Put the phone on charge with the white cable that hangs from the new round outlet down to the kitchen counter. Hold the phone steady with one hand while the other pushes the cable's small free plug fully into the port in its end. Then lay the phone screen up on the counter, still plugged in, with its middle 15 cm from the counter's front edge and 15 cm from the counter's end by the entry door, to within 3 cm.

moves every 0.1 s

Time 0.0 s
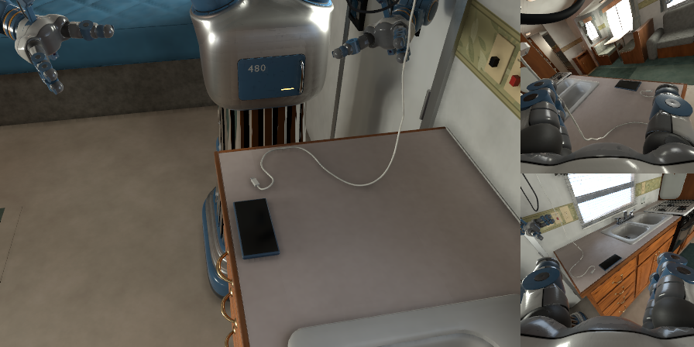C542 R419598439587517453450522416115t500428616i515570617m485570617e403536512 L556610465437508422430537561115t500572616i515429617m485429617e584529517

hold
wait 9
R500502500 L500502500
R500507500e500508500 L500507500e500508500
R500515500e500515501 L500514500e500515501
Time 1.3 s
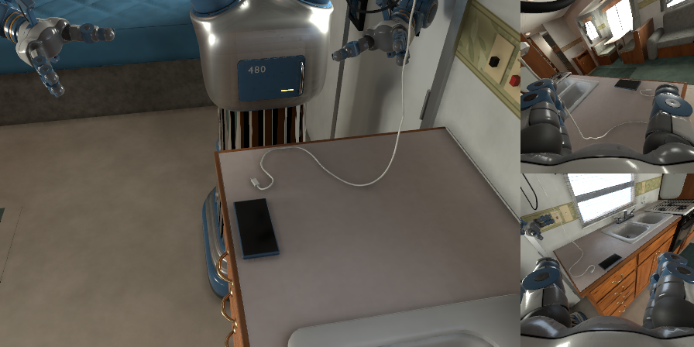C542 R419601439587517453450522416115t500428616i515570617m485570617e403538512 L556613465437508422429537561115t500572616i515429617m485429617e584531516

R500521501e500521500 L500521501e500521500
R500525501e499523499 L500525501e501525497
R500525500e499523498 L500525500e501525497
R500521500e500521499 L500521500e500522499
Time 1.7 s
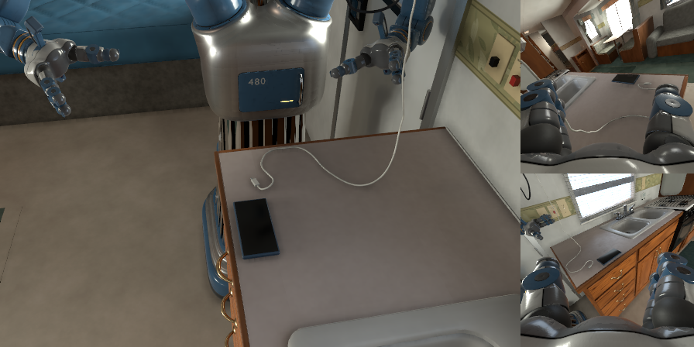C542 R419611439587517453450522416115t500428616i515570617m485570617e403548511 L556623465437508422429536561115t500572616i515429617m485429617e585541515

R500519500e500520500 L500519500e500520500
R500519501e500520501 L500519501e500519500
R500520501e500520500 L500520501e500520500
R500520500e500520500 L500520500e500520500
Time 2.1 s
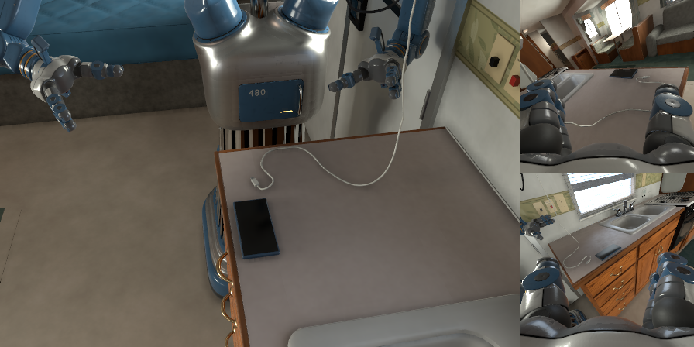C542 R419620439587517453450522416115t500428616i515570617m485570617e403556511 L556632465437508422430537561115t500572616i515429617m485429617e585550515

R500518500e500519500 L500519500e500519501
R500518501e500519500 L500518500e500519501
R500516501e501518501 L500516501e499517503
R500510500e502514502 L500510501e498511505
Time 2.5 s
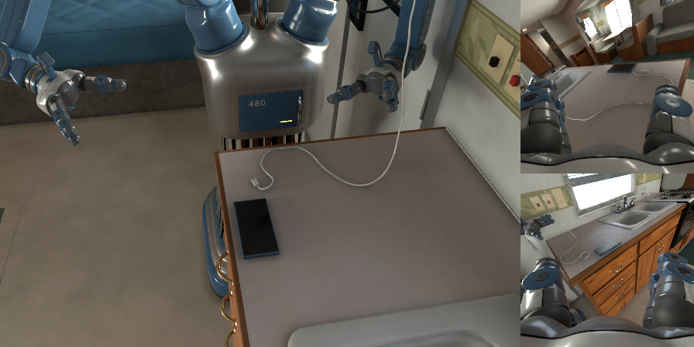C542 R419628439587517453450523416115t500428616i515570617m485570617e403565512 L556640465437508422429537561115t500572616i515429617m485429617e584558516

hold
hold
R500500501 L500500500
hold
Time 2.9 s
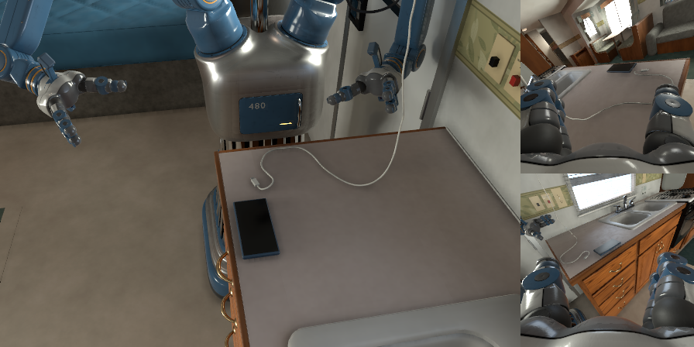C542 R419628439587517453450522416115t500428616i515570617m485570617e404566512 L556640465437508422430537561115t500572616i515429617m485429617e584559517

hold
R506505497503503504500t500503500i500496500m500496500 L485501497499503493500t500497500i500505500m500505500
R511510494505507509500t500510500i500490500m500490500 L469502494498506486500t500490500i500510500m500510500
R513511493506509511500t500512500i500489500m500489500 L463502492498507484500t500488500i500512500m500512500
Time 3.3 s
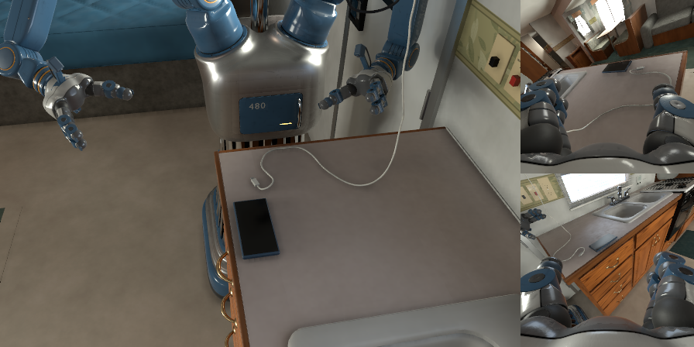C542 R422631437582527449443522421107t500434617i515564618m485564618e406563512 L548641463435515426439546564107t500566617i515436618m485436618e580557516

R513511493506509511500t500507501i500499500m500499500 L464501491498507484500t500489499i500511499m500511499
R514511493506508510500t500510502i500492501m500492501 L465501490498507483500t500489499i500511499m500511499
R513511494506508510500t500502499i500497499m500497499 L465502490499507483500t500489500i500511500m500511500
R513511493506508511500i500497499m500497499 L464503489499507483500t500488499i500512498m500512498e471488500
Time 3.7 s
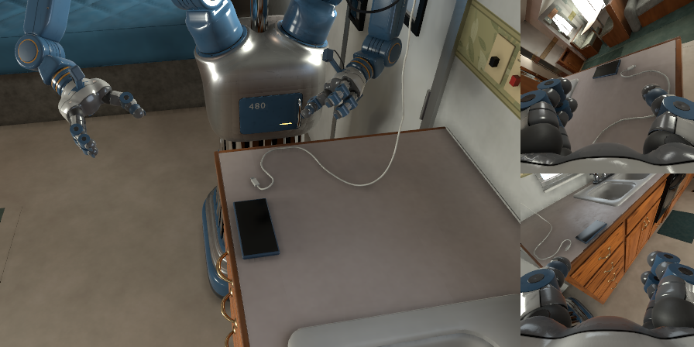C542 R428636434569543442430519431093t500442617i515557618m485557618e411557514 L532642458432530433459561568082t500553616i515449617m485449617e570552516

R513511493506508511500t500498499i500501499m500501499 L465503489498507483500t500488497i500512496m500512496e470490500
R514511493507508511500t500511501i500491501m500491501 L466503488498507484500t500488494i500512494m500512494e471491500
R514511493507509511500t500500499i500499500m500499500 L465503488498506484500t500487493i500513494m500513494
R514511493506509510500t500498499 L465503488498506483500t500488494i500512495m500512495
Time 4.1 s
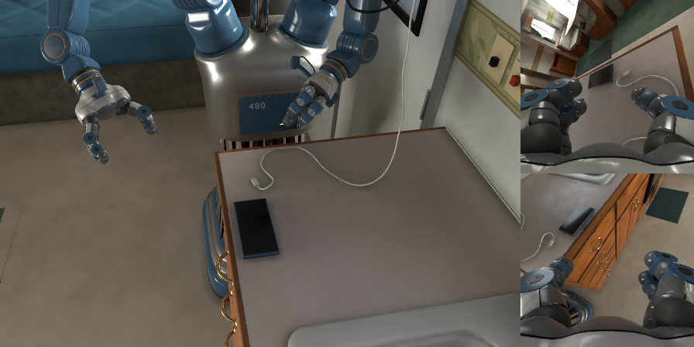C542 R433640431555557440421514440085t500446617i515554618m485554618e417552515 L519643453434542437480570569056t500540611i515462612m485462612e557548516

R513511494506508510500t500495499i500503499m500503499 L466503488499507483500t500489496i500511497m500511497
R513511493506508511500 L466503486498507484500t500490499i500510499m500510499
R514511493506508511500 L466504485498507484500t500489500i500511500m500511500
R514511493507509510500 L466504485498507483500t500496498i500504498m500504498e467501500
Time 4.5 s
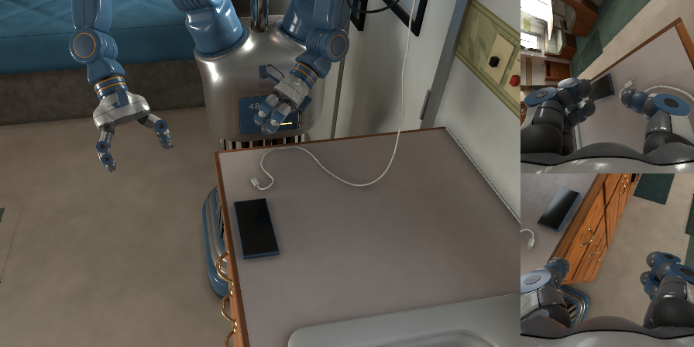C542 R439645428538570440413506452093t500442616i515557617m485557617e422550513 L504645447440557443505574568032t500528608i515474610m485474610e545547516

R512511494506508510500 L469503487498506484500t500498500i500502500m500502500e468502501
R507506497503505507500 L481502492499503491500t500498499i500501499m500501499
R503501499 L494500498500501497500t500492497i500506498m500506498
Lt500498500i500502500m500502500
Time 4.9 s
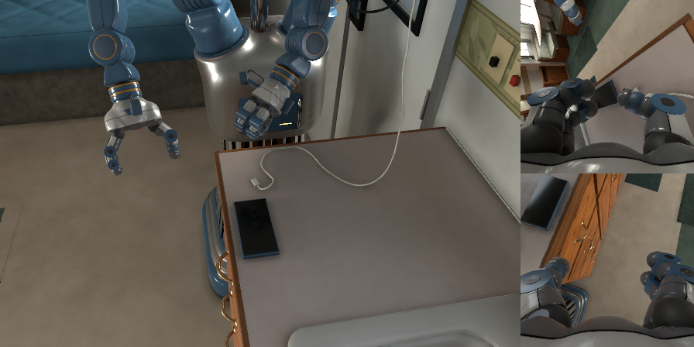C542 R442648426526577441409500459093t500441616i515557617m485557617e426549511 L495645444446564446520573566022t500522606i515478608m485478608e537547516

Lt500498499i500502499m500502499
L500500500t500501502i500500501m500500501
L501501497499499499500t500498499i500502499m500502499
L506503491498498495500t500493497i500505498m500505498
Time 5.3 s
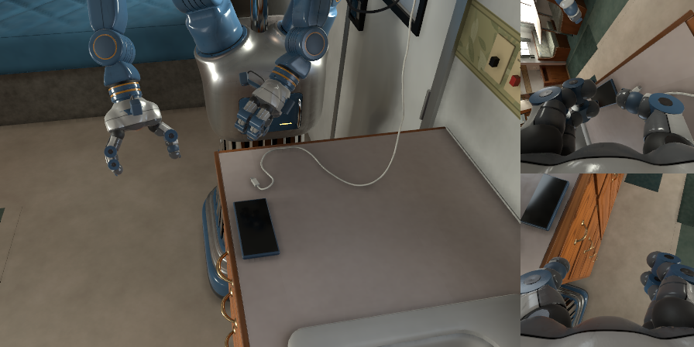C542 R442648426526577441409500459093t500441616i515557617m485557617e426549511 L496646443448565444521573565020t500521607i515479608m485479608e536548516

L511506483498496490500t500500501i500500501m500500501e494504496
L515508476498495485500t500499500i500501500m500501500e492506494
L520510472498494481500t500504503i500498502m500498502e487508493
L522510472500493478500t500503501e483510493
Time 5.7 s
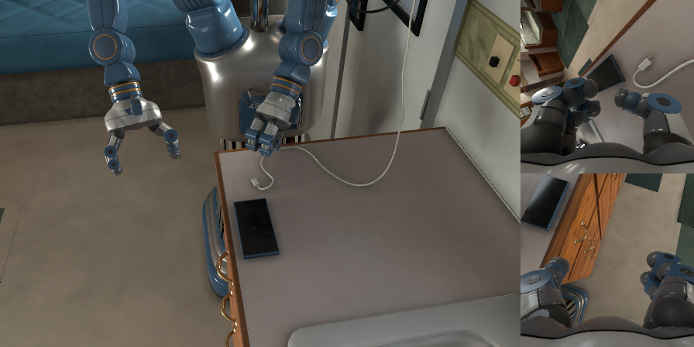C542 R443648426526577441409500459093t500441616i515557617m485557617e426549510 L503650432469573439533568565018t500521607i515480609m485480609e533550514

L521511475503493476500e481512492
L518511481506494476500e478514492
L513510489510497478500e477515493
L505509497514499481500e477516494
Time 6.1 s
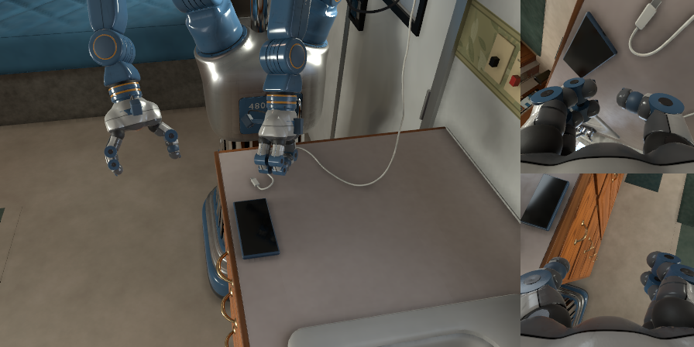C542 R442648426526577441409500459093t500441616i515557617m485557617e425549510 L510654425497584445546550573021t500522608i515479609m485479609e525556510

L495509506517501485500e478516494
L488508511518503489500e479516495
L484506513517505493500e482515496
L480504515516507497500e485513497
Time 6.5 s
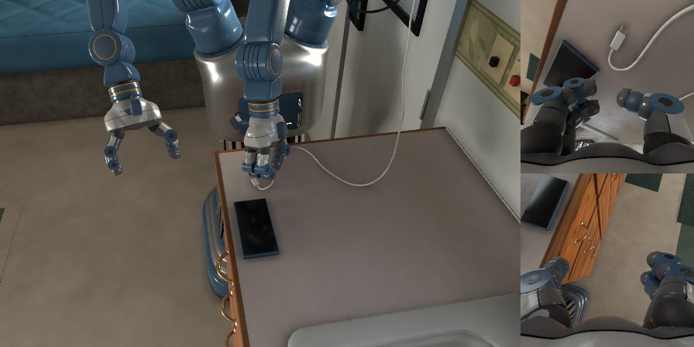C542 R442648426526577441409500459093t500441616i515557617m485557617e426549510 L504658429510595471558518580021t500523608i515479610m485479610e516563508

L481502514514506499500e488510498
L485502511510505500500e491508498
L490501507506504500500e495505499
hold
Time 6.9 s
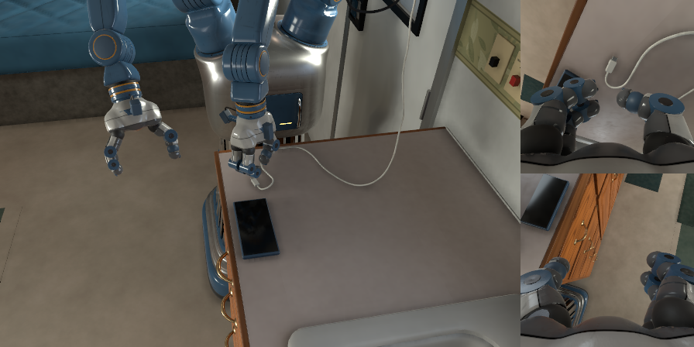C542 R442648426526577441409500459093t500441616i515557617m485557617e425549510 L498658433509598483563507577021t500523608i515479610m485479610e512566507

L499499501
hold
hold
L500510501t500499500i500502500m500502500
L501520502500501501500t500499500i500501500m500501500
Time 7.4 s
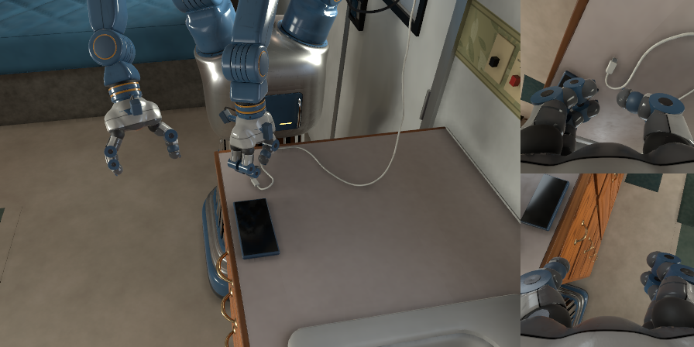C542 R442648426526577441409500459093t500441616i515557617m485557617e425549510 L498658433509598483563508577021t500523608i515479610m485479610e512567507

L501524502500502501500t500496498i500504498m500504498
L501522501500502500500t500498501i500502500m500502500
L501518501t500498499i500502499m500502499
L500512501t500494496i500506497m500506497
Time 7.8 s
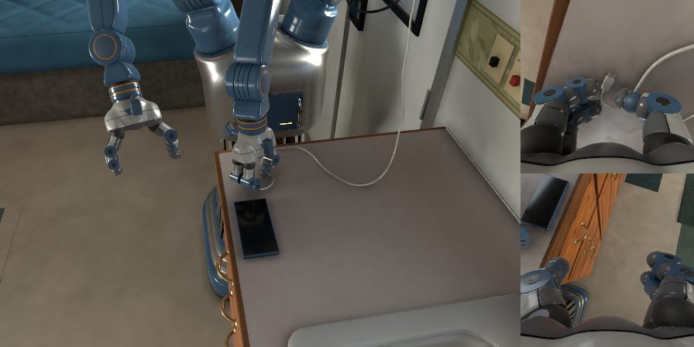C542 R442648426526577441409500459093t500441616i515557617m485557617e425549510 L499669434508598483565508576016t500520607i515482609m485482609e511571504

L500509500t500499500i500501500m500501500
L500508501t500496498i500503498m500503498
L500505501t500501503i500499502m500499502
Lt500501501i500500501m500500501
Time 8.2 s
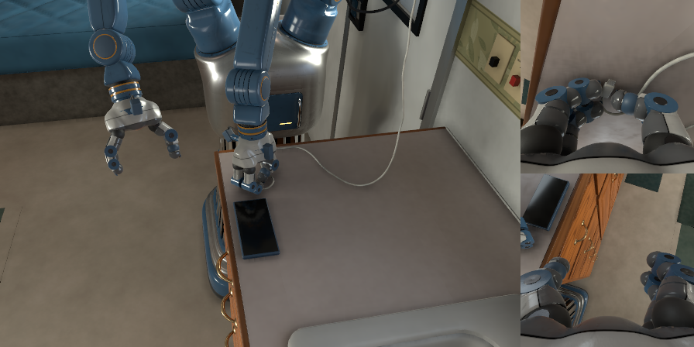C542 R442648426526576441409500459093t500441616i515557617m485557617e425549510 L499672434508598483565508576009t500516605i515485607m485485608e511573503

Lt500500501i500502500m500502500
Lt500499500m500503498
Lt500500501m500502499
hold
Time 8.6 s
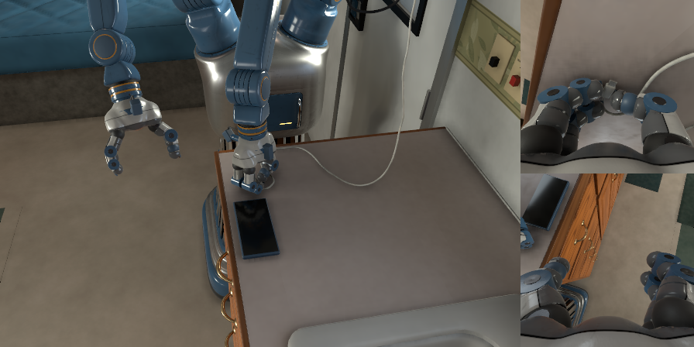C542 R442648426526577441409500459093t500441616i515557617m485557617e425549510 L499672434508598483565508576007t500515605i515486607m485486608e511573503

Lt500503503i500498502m500498501
hold
hold
L501501500m500499501
L502499500
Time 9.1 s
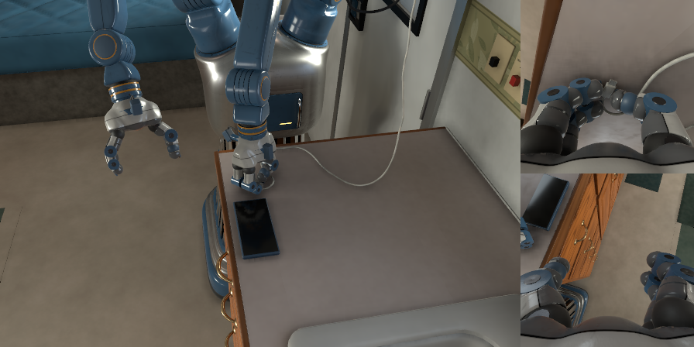C542 R442648426526577441409500459093t500441616i515557617m485557617e425549510 L499672434508598483565508576008t500515605i515486608m485485608e511573503

L503500500
L504501500
Lt500503503i500498501m500499501
hold
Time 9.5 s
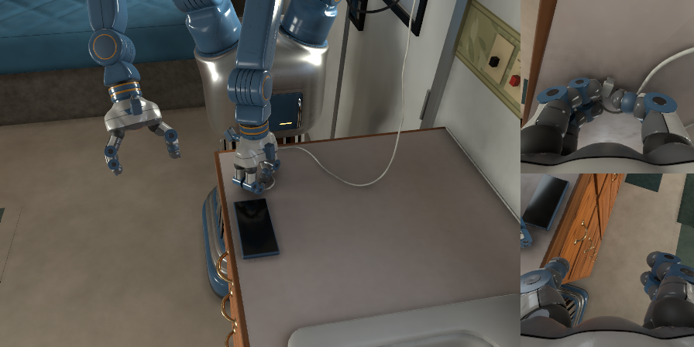C542 R442648426526577441409500459093t500441616i515557617m485557617e425549510 L499671434508598483565508576009t500516606i515485609m485484609e512572503

Lt500500502i500502500m500502500
Lt500497501i500505502m500506502
Li500506502
Lt500497501i500506502m500507501
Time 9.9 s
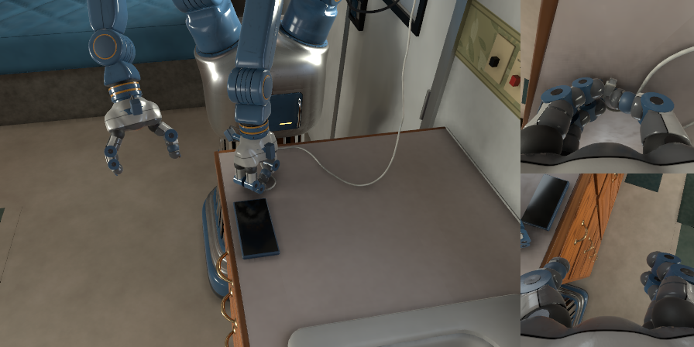C542 R442648426526577441409500459093t500441616i515557617m485557617e425549510 L499671433508598483565508576004t500514607i515489610m485488611e512572503

L501503501t500499501i500501501m500506500
Lt500501500i500499500m500505499
Lm500504499
Lm500504498
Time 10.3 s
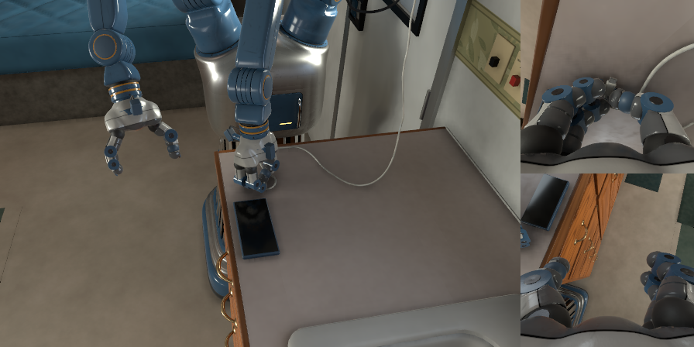C542 R442648426526577441409500459093t500441616i515557617m485557617e425549510 L499671433508598483565508576001t500514607i515489610m485493611e512572503

Lm500504498
Lm500504498
Lt500499500i500501500m500501499
Li500502500m500501499
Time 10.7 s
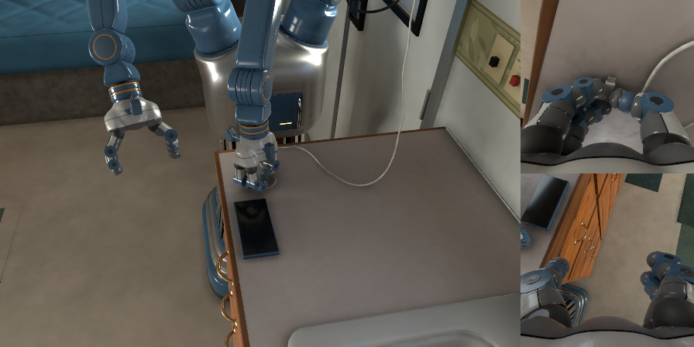C542 R442648426526577441409500459093t500441616i515557617m485557617e425549510 L499671433508598483565508576000t500514607i515489609m484494611e512572503

Lt500498499
hold
hold
hold
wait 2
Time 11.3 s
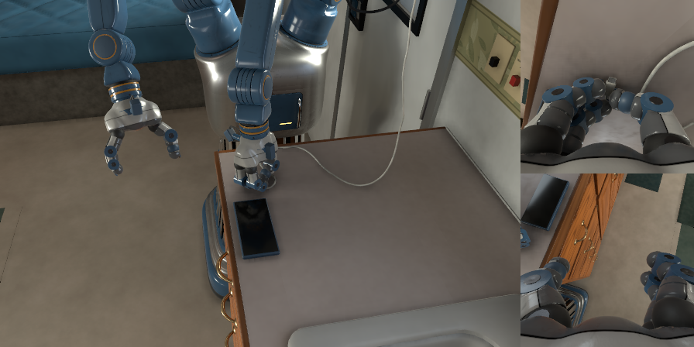C542 R442648426526577441409500459093t500441616i515557617m485557617e425549510 L499671433508598483565508576000t500514607i515489610m484495610e512572503

hold
Le507500497
Le513500494
Le514500493
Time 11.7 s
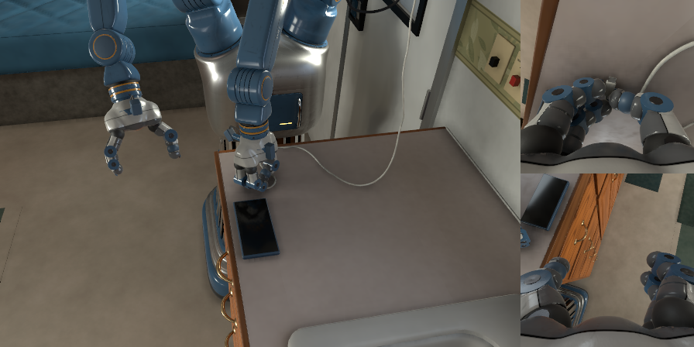C542 R442648426526577441409500459093t500441616i515557617m485557617e426549510 L499671433508598483565508576000t500514607i515489610m484495610e515572502

Le513500494
L501501501
L504500503501498500500
L510500508501491500500
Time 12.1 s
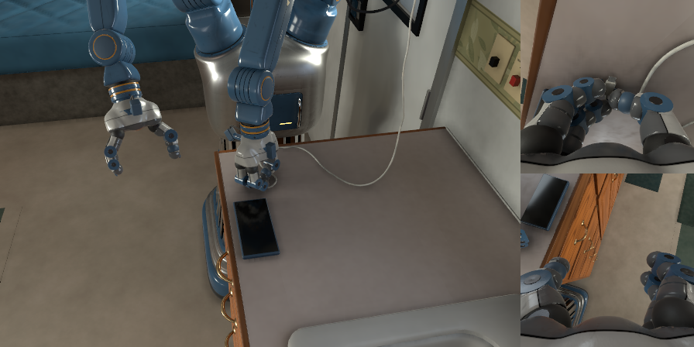C542 R442648426526577441409500459093t500441616i515557617m485557617e425549510 L500671434508598483564508576000t500513607i515489610m484495610e518571501

L516501512500485501500t500499500i500502500
L518501513500483501500
L515501511501486500500
Re494503502 L509501506501492500500
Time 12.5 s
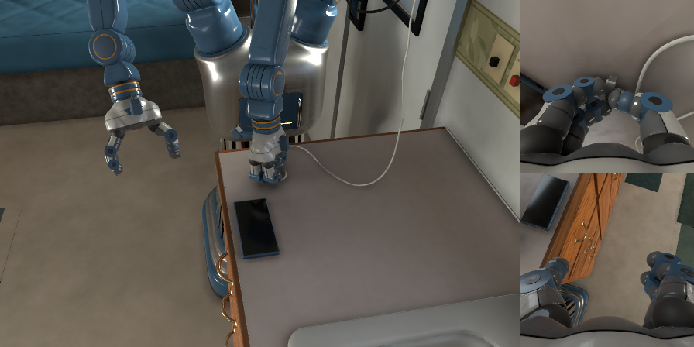C542 R443648426526577441409500459093t500441616i515557617m485557617e425549510 L507671439510598486544508589000t500513607i516490610m484495610e519568503

Re489505504 Li500502500m500501499
Re488505504
Re489504503
Re491504502
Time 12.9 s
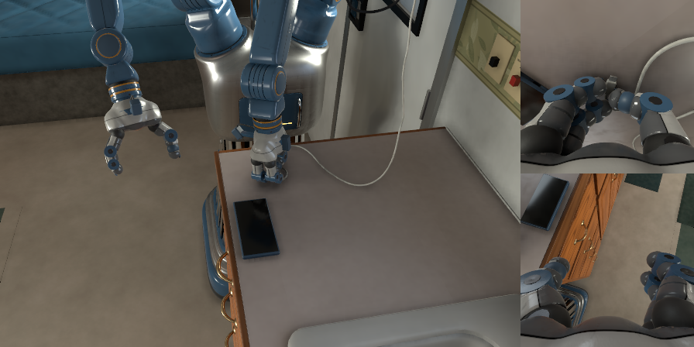C542 R442648426526577441409500459093t500441616i515557617m485557617e421551512 L507671439510599486543508590000t500513607i516490611m484495609e519568503

Re492503502
hold
R505501493501501500500e506502493 L505501504501496500500i499502500
R514504483503503501500e523501480 L512501509501489500500
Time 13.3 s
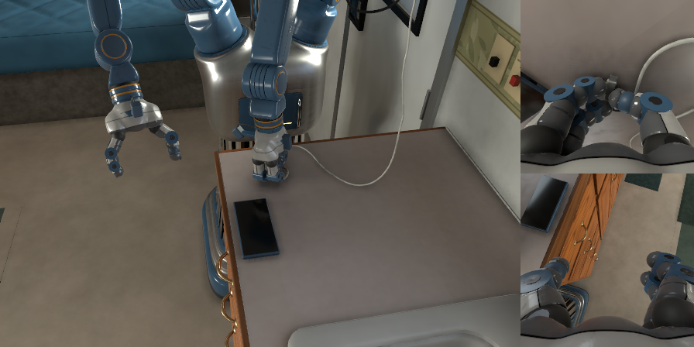C542 R443648425526577441409500459093t500441616i515557617m485557617e420552511 L508671439510599487541508591000t500513607i516490611m484496609e520567503

R522505477504504502500e537499473 L517501512501485500500
R527505477504504503500e544499474 L519501513501484501500t500498499
R528506482504505503500 L519501513501483501500
R529506486504505503500 L519501513501483501500
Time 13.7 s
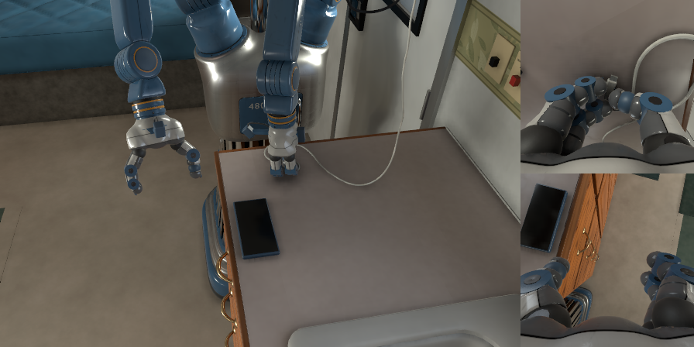C542 R455651415519582446406499466093t500441616i515557617m485557617e437552500 L516671445511599491516507599000t500513607i516490611m484496609e521564505

R531506488503505503500 L518501513501483500500
R533507490503504503500 L518501513501483500500
R533507493504504503500 L518501513501483501500
R533507495504505503500 L519501513501483501500
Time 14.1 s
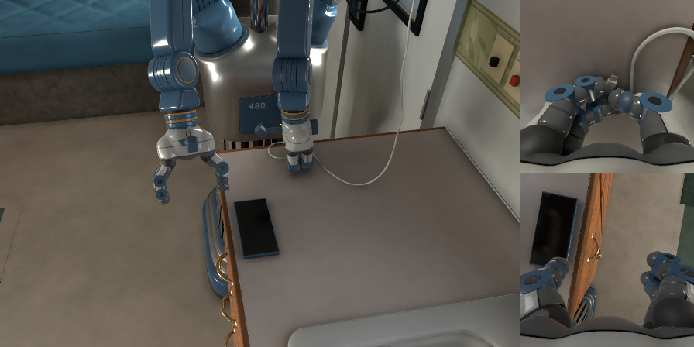C542 R469654411512585449404497472093t500441616i515557617m485557617e459554494 L523671450511599495490506599000t500513607i516490611m485496609e523561506

R534507497503505503500 L519501513501483501500
R534507498503504503500 L518501514501483501500
R533508500504504502500 L518501514501483501500
R533508501504505502500 L518501513502484500500
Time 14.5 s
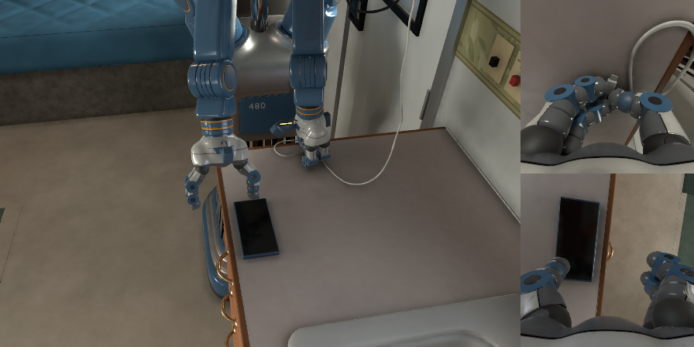C542 R484658410506588454402495478093t500441616i515557617m485557617e480558494 L531671456510599499466505594000t500513607i516491611m485496609e526559507

R533507502504505503500 L514501510501488500500
R534507502504504503500 L507501505501494500500
R525506502502503502500
R511503501
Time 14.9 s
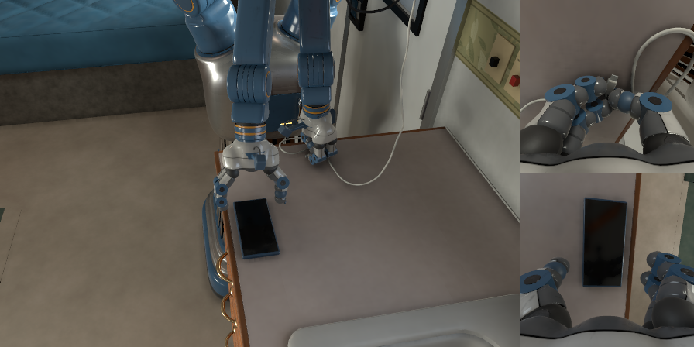C542 R496660411500590457402492484093t500441616i515557617m485557617e498566497 L533671457510600500458504591000t500513608i517491611m485496609e527558508

hold
hold
hold
hold
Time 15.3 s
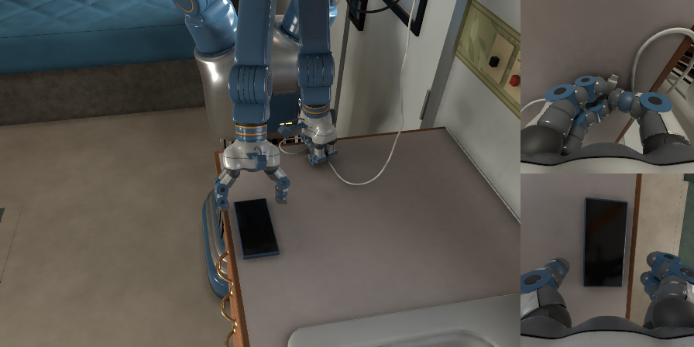C542 R496660411500590457402493484093t500441616i515557617m485557617e498566497 L533671457510600500458504591000t500513608i516491611m485496609e527558508

hold
hold
hold
hold
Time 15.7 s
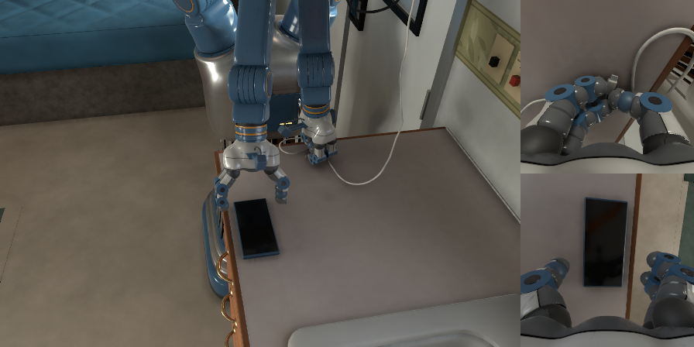C542 R496660411500590457402493484093t500441616i515557617m485557617e498566497 L533671457510600500458504591000t500513608i516491611m485496609e527558508

hold
hold
hold
hold
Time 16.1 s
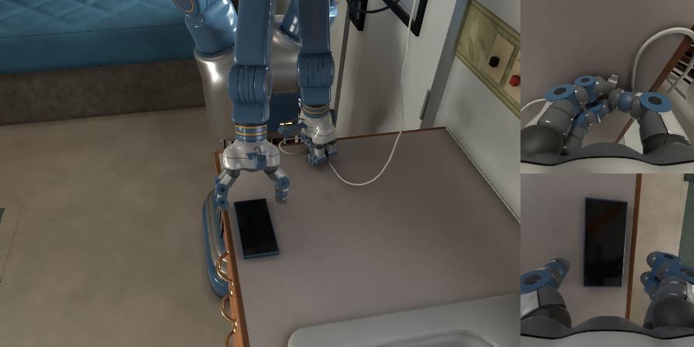C542 R496660411500590457402493484093t500441616i515557617m485557617e498566497 L533671457510600500458504591000t500513608i516491611m485496609e527558508

R502511498t500502500i500497500m500497500
R504521497t500501500i500498500m500498500
R503519498t500504501i500496501m500496501
R501511499t500501500i500499500m500499500
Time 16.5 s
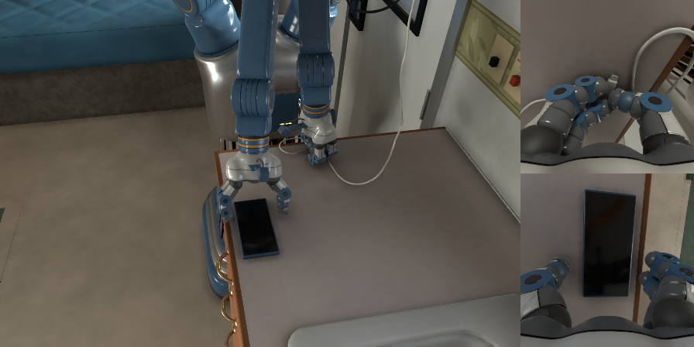C542 R497667410500590457402493484089t500443616i515555618m485555618e499570494 L533671457510600501458504591000t500513608i516491611m485496609e527558508

R500507500t500502500i500497500m500497500
R499507501i500499500m500499500
Ri500499500m500499500
R499504501i500501500m500501500
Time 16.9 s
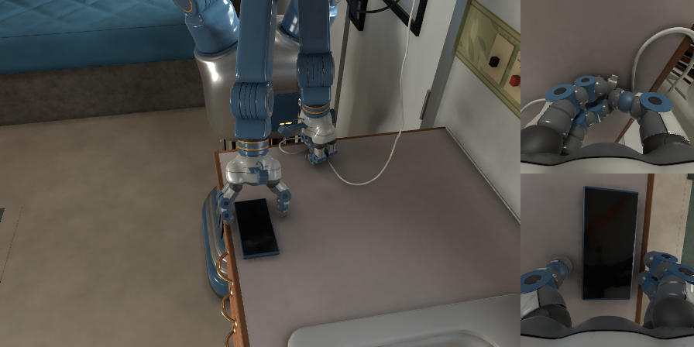C542 R497668410501590457402493484087t500444616i515553617m485553617e498571493 L533671457510600500458504591000t500513608i516491611m485496609e527558507

R500504501501499501500t500505500i500495500m500495500
Rt500511500i500489500m500489500
Rt500512500
Rt500503500i500499500m499498500
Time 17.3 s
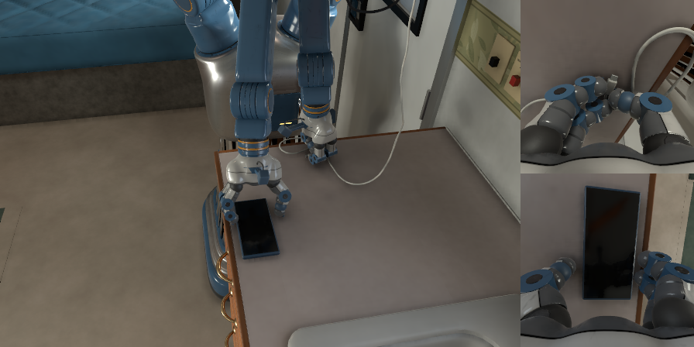C542 R497668410502590457402494483074t500450616i515545617m486547617e498571493 L533671458510600500458504591000t500513608i516491611m485496609e527558507

Rt500505500i500498500m499496500
R499504500t500505500i500498500m499496500
hold
Ri500497500
Rt500505500m499495500
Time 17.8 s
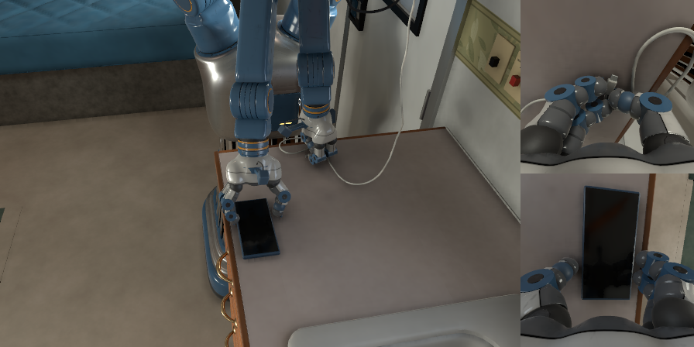C542 R497668410501590457402493483069t500453616i515543618m486546617e498571493 L533671458510600500458504591000t500513608i516491611m485496609e527558507

hold
Rt500505500i500498500m499495500
hold
Rt500504500i500497500m499495500e495500497
Re490498495
Rt500504500m499494500e488497495
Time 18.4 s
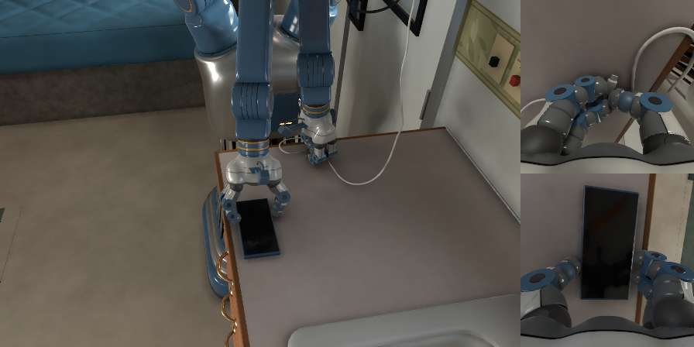C542 R497668410501590457402493483065t500455616i515540618m486544617e495570492 L533671458510600500458504591000t500513608i516491611m485496609e527558507

Re488498495
Re489499495
Rt500503500m499496500e489499495
R499504502501502500500t500502500
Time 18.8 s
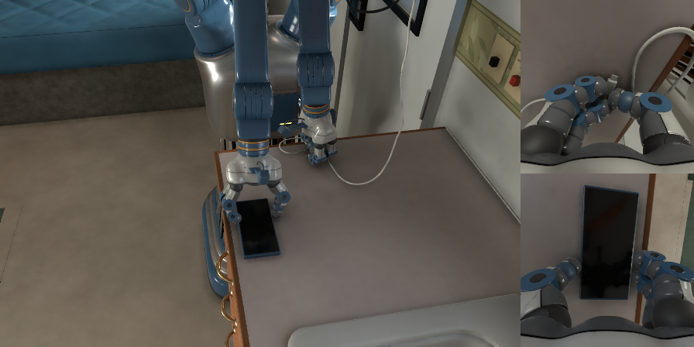C542 R497668410501590457402493483063t500456616i515540618m486544617e490568490 L533671458510600500458504591000t500513608i516491611m485496609e527558507

R499504504502504500500e500500500
R500503508503508501500m498497500e506501502
R500503512504512501500t500501500i500501500e514501507
R501503515505514500500
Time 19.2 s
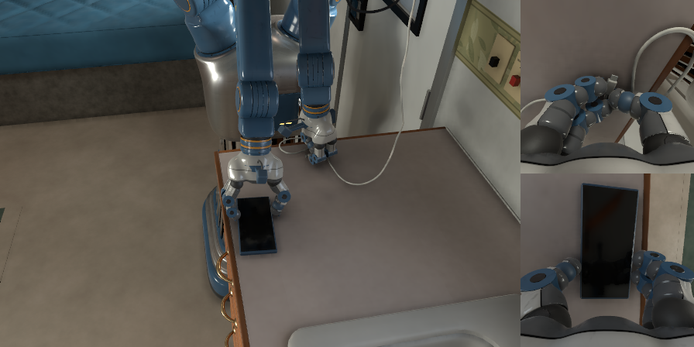C542 R497668412498591460401494491063t500456616i515540618m487544618e492568492 L533671457510599500458504591000t500513608i516491611m485496609e527558507

R501503516506515500500
R500503515506516500500
R500503515505515499500e510502505
R500503514505515499500e505501503
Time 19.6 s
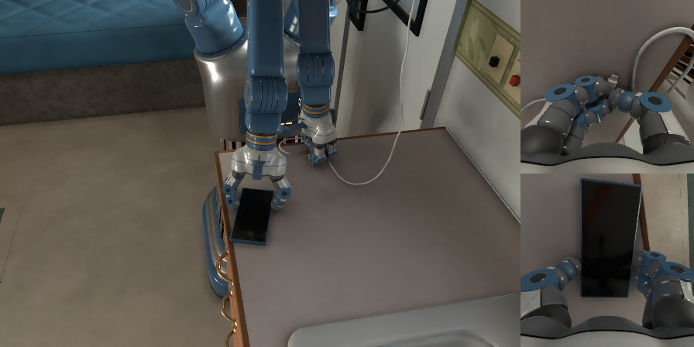C542 R498669418490594468401495516064t500456616i515540618m487543617e498568495 L533671458510600500458504591000t500513608i516491611m485496609e527558508

R500503514506516499500e502500501
R500500500500500500500m497498500e500500500 L500500500
hold
Rm500498500
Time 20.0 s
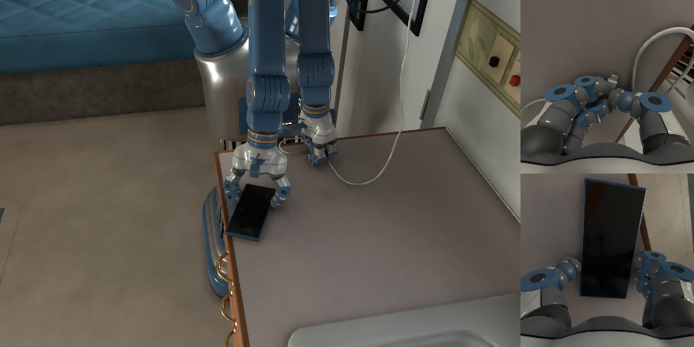C542 R498668420489595471402495521064t500456616i515540618m484543617e498568495 L533671458510599501458504591000t500513608i516491611m485496609e527558508

hold
hold
R500501500500501500500 L501500500
R502503503503506499500m501498500 L504500501t500499499
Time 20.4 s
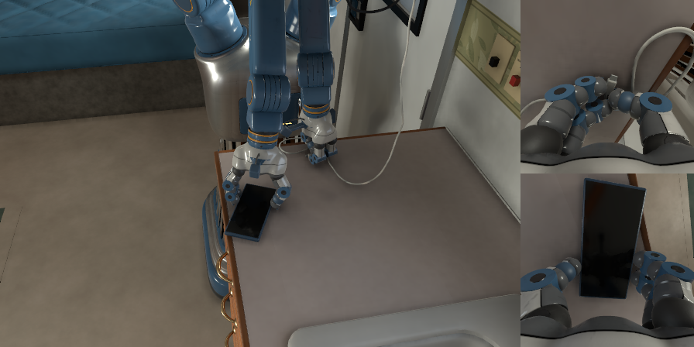C542 R498669420488595472403495523064t500456616i515540618m485543617e499568495 L534671458510599501458504591000t500513608i516491611m485496609e527558508

R503504507507512497500 L507500503
R503504511509515496500e497505495 L509500504
R501504513509516496500 L510500504
R499504514508516495500 L509500504
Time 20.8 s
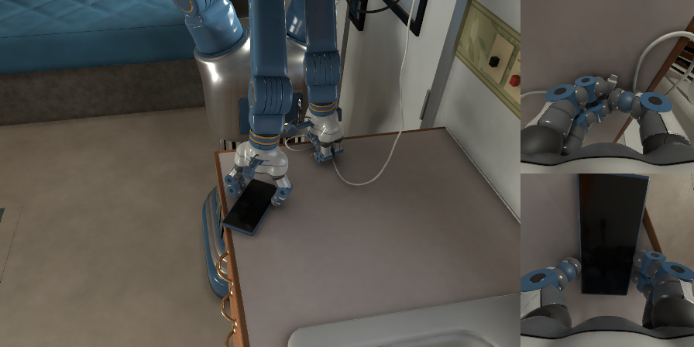C542 R499669423489598484408497540064t500456615i515540618m487544617e498570494 L537671459510599501458504591000t500513607i516491611m484496609e529557508

R498504514508516494500 L508500503
R498504514508516494500 L505500501
R499504514508515494500
R498504514505515496500
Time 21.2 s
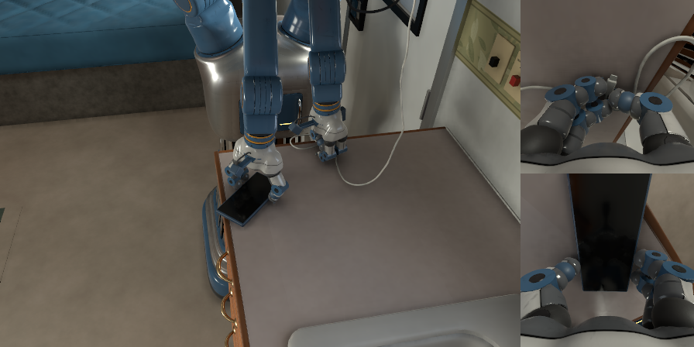C542 R498669429496600497421499562065t500455615i516541617m486543617e495569493 L539671460510599501458504591000t500513607i516491611m484496609e530557508

R498504514502516498500i498499500m498497500
R498504514501516500500t500505500i498497500m498496500
R498504514501515500500
R498504514501515500500t500506500i499496500
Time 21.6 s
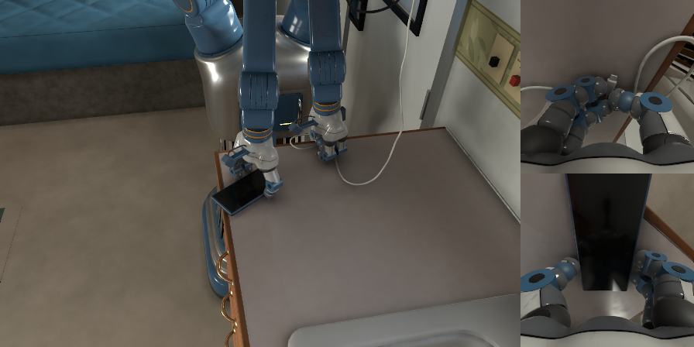C542 R497669434497600498437500578065t500454615i515541617m486542617e497567495 L539671460510599501458504591000t500513607i516491611m484496609e530557508

R498504514501515500500
R498504511501512500500t500505500
R498504508501509500500i500497500
R499504505501505501500m499498500
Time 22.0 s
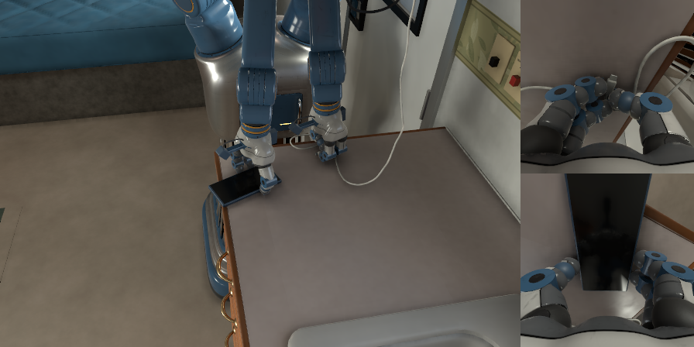C542 R497669437497600498449500586065t500454616i515541618m485542617e498565497 L539671460510599501458504591000t500513607i516491611m484496609e530557508

Rt500504500i499498500
R499504503
R499504503501501500500
hold
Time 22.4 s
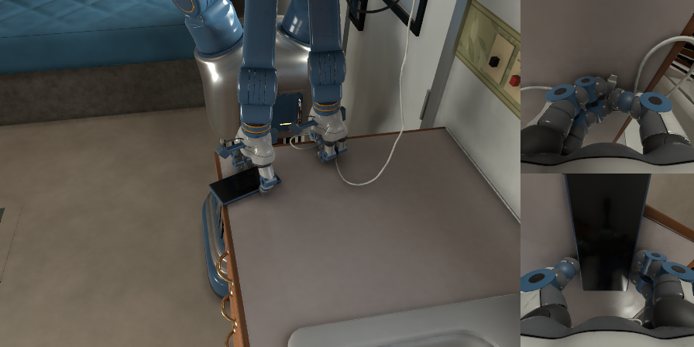C542 R497669438497600498451500587065t500454616i515541618m486542617e499565498 L539671460510599501458504591000t500513607i516491611m484496609e530557508

Rt500505500
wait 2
Rt500502500i500499500m500499500
Rt500499500i500499500m500499500
Ri500501500m500501500
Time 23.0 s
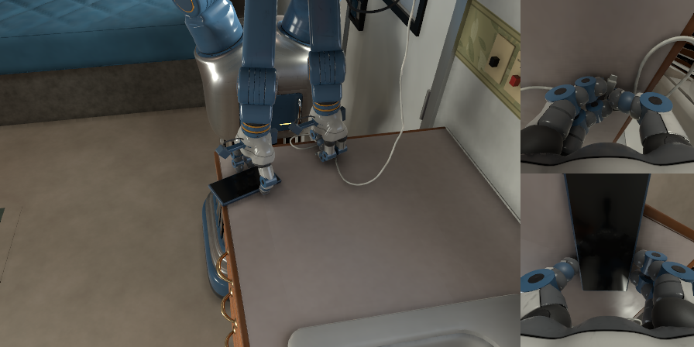C542 R497669438497600498451500587067t500453615i516541618m486542617e499565498 L539671460510599501458504591000t500513607i516491611m484496609e530557508

Rt500498500i500502500m500502500
Rt500498500i500503500m500504500
Rt500497500i500504500m500505500
Rt500493500i500509500m499511500
Rt500493501m499512501
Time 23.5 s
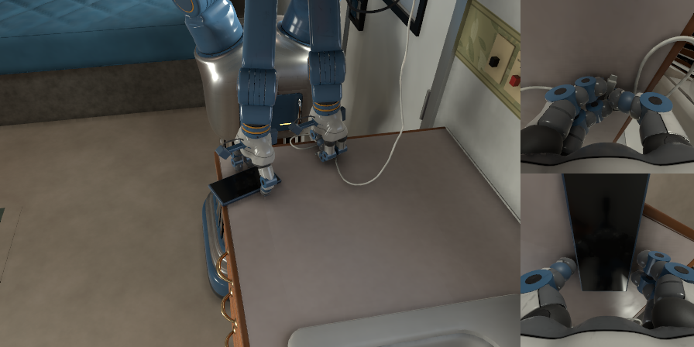C542 R497669438497600499451499587073t500449615i516545618m486544617e499565498 L539671460510599501458504591000t500513607i516491611m484496609e530557508

Rt500493501i499508500m499513501
Rt500497500m499511500
Rt500502500i500502500m499510500
hold
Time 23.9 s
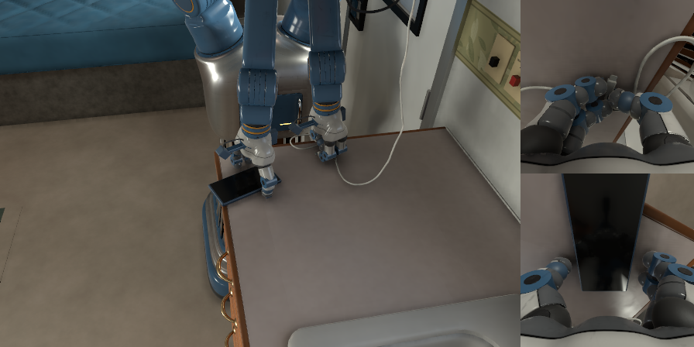C542 R497670438496600500451499587087t500444616i515552618m485554617e499566497 L539671460510599501458504591000t500513607i516491611m484496609e530557508

R500499501t500502500i500499500m500498500
R500494501t500504501i500497500m500493500
R499489500500495500500m500492500
R496489498500488499500i500496500
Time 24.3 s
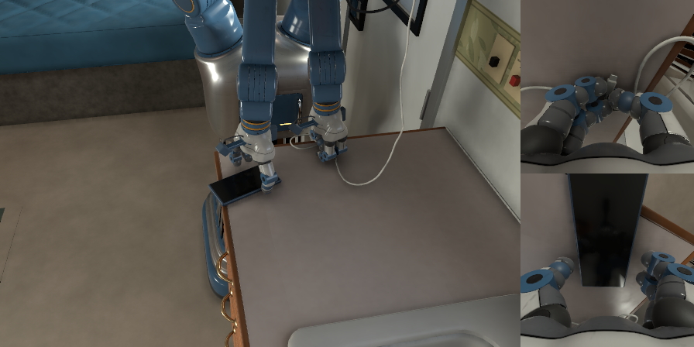C542 R497667438496600499449499586081t500447616i515550618m484551617e498564498 L539671460510599501458504591000t500513607i516491611m484496609e530557508

R494492496500483498500t500501500i500499500m500498500
R493495496500481498500t500506499i500494500m500494500
R492495495500480498500t500510499i500489500m500489500
R491496495500480498500t500511500i500489500m500488500
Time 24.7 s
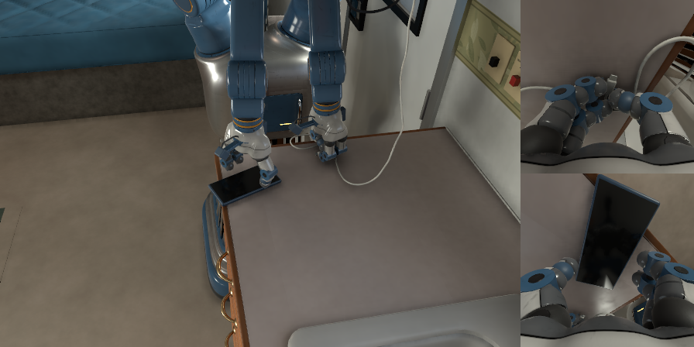C542 R493664436500600499425501566067t500454616i515543618m484543617e491561497 L539671460510599501458504591000t500513607i516491611m484496609e530557508

R491497494500481498500t500512500i500488500m500488500
R492498494500481499500t500509500i500495500m500493500
R492498494500481499500t500503499i500497499m500498499
R491499494500481498500t500502500i500497500m500498500
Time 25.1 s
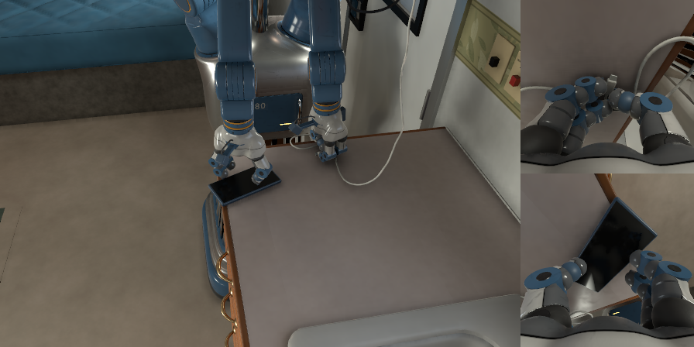C542 R490664433502600499409502541051t500463616i515536617m484536617e485561494 L539671460510599501458504591000t500513607i516491611m484496609e530557508

R491499494500481498500t500501500i500499500m501500500 L497500500500498500500
R491498494500481498500t500504500i500497500m500498500 L493500497500496500500
R491499495500481498500t500502500 L490500495500494500500
R491500495500481498500i500499500m500499500 L488500494500493500500
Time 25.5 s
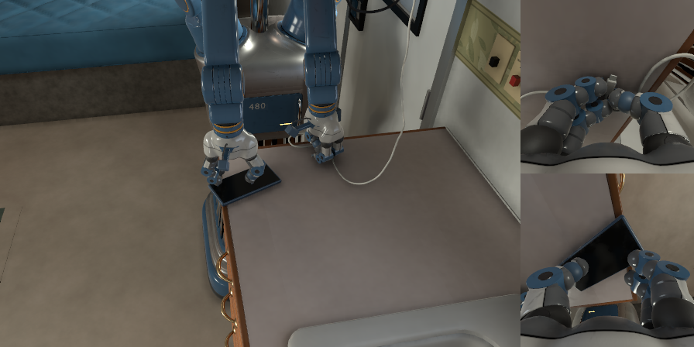C542 R486663431505600501401505513046t500465616i515534617m485534617e478561491 L536671458510599501452504588000t500513607i516491611m484496609e528558508

R491500494500481498500t500503499i500497499m500497500 L488500495500493500500
R491500494500481498500t500501500i500499500m501500500 L489500495500493500500
R491501494500481498500t500503500i500498500m500498500 L489500495500493500500
R491502494500481498500t500501500 L488500495500493500500
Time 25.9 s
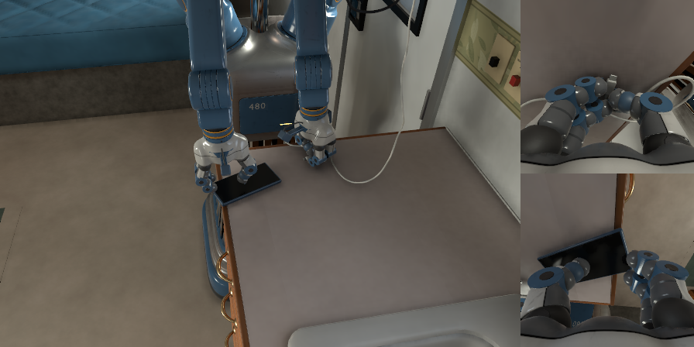C542 R482664428508600503402508484043t500467616i515532617m485533617e472563488 L531671456510599502443504582000t500513607i516491611m484496609e524560507

R491502494500481498500t500502500 L489500495500493500500
R492503495500481499500t500499500 L489500494500493500500
R493505496500481499500 L489500495500493500500
R494506496500481498500t500499500 L489500495500493500500
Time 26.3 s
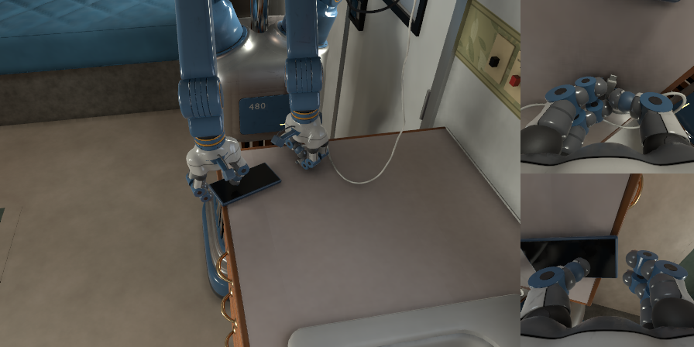C542 R479665426508600505409510460042t500467616i515531617m485532617e467566485 L527671454509599504436503576000t500513607i516491611m484496609e521562507

R496507497500486498500 L489500495500493500500
R499508500500493499500 L488500495500493500500
R503506502 L488500495500493500500
R505503504 L489501495500493500500
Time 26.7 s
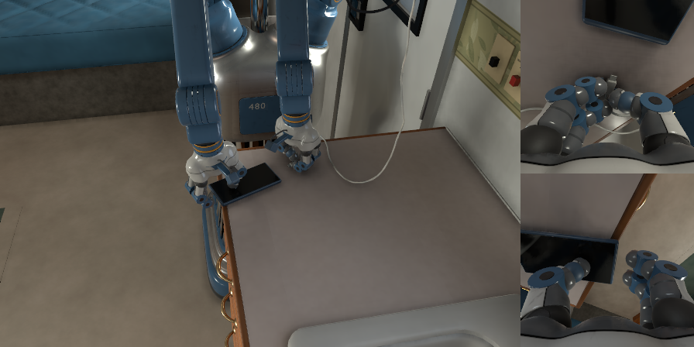C542 R478668425510599506416511447042t500467615i515531617m485532617e465568484 L521671451509599505427503568000t500513607i515491611m484496609e517565506

R506501504 L489500495500493500500
R506501504 L489500495500493500500
R505503503 L491501495500495500500
R503505502t500499501
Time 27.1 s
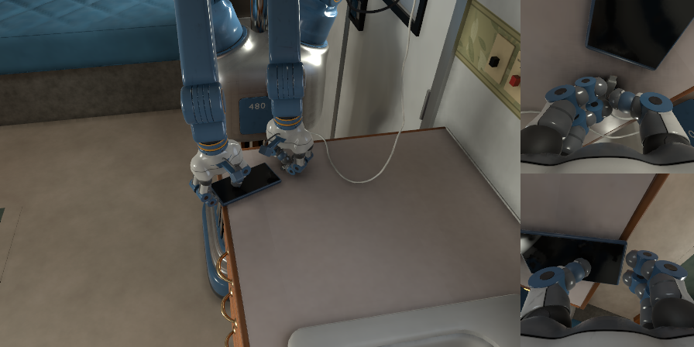C542 R480668426510599506416511448041t500468615i515531617m485532617e466568484 L517671449509599506421503562000t500513607i515490612m484496609e514567505

R502507501
R501508501
R500509501t500497502
Rt500496502
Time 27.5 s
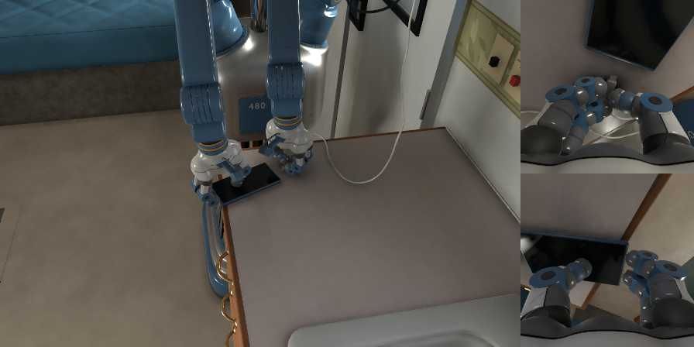C542 R481668427511599506416512448040t500469615i515531617m485532617e466568484 L517671449509599505421503562000t500513607i516491611m484496609e514567505

hold
Rt500495502
hold
Rt500494503
hold
R501509501t500494503 Lt500498499
hold
Rt500493502 L499500498
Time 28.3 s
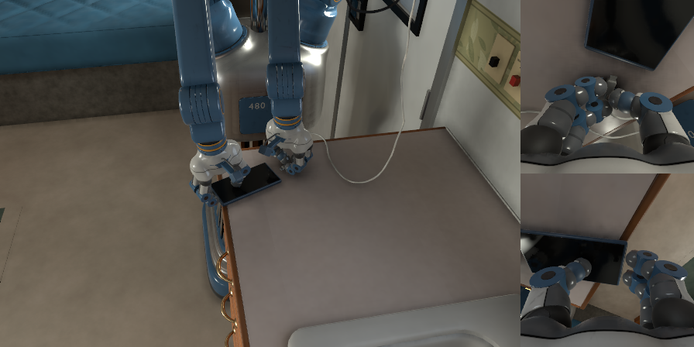C542 R480668426511599506416513448041t500469616i515531617m485532617e465568484 L517671449509599505421503562000t500513608i516490612m484496609e514567505

L497500496500502500500t500499499
L495501495500504500500
Rt500493503 L494501494500505500500
Rt500493503 L495500496500504500500
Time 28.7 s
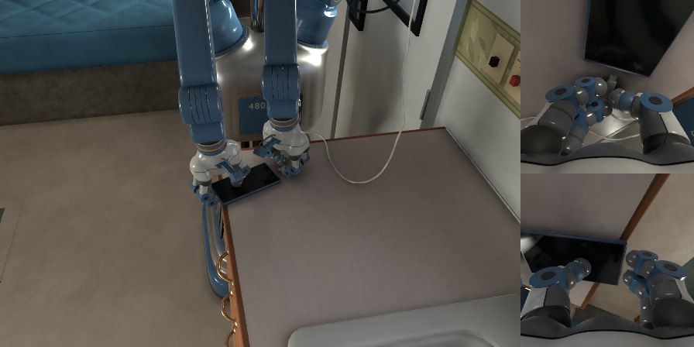C542 R480668426511599506416513448041t500468616i515531617m485532617e465568484 L515671447509599505425504566000t500513607i515490612m484496609e514569505

Rt500492503 L497500498
hold
hold
Rt500492502
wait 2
Rt500492502
hold
Rt500491502
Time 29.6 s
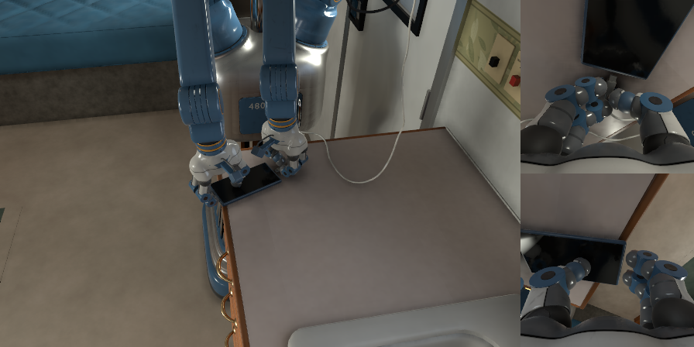C542 R480668426511599506416513448042t500468616i515531617m485532617e465568484 L514671447509599505425504566000t500513607i515490612m484496609e513569505

hold
hold
hold
Rt500495501 L501501498
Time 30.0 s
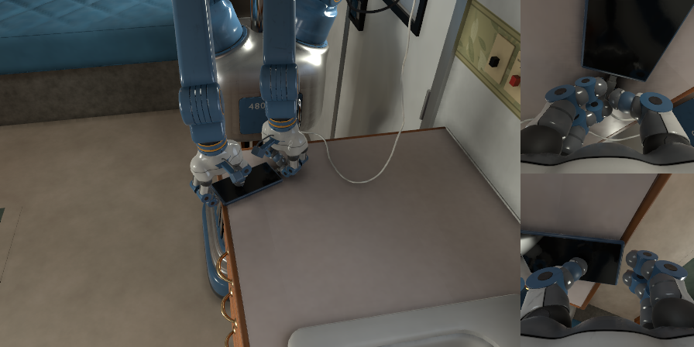C542 R481668426511599506416513448046t500463617i515531617m485532617e465568484 L514671447509599505425504566000t500513607i515490612m484496609e513569505

hold
Rt500498501
Rt500499501
Rt500500501
Rt500500501
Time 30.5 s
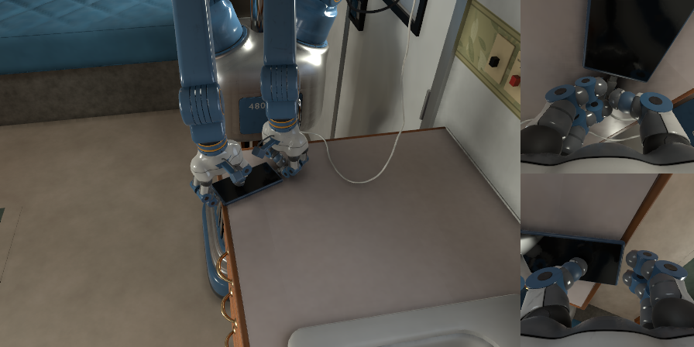C542 R481668426512599507416513448046t500463616i515531617m485532617e465568484 L515671447509599505425504566000t500513607i516491611m484496609e514569505

Rt500501501 L499501499500502500500
Rt500501501 L499501499500504500500
Rt500502500 L499500499500504500500
hold
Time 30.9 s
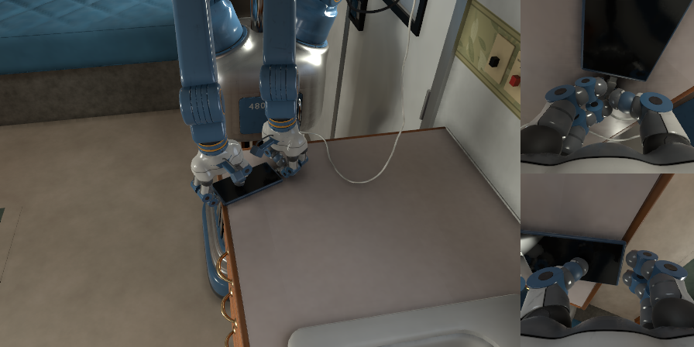C542 R481668427512599507416514448045t500465616i515531617m485532617e465568484 L514671447509599504428504570000t500513607i515490612m484496609e514569505

R499509501t500502500
hold
Rt500503501
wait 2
Rt500503500 L500501499
Rt500503500
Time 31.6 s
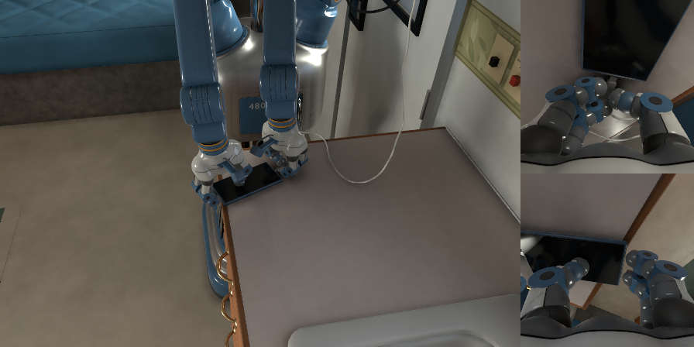C542 R481668427512599507416514448044t500466617i515531617m485532617e465568484 L514671447509600504428504570000t500513607i515490612m484496609e514569505

Rt500504500
hold
hold
hold
hold
Rt500504499
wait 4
Rt500505500
hold
hold
L499501498
L498501497
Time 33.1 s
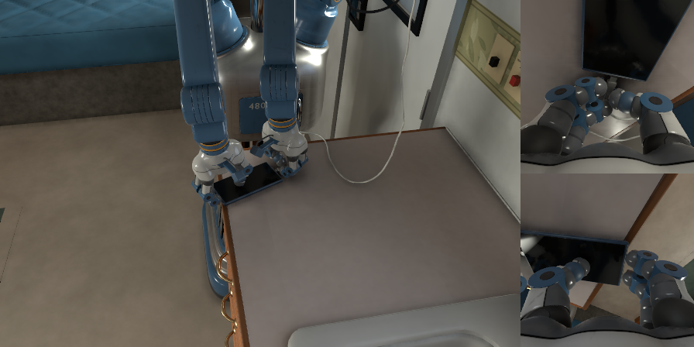C542 R481668427512599507416514448043t500467616i515532617m485532617e465568484 L514671447509600504428504570000t500513607i515490612m484496609e514569505

L497501497
L497501497
L496501497
Rt500505499
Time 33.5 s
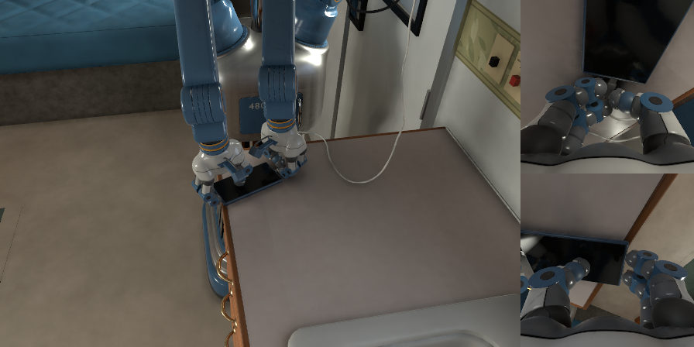C542 R481668427512599507416514448043t500467616i515532617m485532617e465568484 L514671446509599504428504570000t500514607i515490612m484496609e513570504

hold
L498502498t500498499i501502499
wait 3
L499501499t500499500i501501500
Rm500499501 L499500499t500501500i500501500
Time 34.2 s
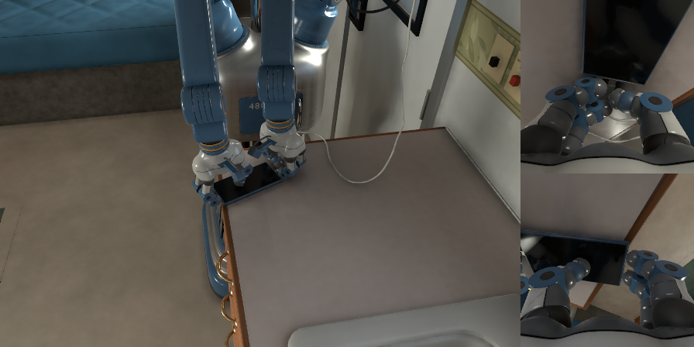C542 R481668427512599507416513448042t500467616i515532617m485532617e466568484 L513671446509600504428504570000t500513608i515490612m484496609e513570504

Rt500504500 Li500498498m500499500
L500501500501499500500t500502500i500497497m500498501
L502501503501494500500t500503500i500496498m500497502
L504501505500490499500t500504500i500495499m500497502
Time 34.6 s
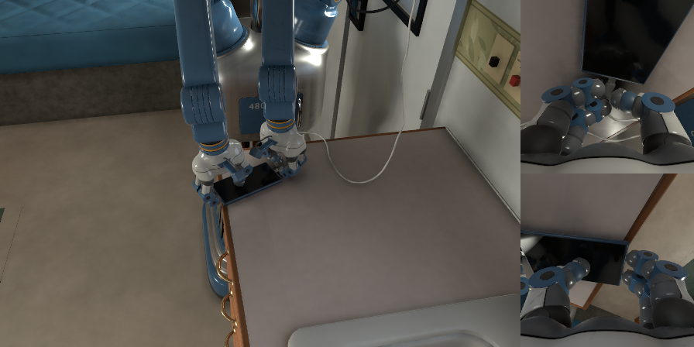C542 R481668427512599507416513448043t500467616i515532617m485532618e466568484 L513671446509599505426503567002t500515608i515488609m484494610e513570504

L505501507500488498500i500495500m500490499
Rm500499499 L505501508500487497500m500489498
L506501507500487498500m500488499
L505501507500488498500m500494500
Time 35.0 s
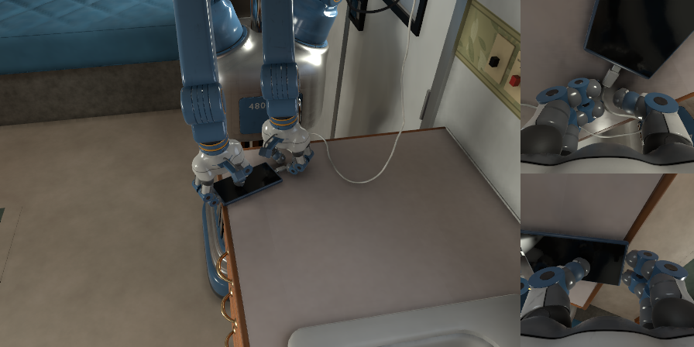C542 R481668427512599507416514448042t500467616i515532617m485531618e466568484 L516671450511599506415506552011t500518608i515484609m485486608e511569506

Ri499499500 L503501504
Lm500500501
L500501499501499500500
Lt500498501i501503500m500502501
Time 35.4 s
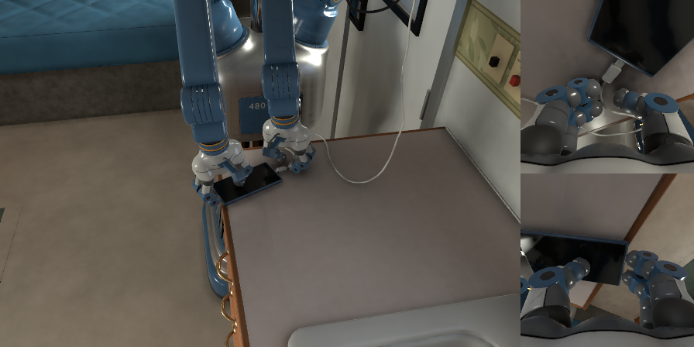C542 R481668427512599507416514448042t500467616i515532617m485531617e465568484 L516671451511599507412507546013t500518607i515483609m485483609e511568507

Ri500499500 L500501499500500500500t500496501i501506502m500505501
Lt500496500m500506501
Rt500505499 Lt500495500i500507501m500507502
Rm501499499 Lt500495500i500507500m500507501
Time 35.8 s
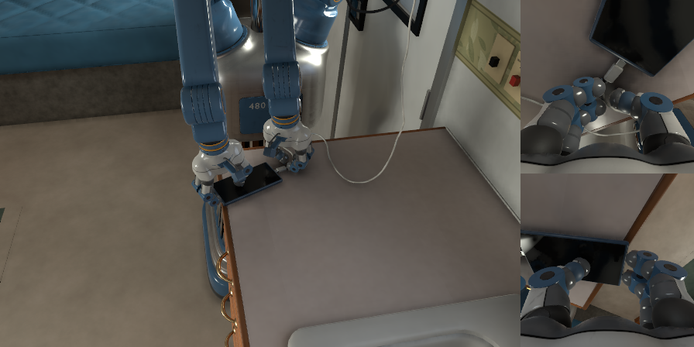C542 R481668427512599507416513448042t500467616i515532618m485532617e465568484 L517671451511599507411507546002t500513608i515489611m485489612e511568507

Lt500495500m500506499
L498502500t500495500i500504499m500505498
Ri500498499m500499500 L497501500500498500500t500495500i500503499m500504498
L496501501500495499500t500495500i500499501m500504499
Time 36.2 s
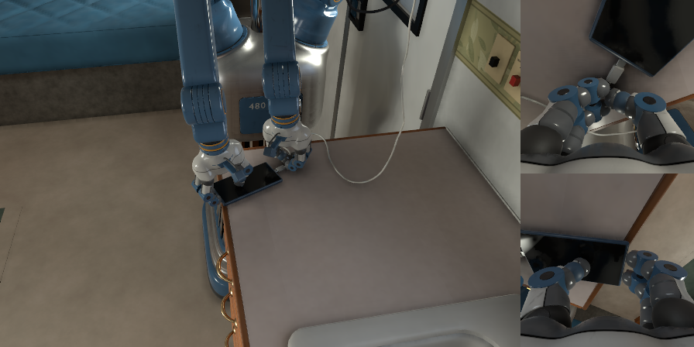C542 R481668427512599507416513448042t500467616i515532618m485531617e466568484 L517671451511599507411507545000t500508608i515493611m484493611e511568507

L496501501500493499500t500496500m500504499
L496501501500494500500t500499499i501501500m500501500
L497501500500496500500t500497497i501504498m501502498
Li501505497m501503497
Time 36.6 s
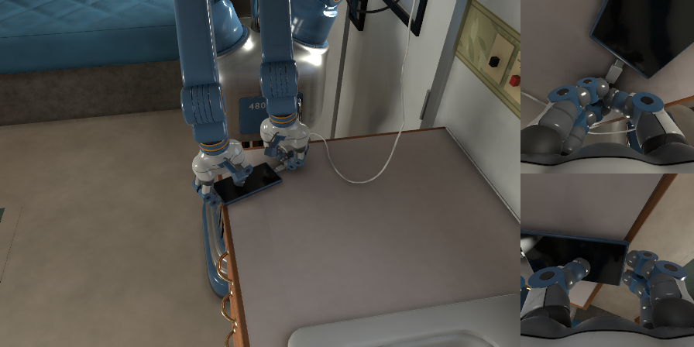C542 R481668427512599507416513448042t500467616i515532617m485531617e466568484 L515671452511599507407508537000t500507608i514492612m484494611e509568508

Lt500496497
Rm500500501 L499501499
hold
hold
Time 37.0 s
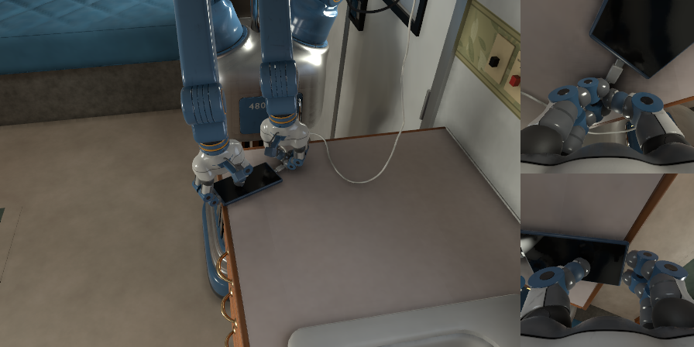C542 R481668427512599507416513448042t500467616i515532617m485532618e466568484 L515671452511599507407508537000t500506608i514493611m484495610e509568508

R497509500 L499501497
R498509500t500504500 L499501496
Ri501498500 L499501495
R498509501m499499499 L499501495t500497498
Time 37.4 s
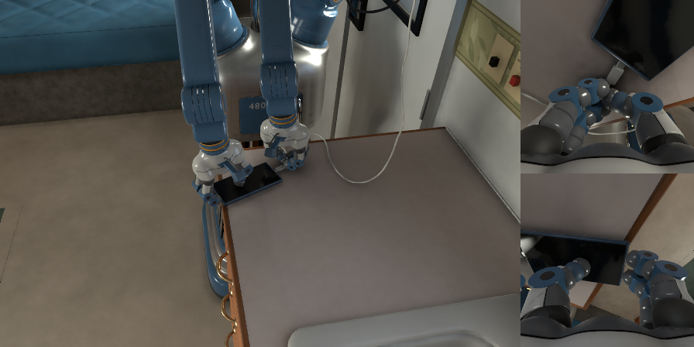C542 R481668427512599507416513448042t500467616i515532617m485532618e466568484 L516671451511599508407508537000t500506608i514493611m484495610e509569507

Rt500504500
Ri500498500 L499501497
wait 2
Rm500498499
Ri500497499
Rt500503500
Rm500498500
hold
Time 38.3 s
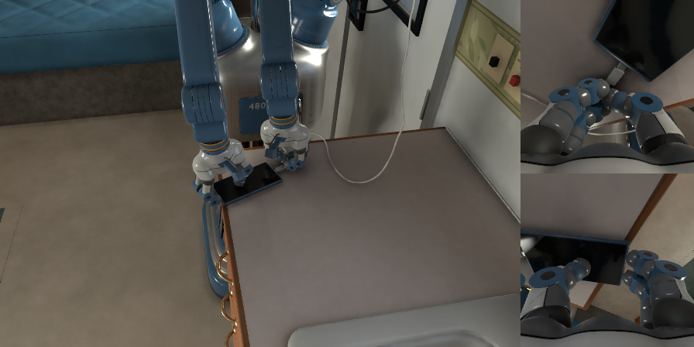C542 R482668427512599506416513448042t500468616i515532618m485532617e466568484 L516671451512599508407508537000t500506608i514493611m484495610e509569507

R499509501 L497501496
Rm500498500 L496501495
R500509501t500502500 L495502495
R500509502 L495502495t500497497
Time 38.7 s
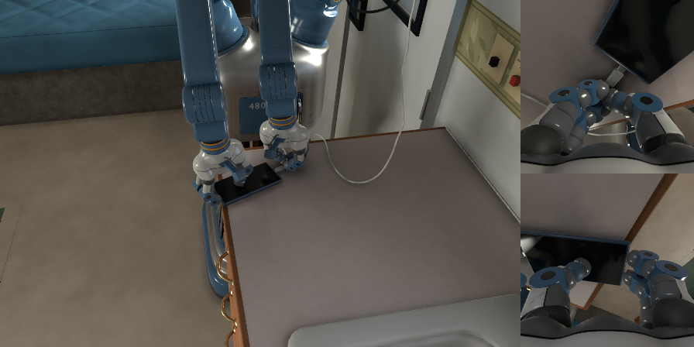C542 R482668427511599506416513448042t500468616i515532618m485532618e466568484 L515671450512599508407508536000t500506608i512492611m484495610e509570507

Rm500497500 L495502495i503505497
Rt500501501i500496499
hold
hold
Rt500500501i500495499 Lt500497498
Rm500496499
hold
hold
Rt500499501
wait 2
Rt500499501m500496499
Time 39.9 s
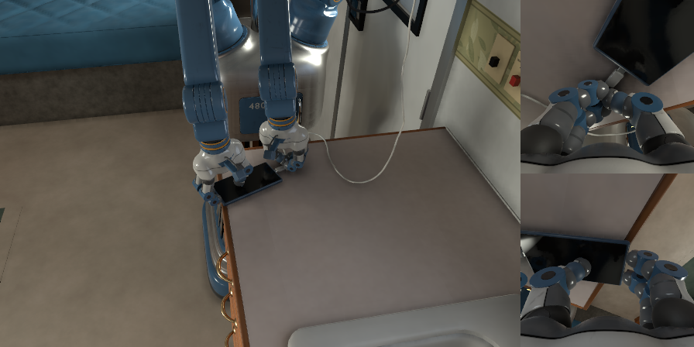C542 R482668427511599506416512448041t500468616i515532618m485532618e466568484 L515671450512599508407508536000t500506608i512492611m484495610e509570506

Ri499495499
Rt500498501
hold
Rm500496498
hold
hold
Ri500496498
Rm500498499
Rt500498501
Rm500498500
hold
hold
Ri500497500
Rt500497501
Rm501499500
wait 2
R502510502i500498500 L494502496
R502510503m500499501 L493502495
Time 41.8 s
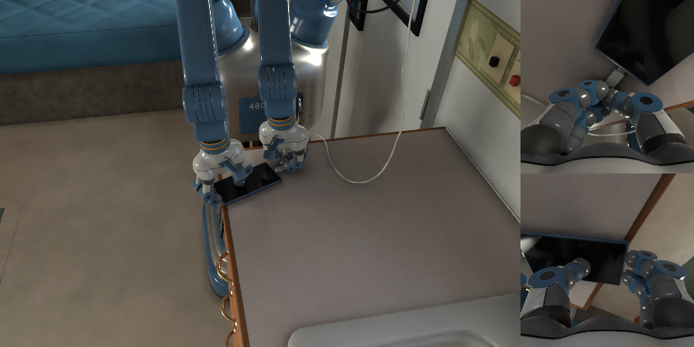C542 R482668427511599506415512448041t500467616i515531617m485531617e466568484 L515671450512599508407508536000t500506608i511492612m484495610e509570506

R503509503 L492502494
L491502494
R503510503500500501500m500499500
Ri500498499 L494503497500500501500t500498498
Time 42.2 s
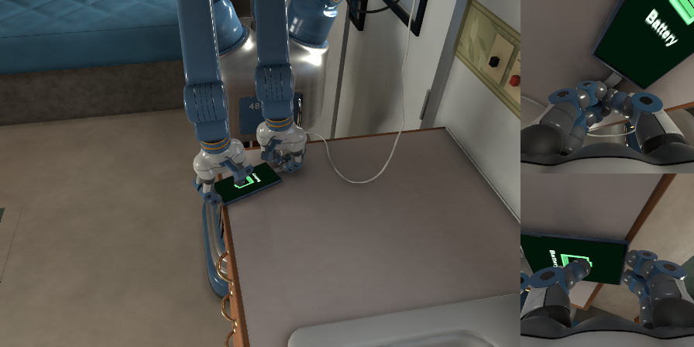C542 R482668427510599505415511448041t500468615i515531617m485531618e467567485 L514670449512599508407509536000t500505608i510490613m484495610e508571506

Li505507496
Rt500496502m500499500
hold
Rt500495502
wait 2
Rt500494502i499498500 L494503497
L493503496
hold
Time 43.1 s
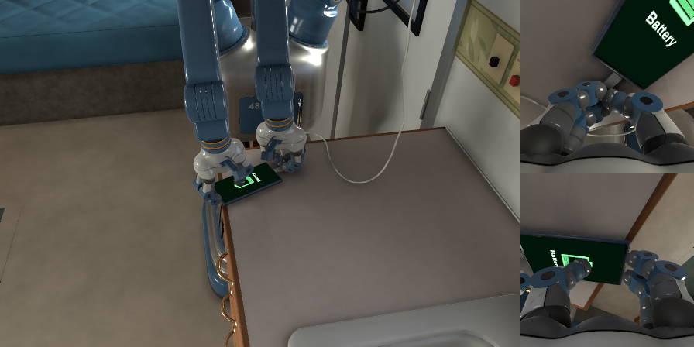C542 R482668427510599505415511448041t500468616i515532617m485532618e467567484 L513670449512599508407508536000t500505607i510490613m484495610e508571506

Ri500497500 L493503496
Rt500493502m500498499
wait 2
R500506501t500493502 L498501499t500499499i502506496m501501499
R498502499 L502499501t500501499i503505497m501500500
R497496498t500493502 L503498502t500509501i503497497m501492500
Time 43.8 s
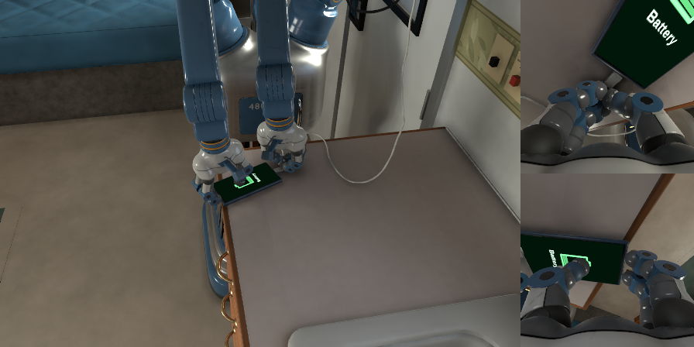C542 R481668427510599505415512448042t500466616i515531617m485531617e466567485 L514670449512599508407508536000t500506608i510490612m484495610e509570507

R496489499t500495501m500500501 L503498502t500515501i503489499m501487501
R493479500495502499500t500501500i500501500 L503498502t500517501i502484499m501480499
R488473502492503498500t500505499i500502500 L502497501499501500500t500519500i502481500m500481501
R482473504490503497500m500501500 L500493501497504502500t500521502i502481501m500482501
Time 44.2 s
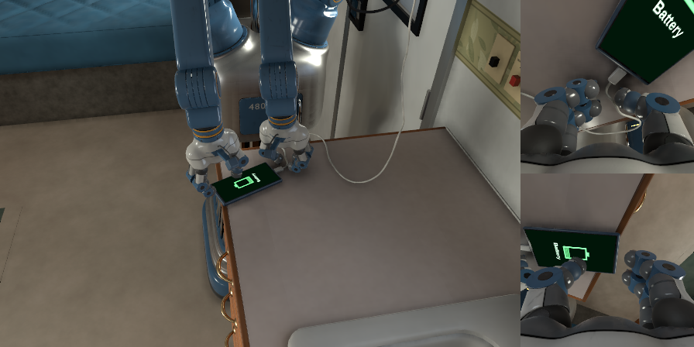C542 R478660427511599499414510449045t500463617i515530617m485531618e463561489 L515669449511599507407508537021t500522608i514479610m485479610e509569507

R477477506490503497500t500504499 L499489501495507504500t500522505i501478505m500478505
R474480508490504497500 L498488499494508505500t500521507i500478507m500480506
R473483509491504497500 L497488498493509506500t500519505i500478505m500479505
R473485509491503497500 L495489497493509506500t500518503i500481503m500481503
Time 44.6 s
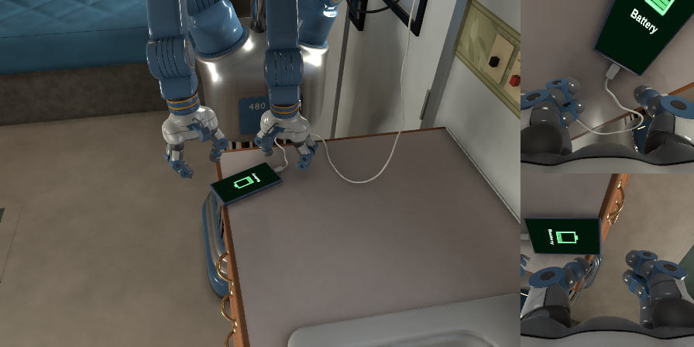C542 R467651430516597484412506453042t500467616i515531617m485532618e453550499 L514665449504600497412505547068t500546615i515455617m485457616e514561510

R472486509490503497500 L494490496493509505500m500486502
R472487509490504497500 L492492495494509505500i500493500
R471488510490504498500 L492492495494509506500m500496500
R471489510490503498500 L491493495493509506500
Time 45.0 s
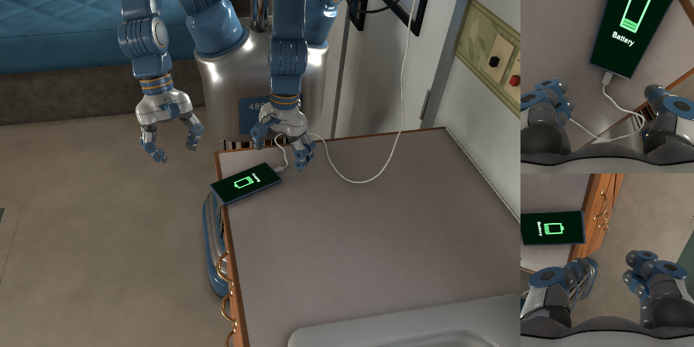C542 R457646433518594470410504456042t500467616i515531617m485532618e442544509 L511661447496599489418503557092t500558616i515443618m485444618e520557512

R471490510491503497500 L491494494493509506500
R470490510491504497500 L490495494494509506500
R470491510490504497500 L491496494494509505500
R471491511490503497500 L491496494493509505500
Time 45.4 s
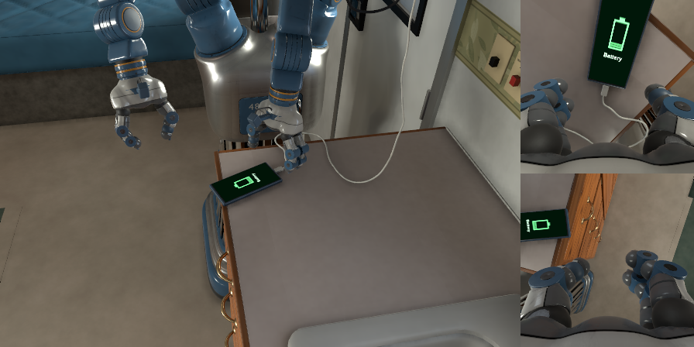C542 R444642437520588456408501461042t500467616i515531617m485532618e431542519 L507659444486597481426503567094t500559616i515443618m485443618e526554512

R472492510491503497500 L490497494493509506500
R482495506 L490498494494509506500
R494498502498500500500 L490500493494509506500
L490501492493508506500
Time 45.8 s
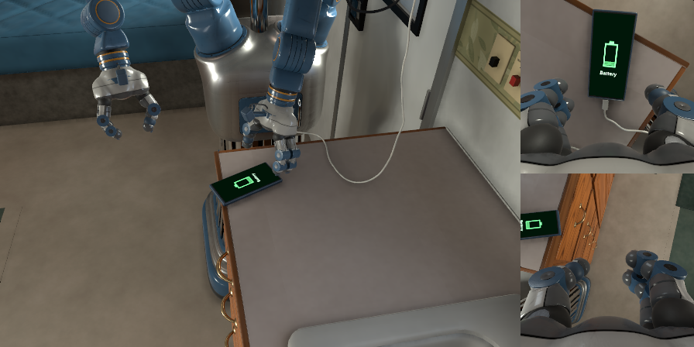C542 R434639441521582446407500464042t500467616i515531617m485532618e425541526 L502658441473593473437504578094t500559616i515443618m485443618e534555509

L491502493493509506500
R499500501 L491504495493509506500
L493506496494508505500
L497505498496505503500
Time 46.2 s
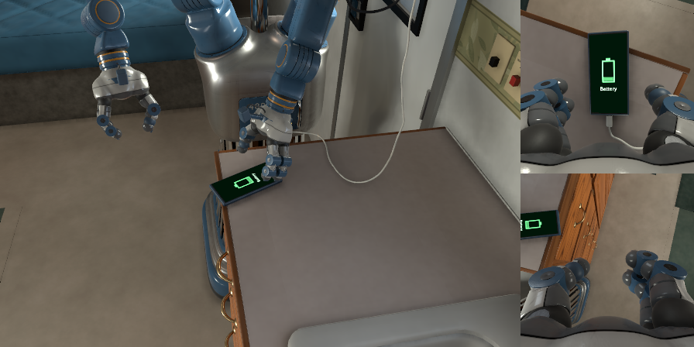C542 R434639441521582446407500463042t500467616i515531617m485532618e425541526 L499660439463587469447508584094t500559616i515443618m485443618e543558505

hold
hold
R500500501
hold
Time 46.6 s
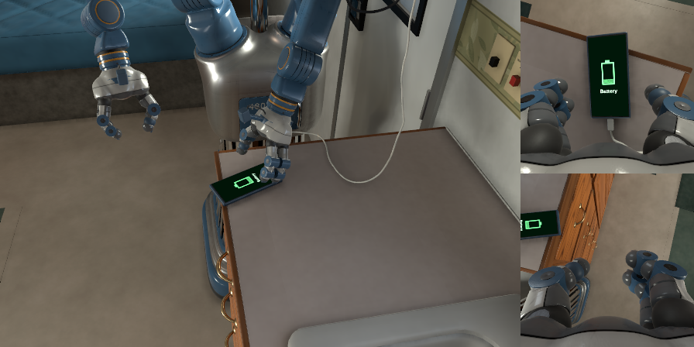C542 R434639441521582446407500463042t500467616i515531617m485532618e425541526 L499660438461586468448508585094t500559616i515443618m485443618e545559505

hold
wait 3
L500499501
hold
L500499501
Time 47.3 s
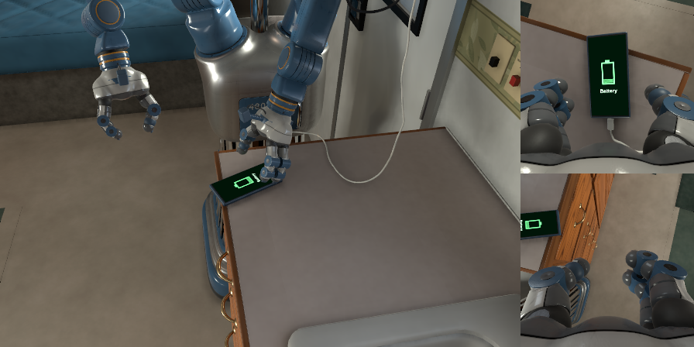C542 R434639441521582446407500463042t500467616i515531617m485532618e425541526 L499660439461586468448508585094t500559616i515443618m485443618e545558505

hold
hold
L501511502t500498500i500502500m500502500
L502520503i500501500m500501500
L502518502t500496500i500503500m500503500
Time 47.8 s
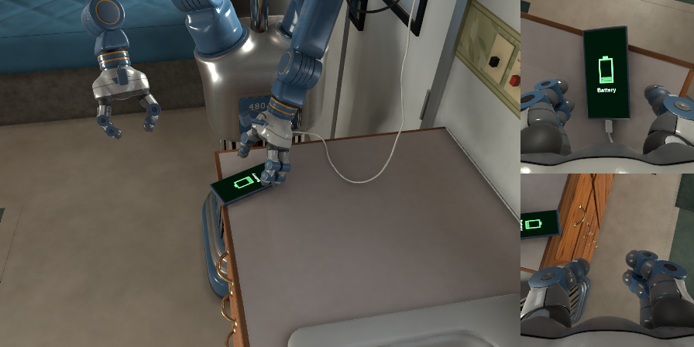C542 R434639441521582446407500463042t500467616i515531617m485532618e425541526 L499663439461586468448508585092t500558616i515443617m485444617e546561503

L501511500t500499500i501500500m501500500
L500508500t500497500i500502500m500502500
L500507500t500499500i500502500
L500504501t500498500
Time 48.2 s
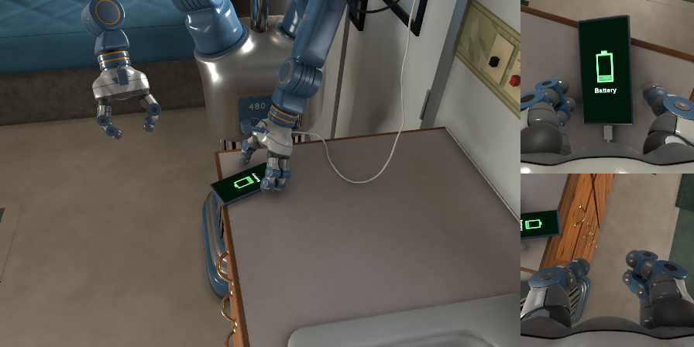C542 R434639441521582446407500463042t500467616i515531617m485532618e425541526 L499668439461586468448508585089t500556616i515445617m485445617e547564501

L500503501t500499500
hold
Lt500497500i500503500m500503500
Lt500491499i500508500m500508500
Li500507499m500507499
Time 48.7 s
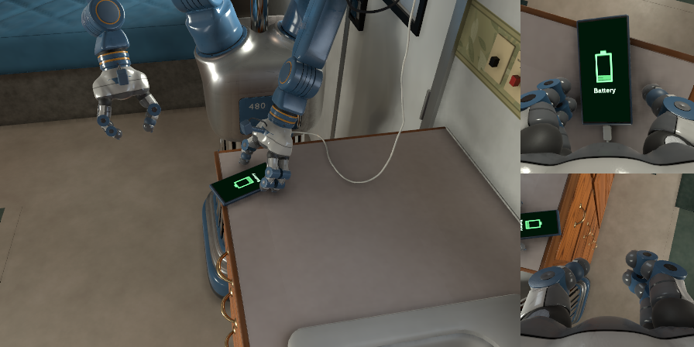C542 R434639441521582446407500463042t500467616i515531617m485532618e425541526 L499668439461586468448507585084t500554615i515448617m485448617e547564501

Lt500495500i500502500m500503500
Lt500493501i500505500m499506500
Lt500493500i500505500m499506500
hold
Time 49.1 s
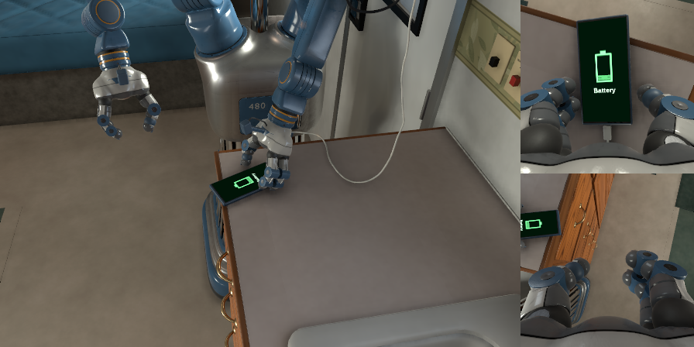C542 R434639441521582446407500463042t500467616i515531617m485532618e425541526 L499668440461586468448508585072t500548615i515454617m485452617e547564501

hold
L500503500500500500500i500502500
Lt500497499m499504500
hold
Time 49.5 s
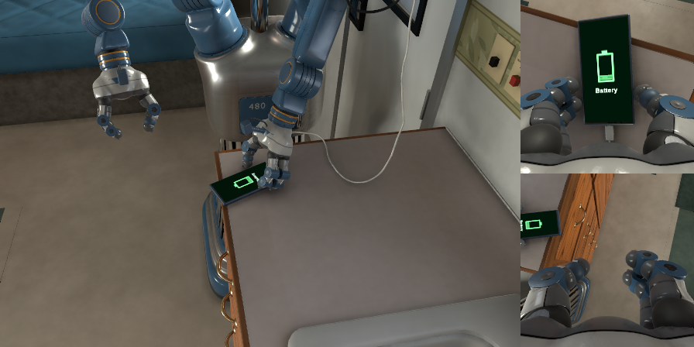C542 R434639441521582446407499463042t500467616i515531617m485532618e425541526 L499669439461586468448508585066t500543614i515457617m485454617e547564501

L501502501
L505502501501498500500
L511501501501494500500
L519501501501490499500i500501500
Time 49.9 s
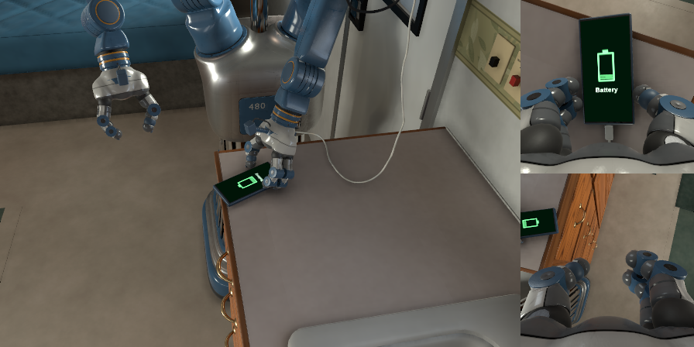C542 R434639441521582446407500463042t500467616i515531617m485532618e425541526 L502669439463586466443508582065t500543614i515457617m487455617e548563501

L524501501501488499500i500501499
L526501501502487499500
L526501500502487499500
L525501500502486498500t500498500
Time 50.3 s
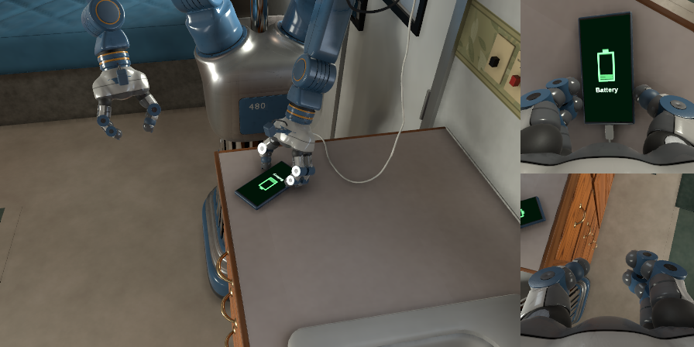C542 R434639441521582446407500463042t500467616i515531617m485532618e425541526 L513669439471588461429508570064t500543614i515458616m487456617e548560503

L525501501502486498500
L520501501502489499500
L515501500501492500500m498503499
L509501500
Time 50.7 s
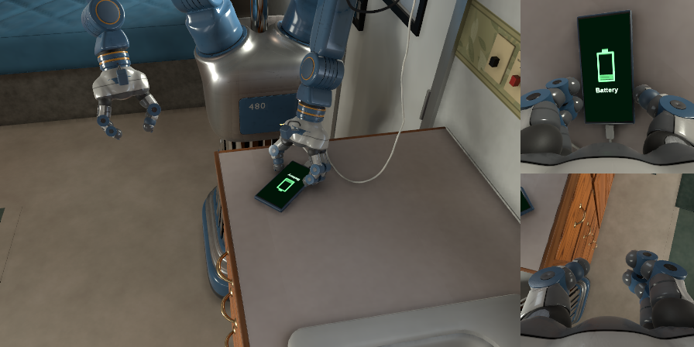C542 R434639441521582446407500463042t500467616i515531617m485532618e425541526 L520669439478589459420508560064t500543614i515458616m486456616e547558505

hold
Lt500497499m498502500
hold
Li500501500
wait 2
Lt500499500m499501500
Lt500501500i500499500m500501500
Lt500501501i500498501m500499501
Lt500502501i500497501m500498501
Lt500502502i500497501m500497501
Lt500503502i500497501m499496501
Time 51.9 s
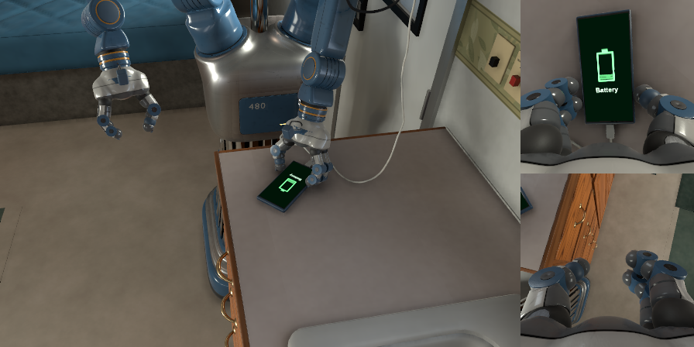C542 R434639441521582446407500463042t500467616i515531617m485532618e425541526 L521669439478589459420507560067t500544615i515456617m486454617e547558505

Lt500511502i500491501m499490501
Lt500514501i500491500m499489500
Lt500515500m499492500
Lt500512499m499498499
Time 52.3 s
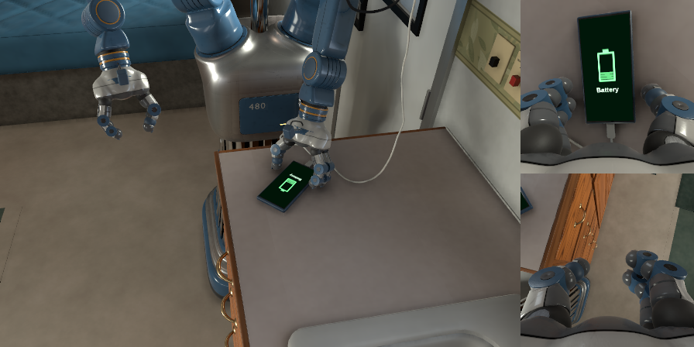C542 R434639441521582446407500463042t500467616i515531617m485532618e425541526 L521668439477589460420507559087t500556616i515448618m485445618e548558505

Lt500509499
Lt500505499m500502500
L500497502t500508499i500494500m500496500
L499488504t500506499m500495500
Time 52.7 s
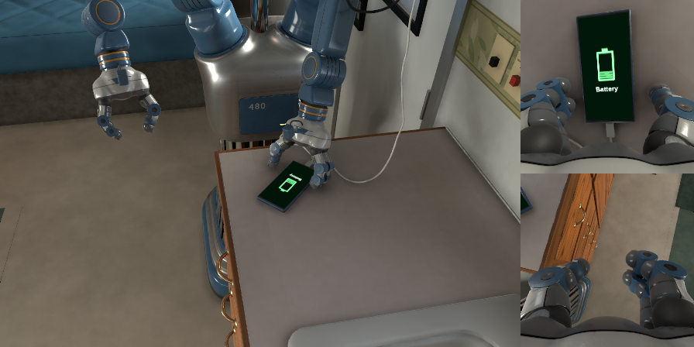C542 R434639441521582446407500463042t500467616i515531617m485532618e425541526 L521668440478589460420507560098t500564615i515445618m485444617e548558505

L496479509t500501500m500496500
L492474519t500495501
L490474527
L491475531m500501500
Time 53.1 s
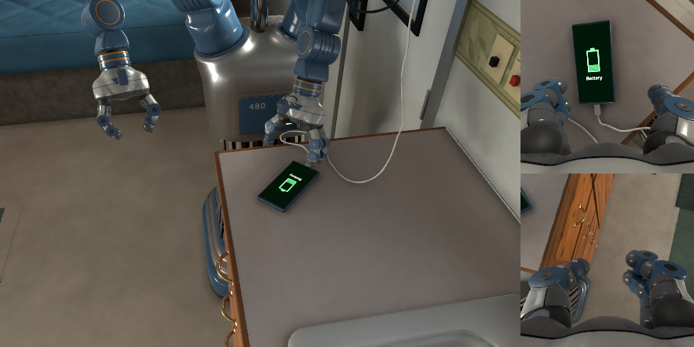C542 R434639441521582446407500463042t500467616i515531617m485532618e425541526 L517657449478589459420507559098t500562616i515442618m485441617e545549514

L493477533
L494479534
L495480535t500499500
L496480535
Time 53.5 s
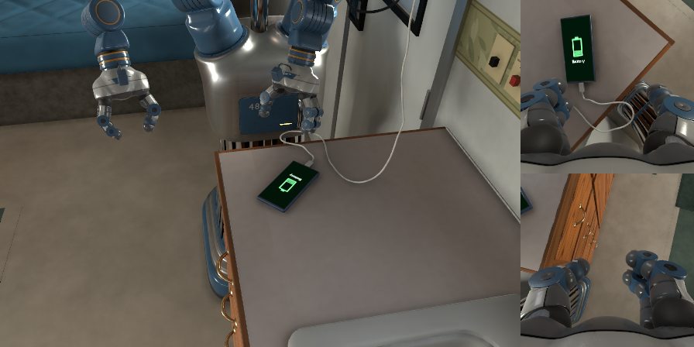C542 R434639441521582446407500463042t500467616i515531617m485532618e425541526 L515648464478588459420507559097t500560616i515442618m485442617e544539528

L497485527
L499494513
hold
hold
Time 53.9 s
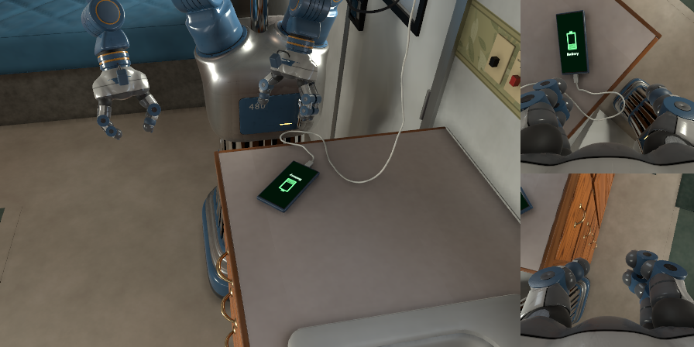C542 R434639441521582446407500463042t500467616i515531617m485532618e425541526 L515645469478589459420507559096t500560616i515442618m485442617e543536535

hold
hold
hold
hold
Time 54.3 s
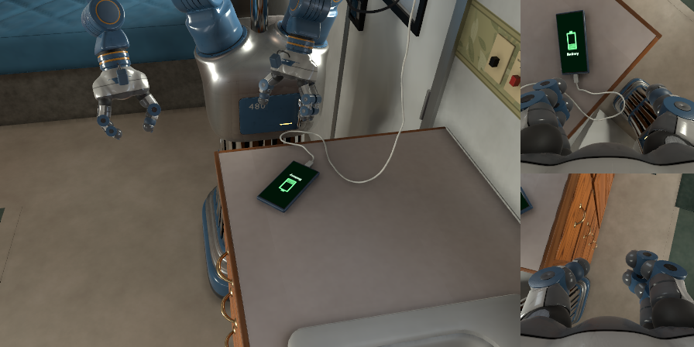C542 R434639441521582446407500463042t500467616i515531617m485532618e425541526 L515645469478589459420507559096t500560616i515442618m485442617e543536535

hold
hold
hold
hold
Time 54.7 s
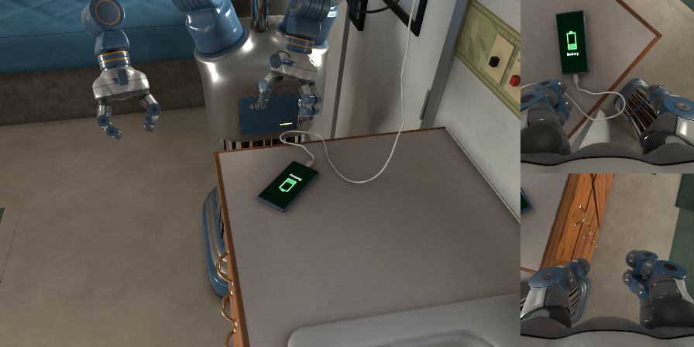C542 R434639441521582446407500463042t500467616i515531617m485532618e425541526 L515645469478589459420507559096t500560616i515442618m485442617e543536535

hold
hold
hold
hold
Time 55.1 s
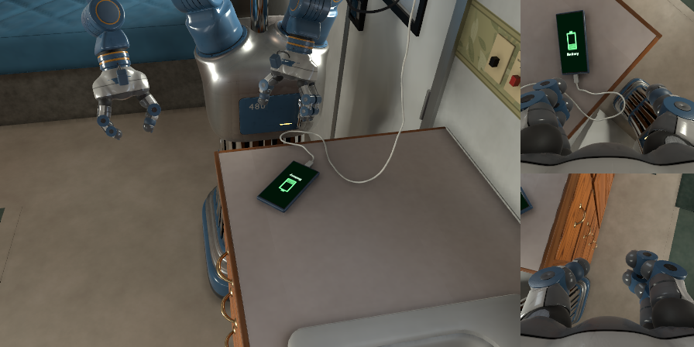C542 R434639441521582446407500463042t500467616i515531617m485532618e425541526 L515645469478589459420507559096t500560616i515442618m485442617e543536535

done
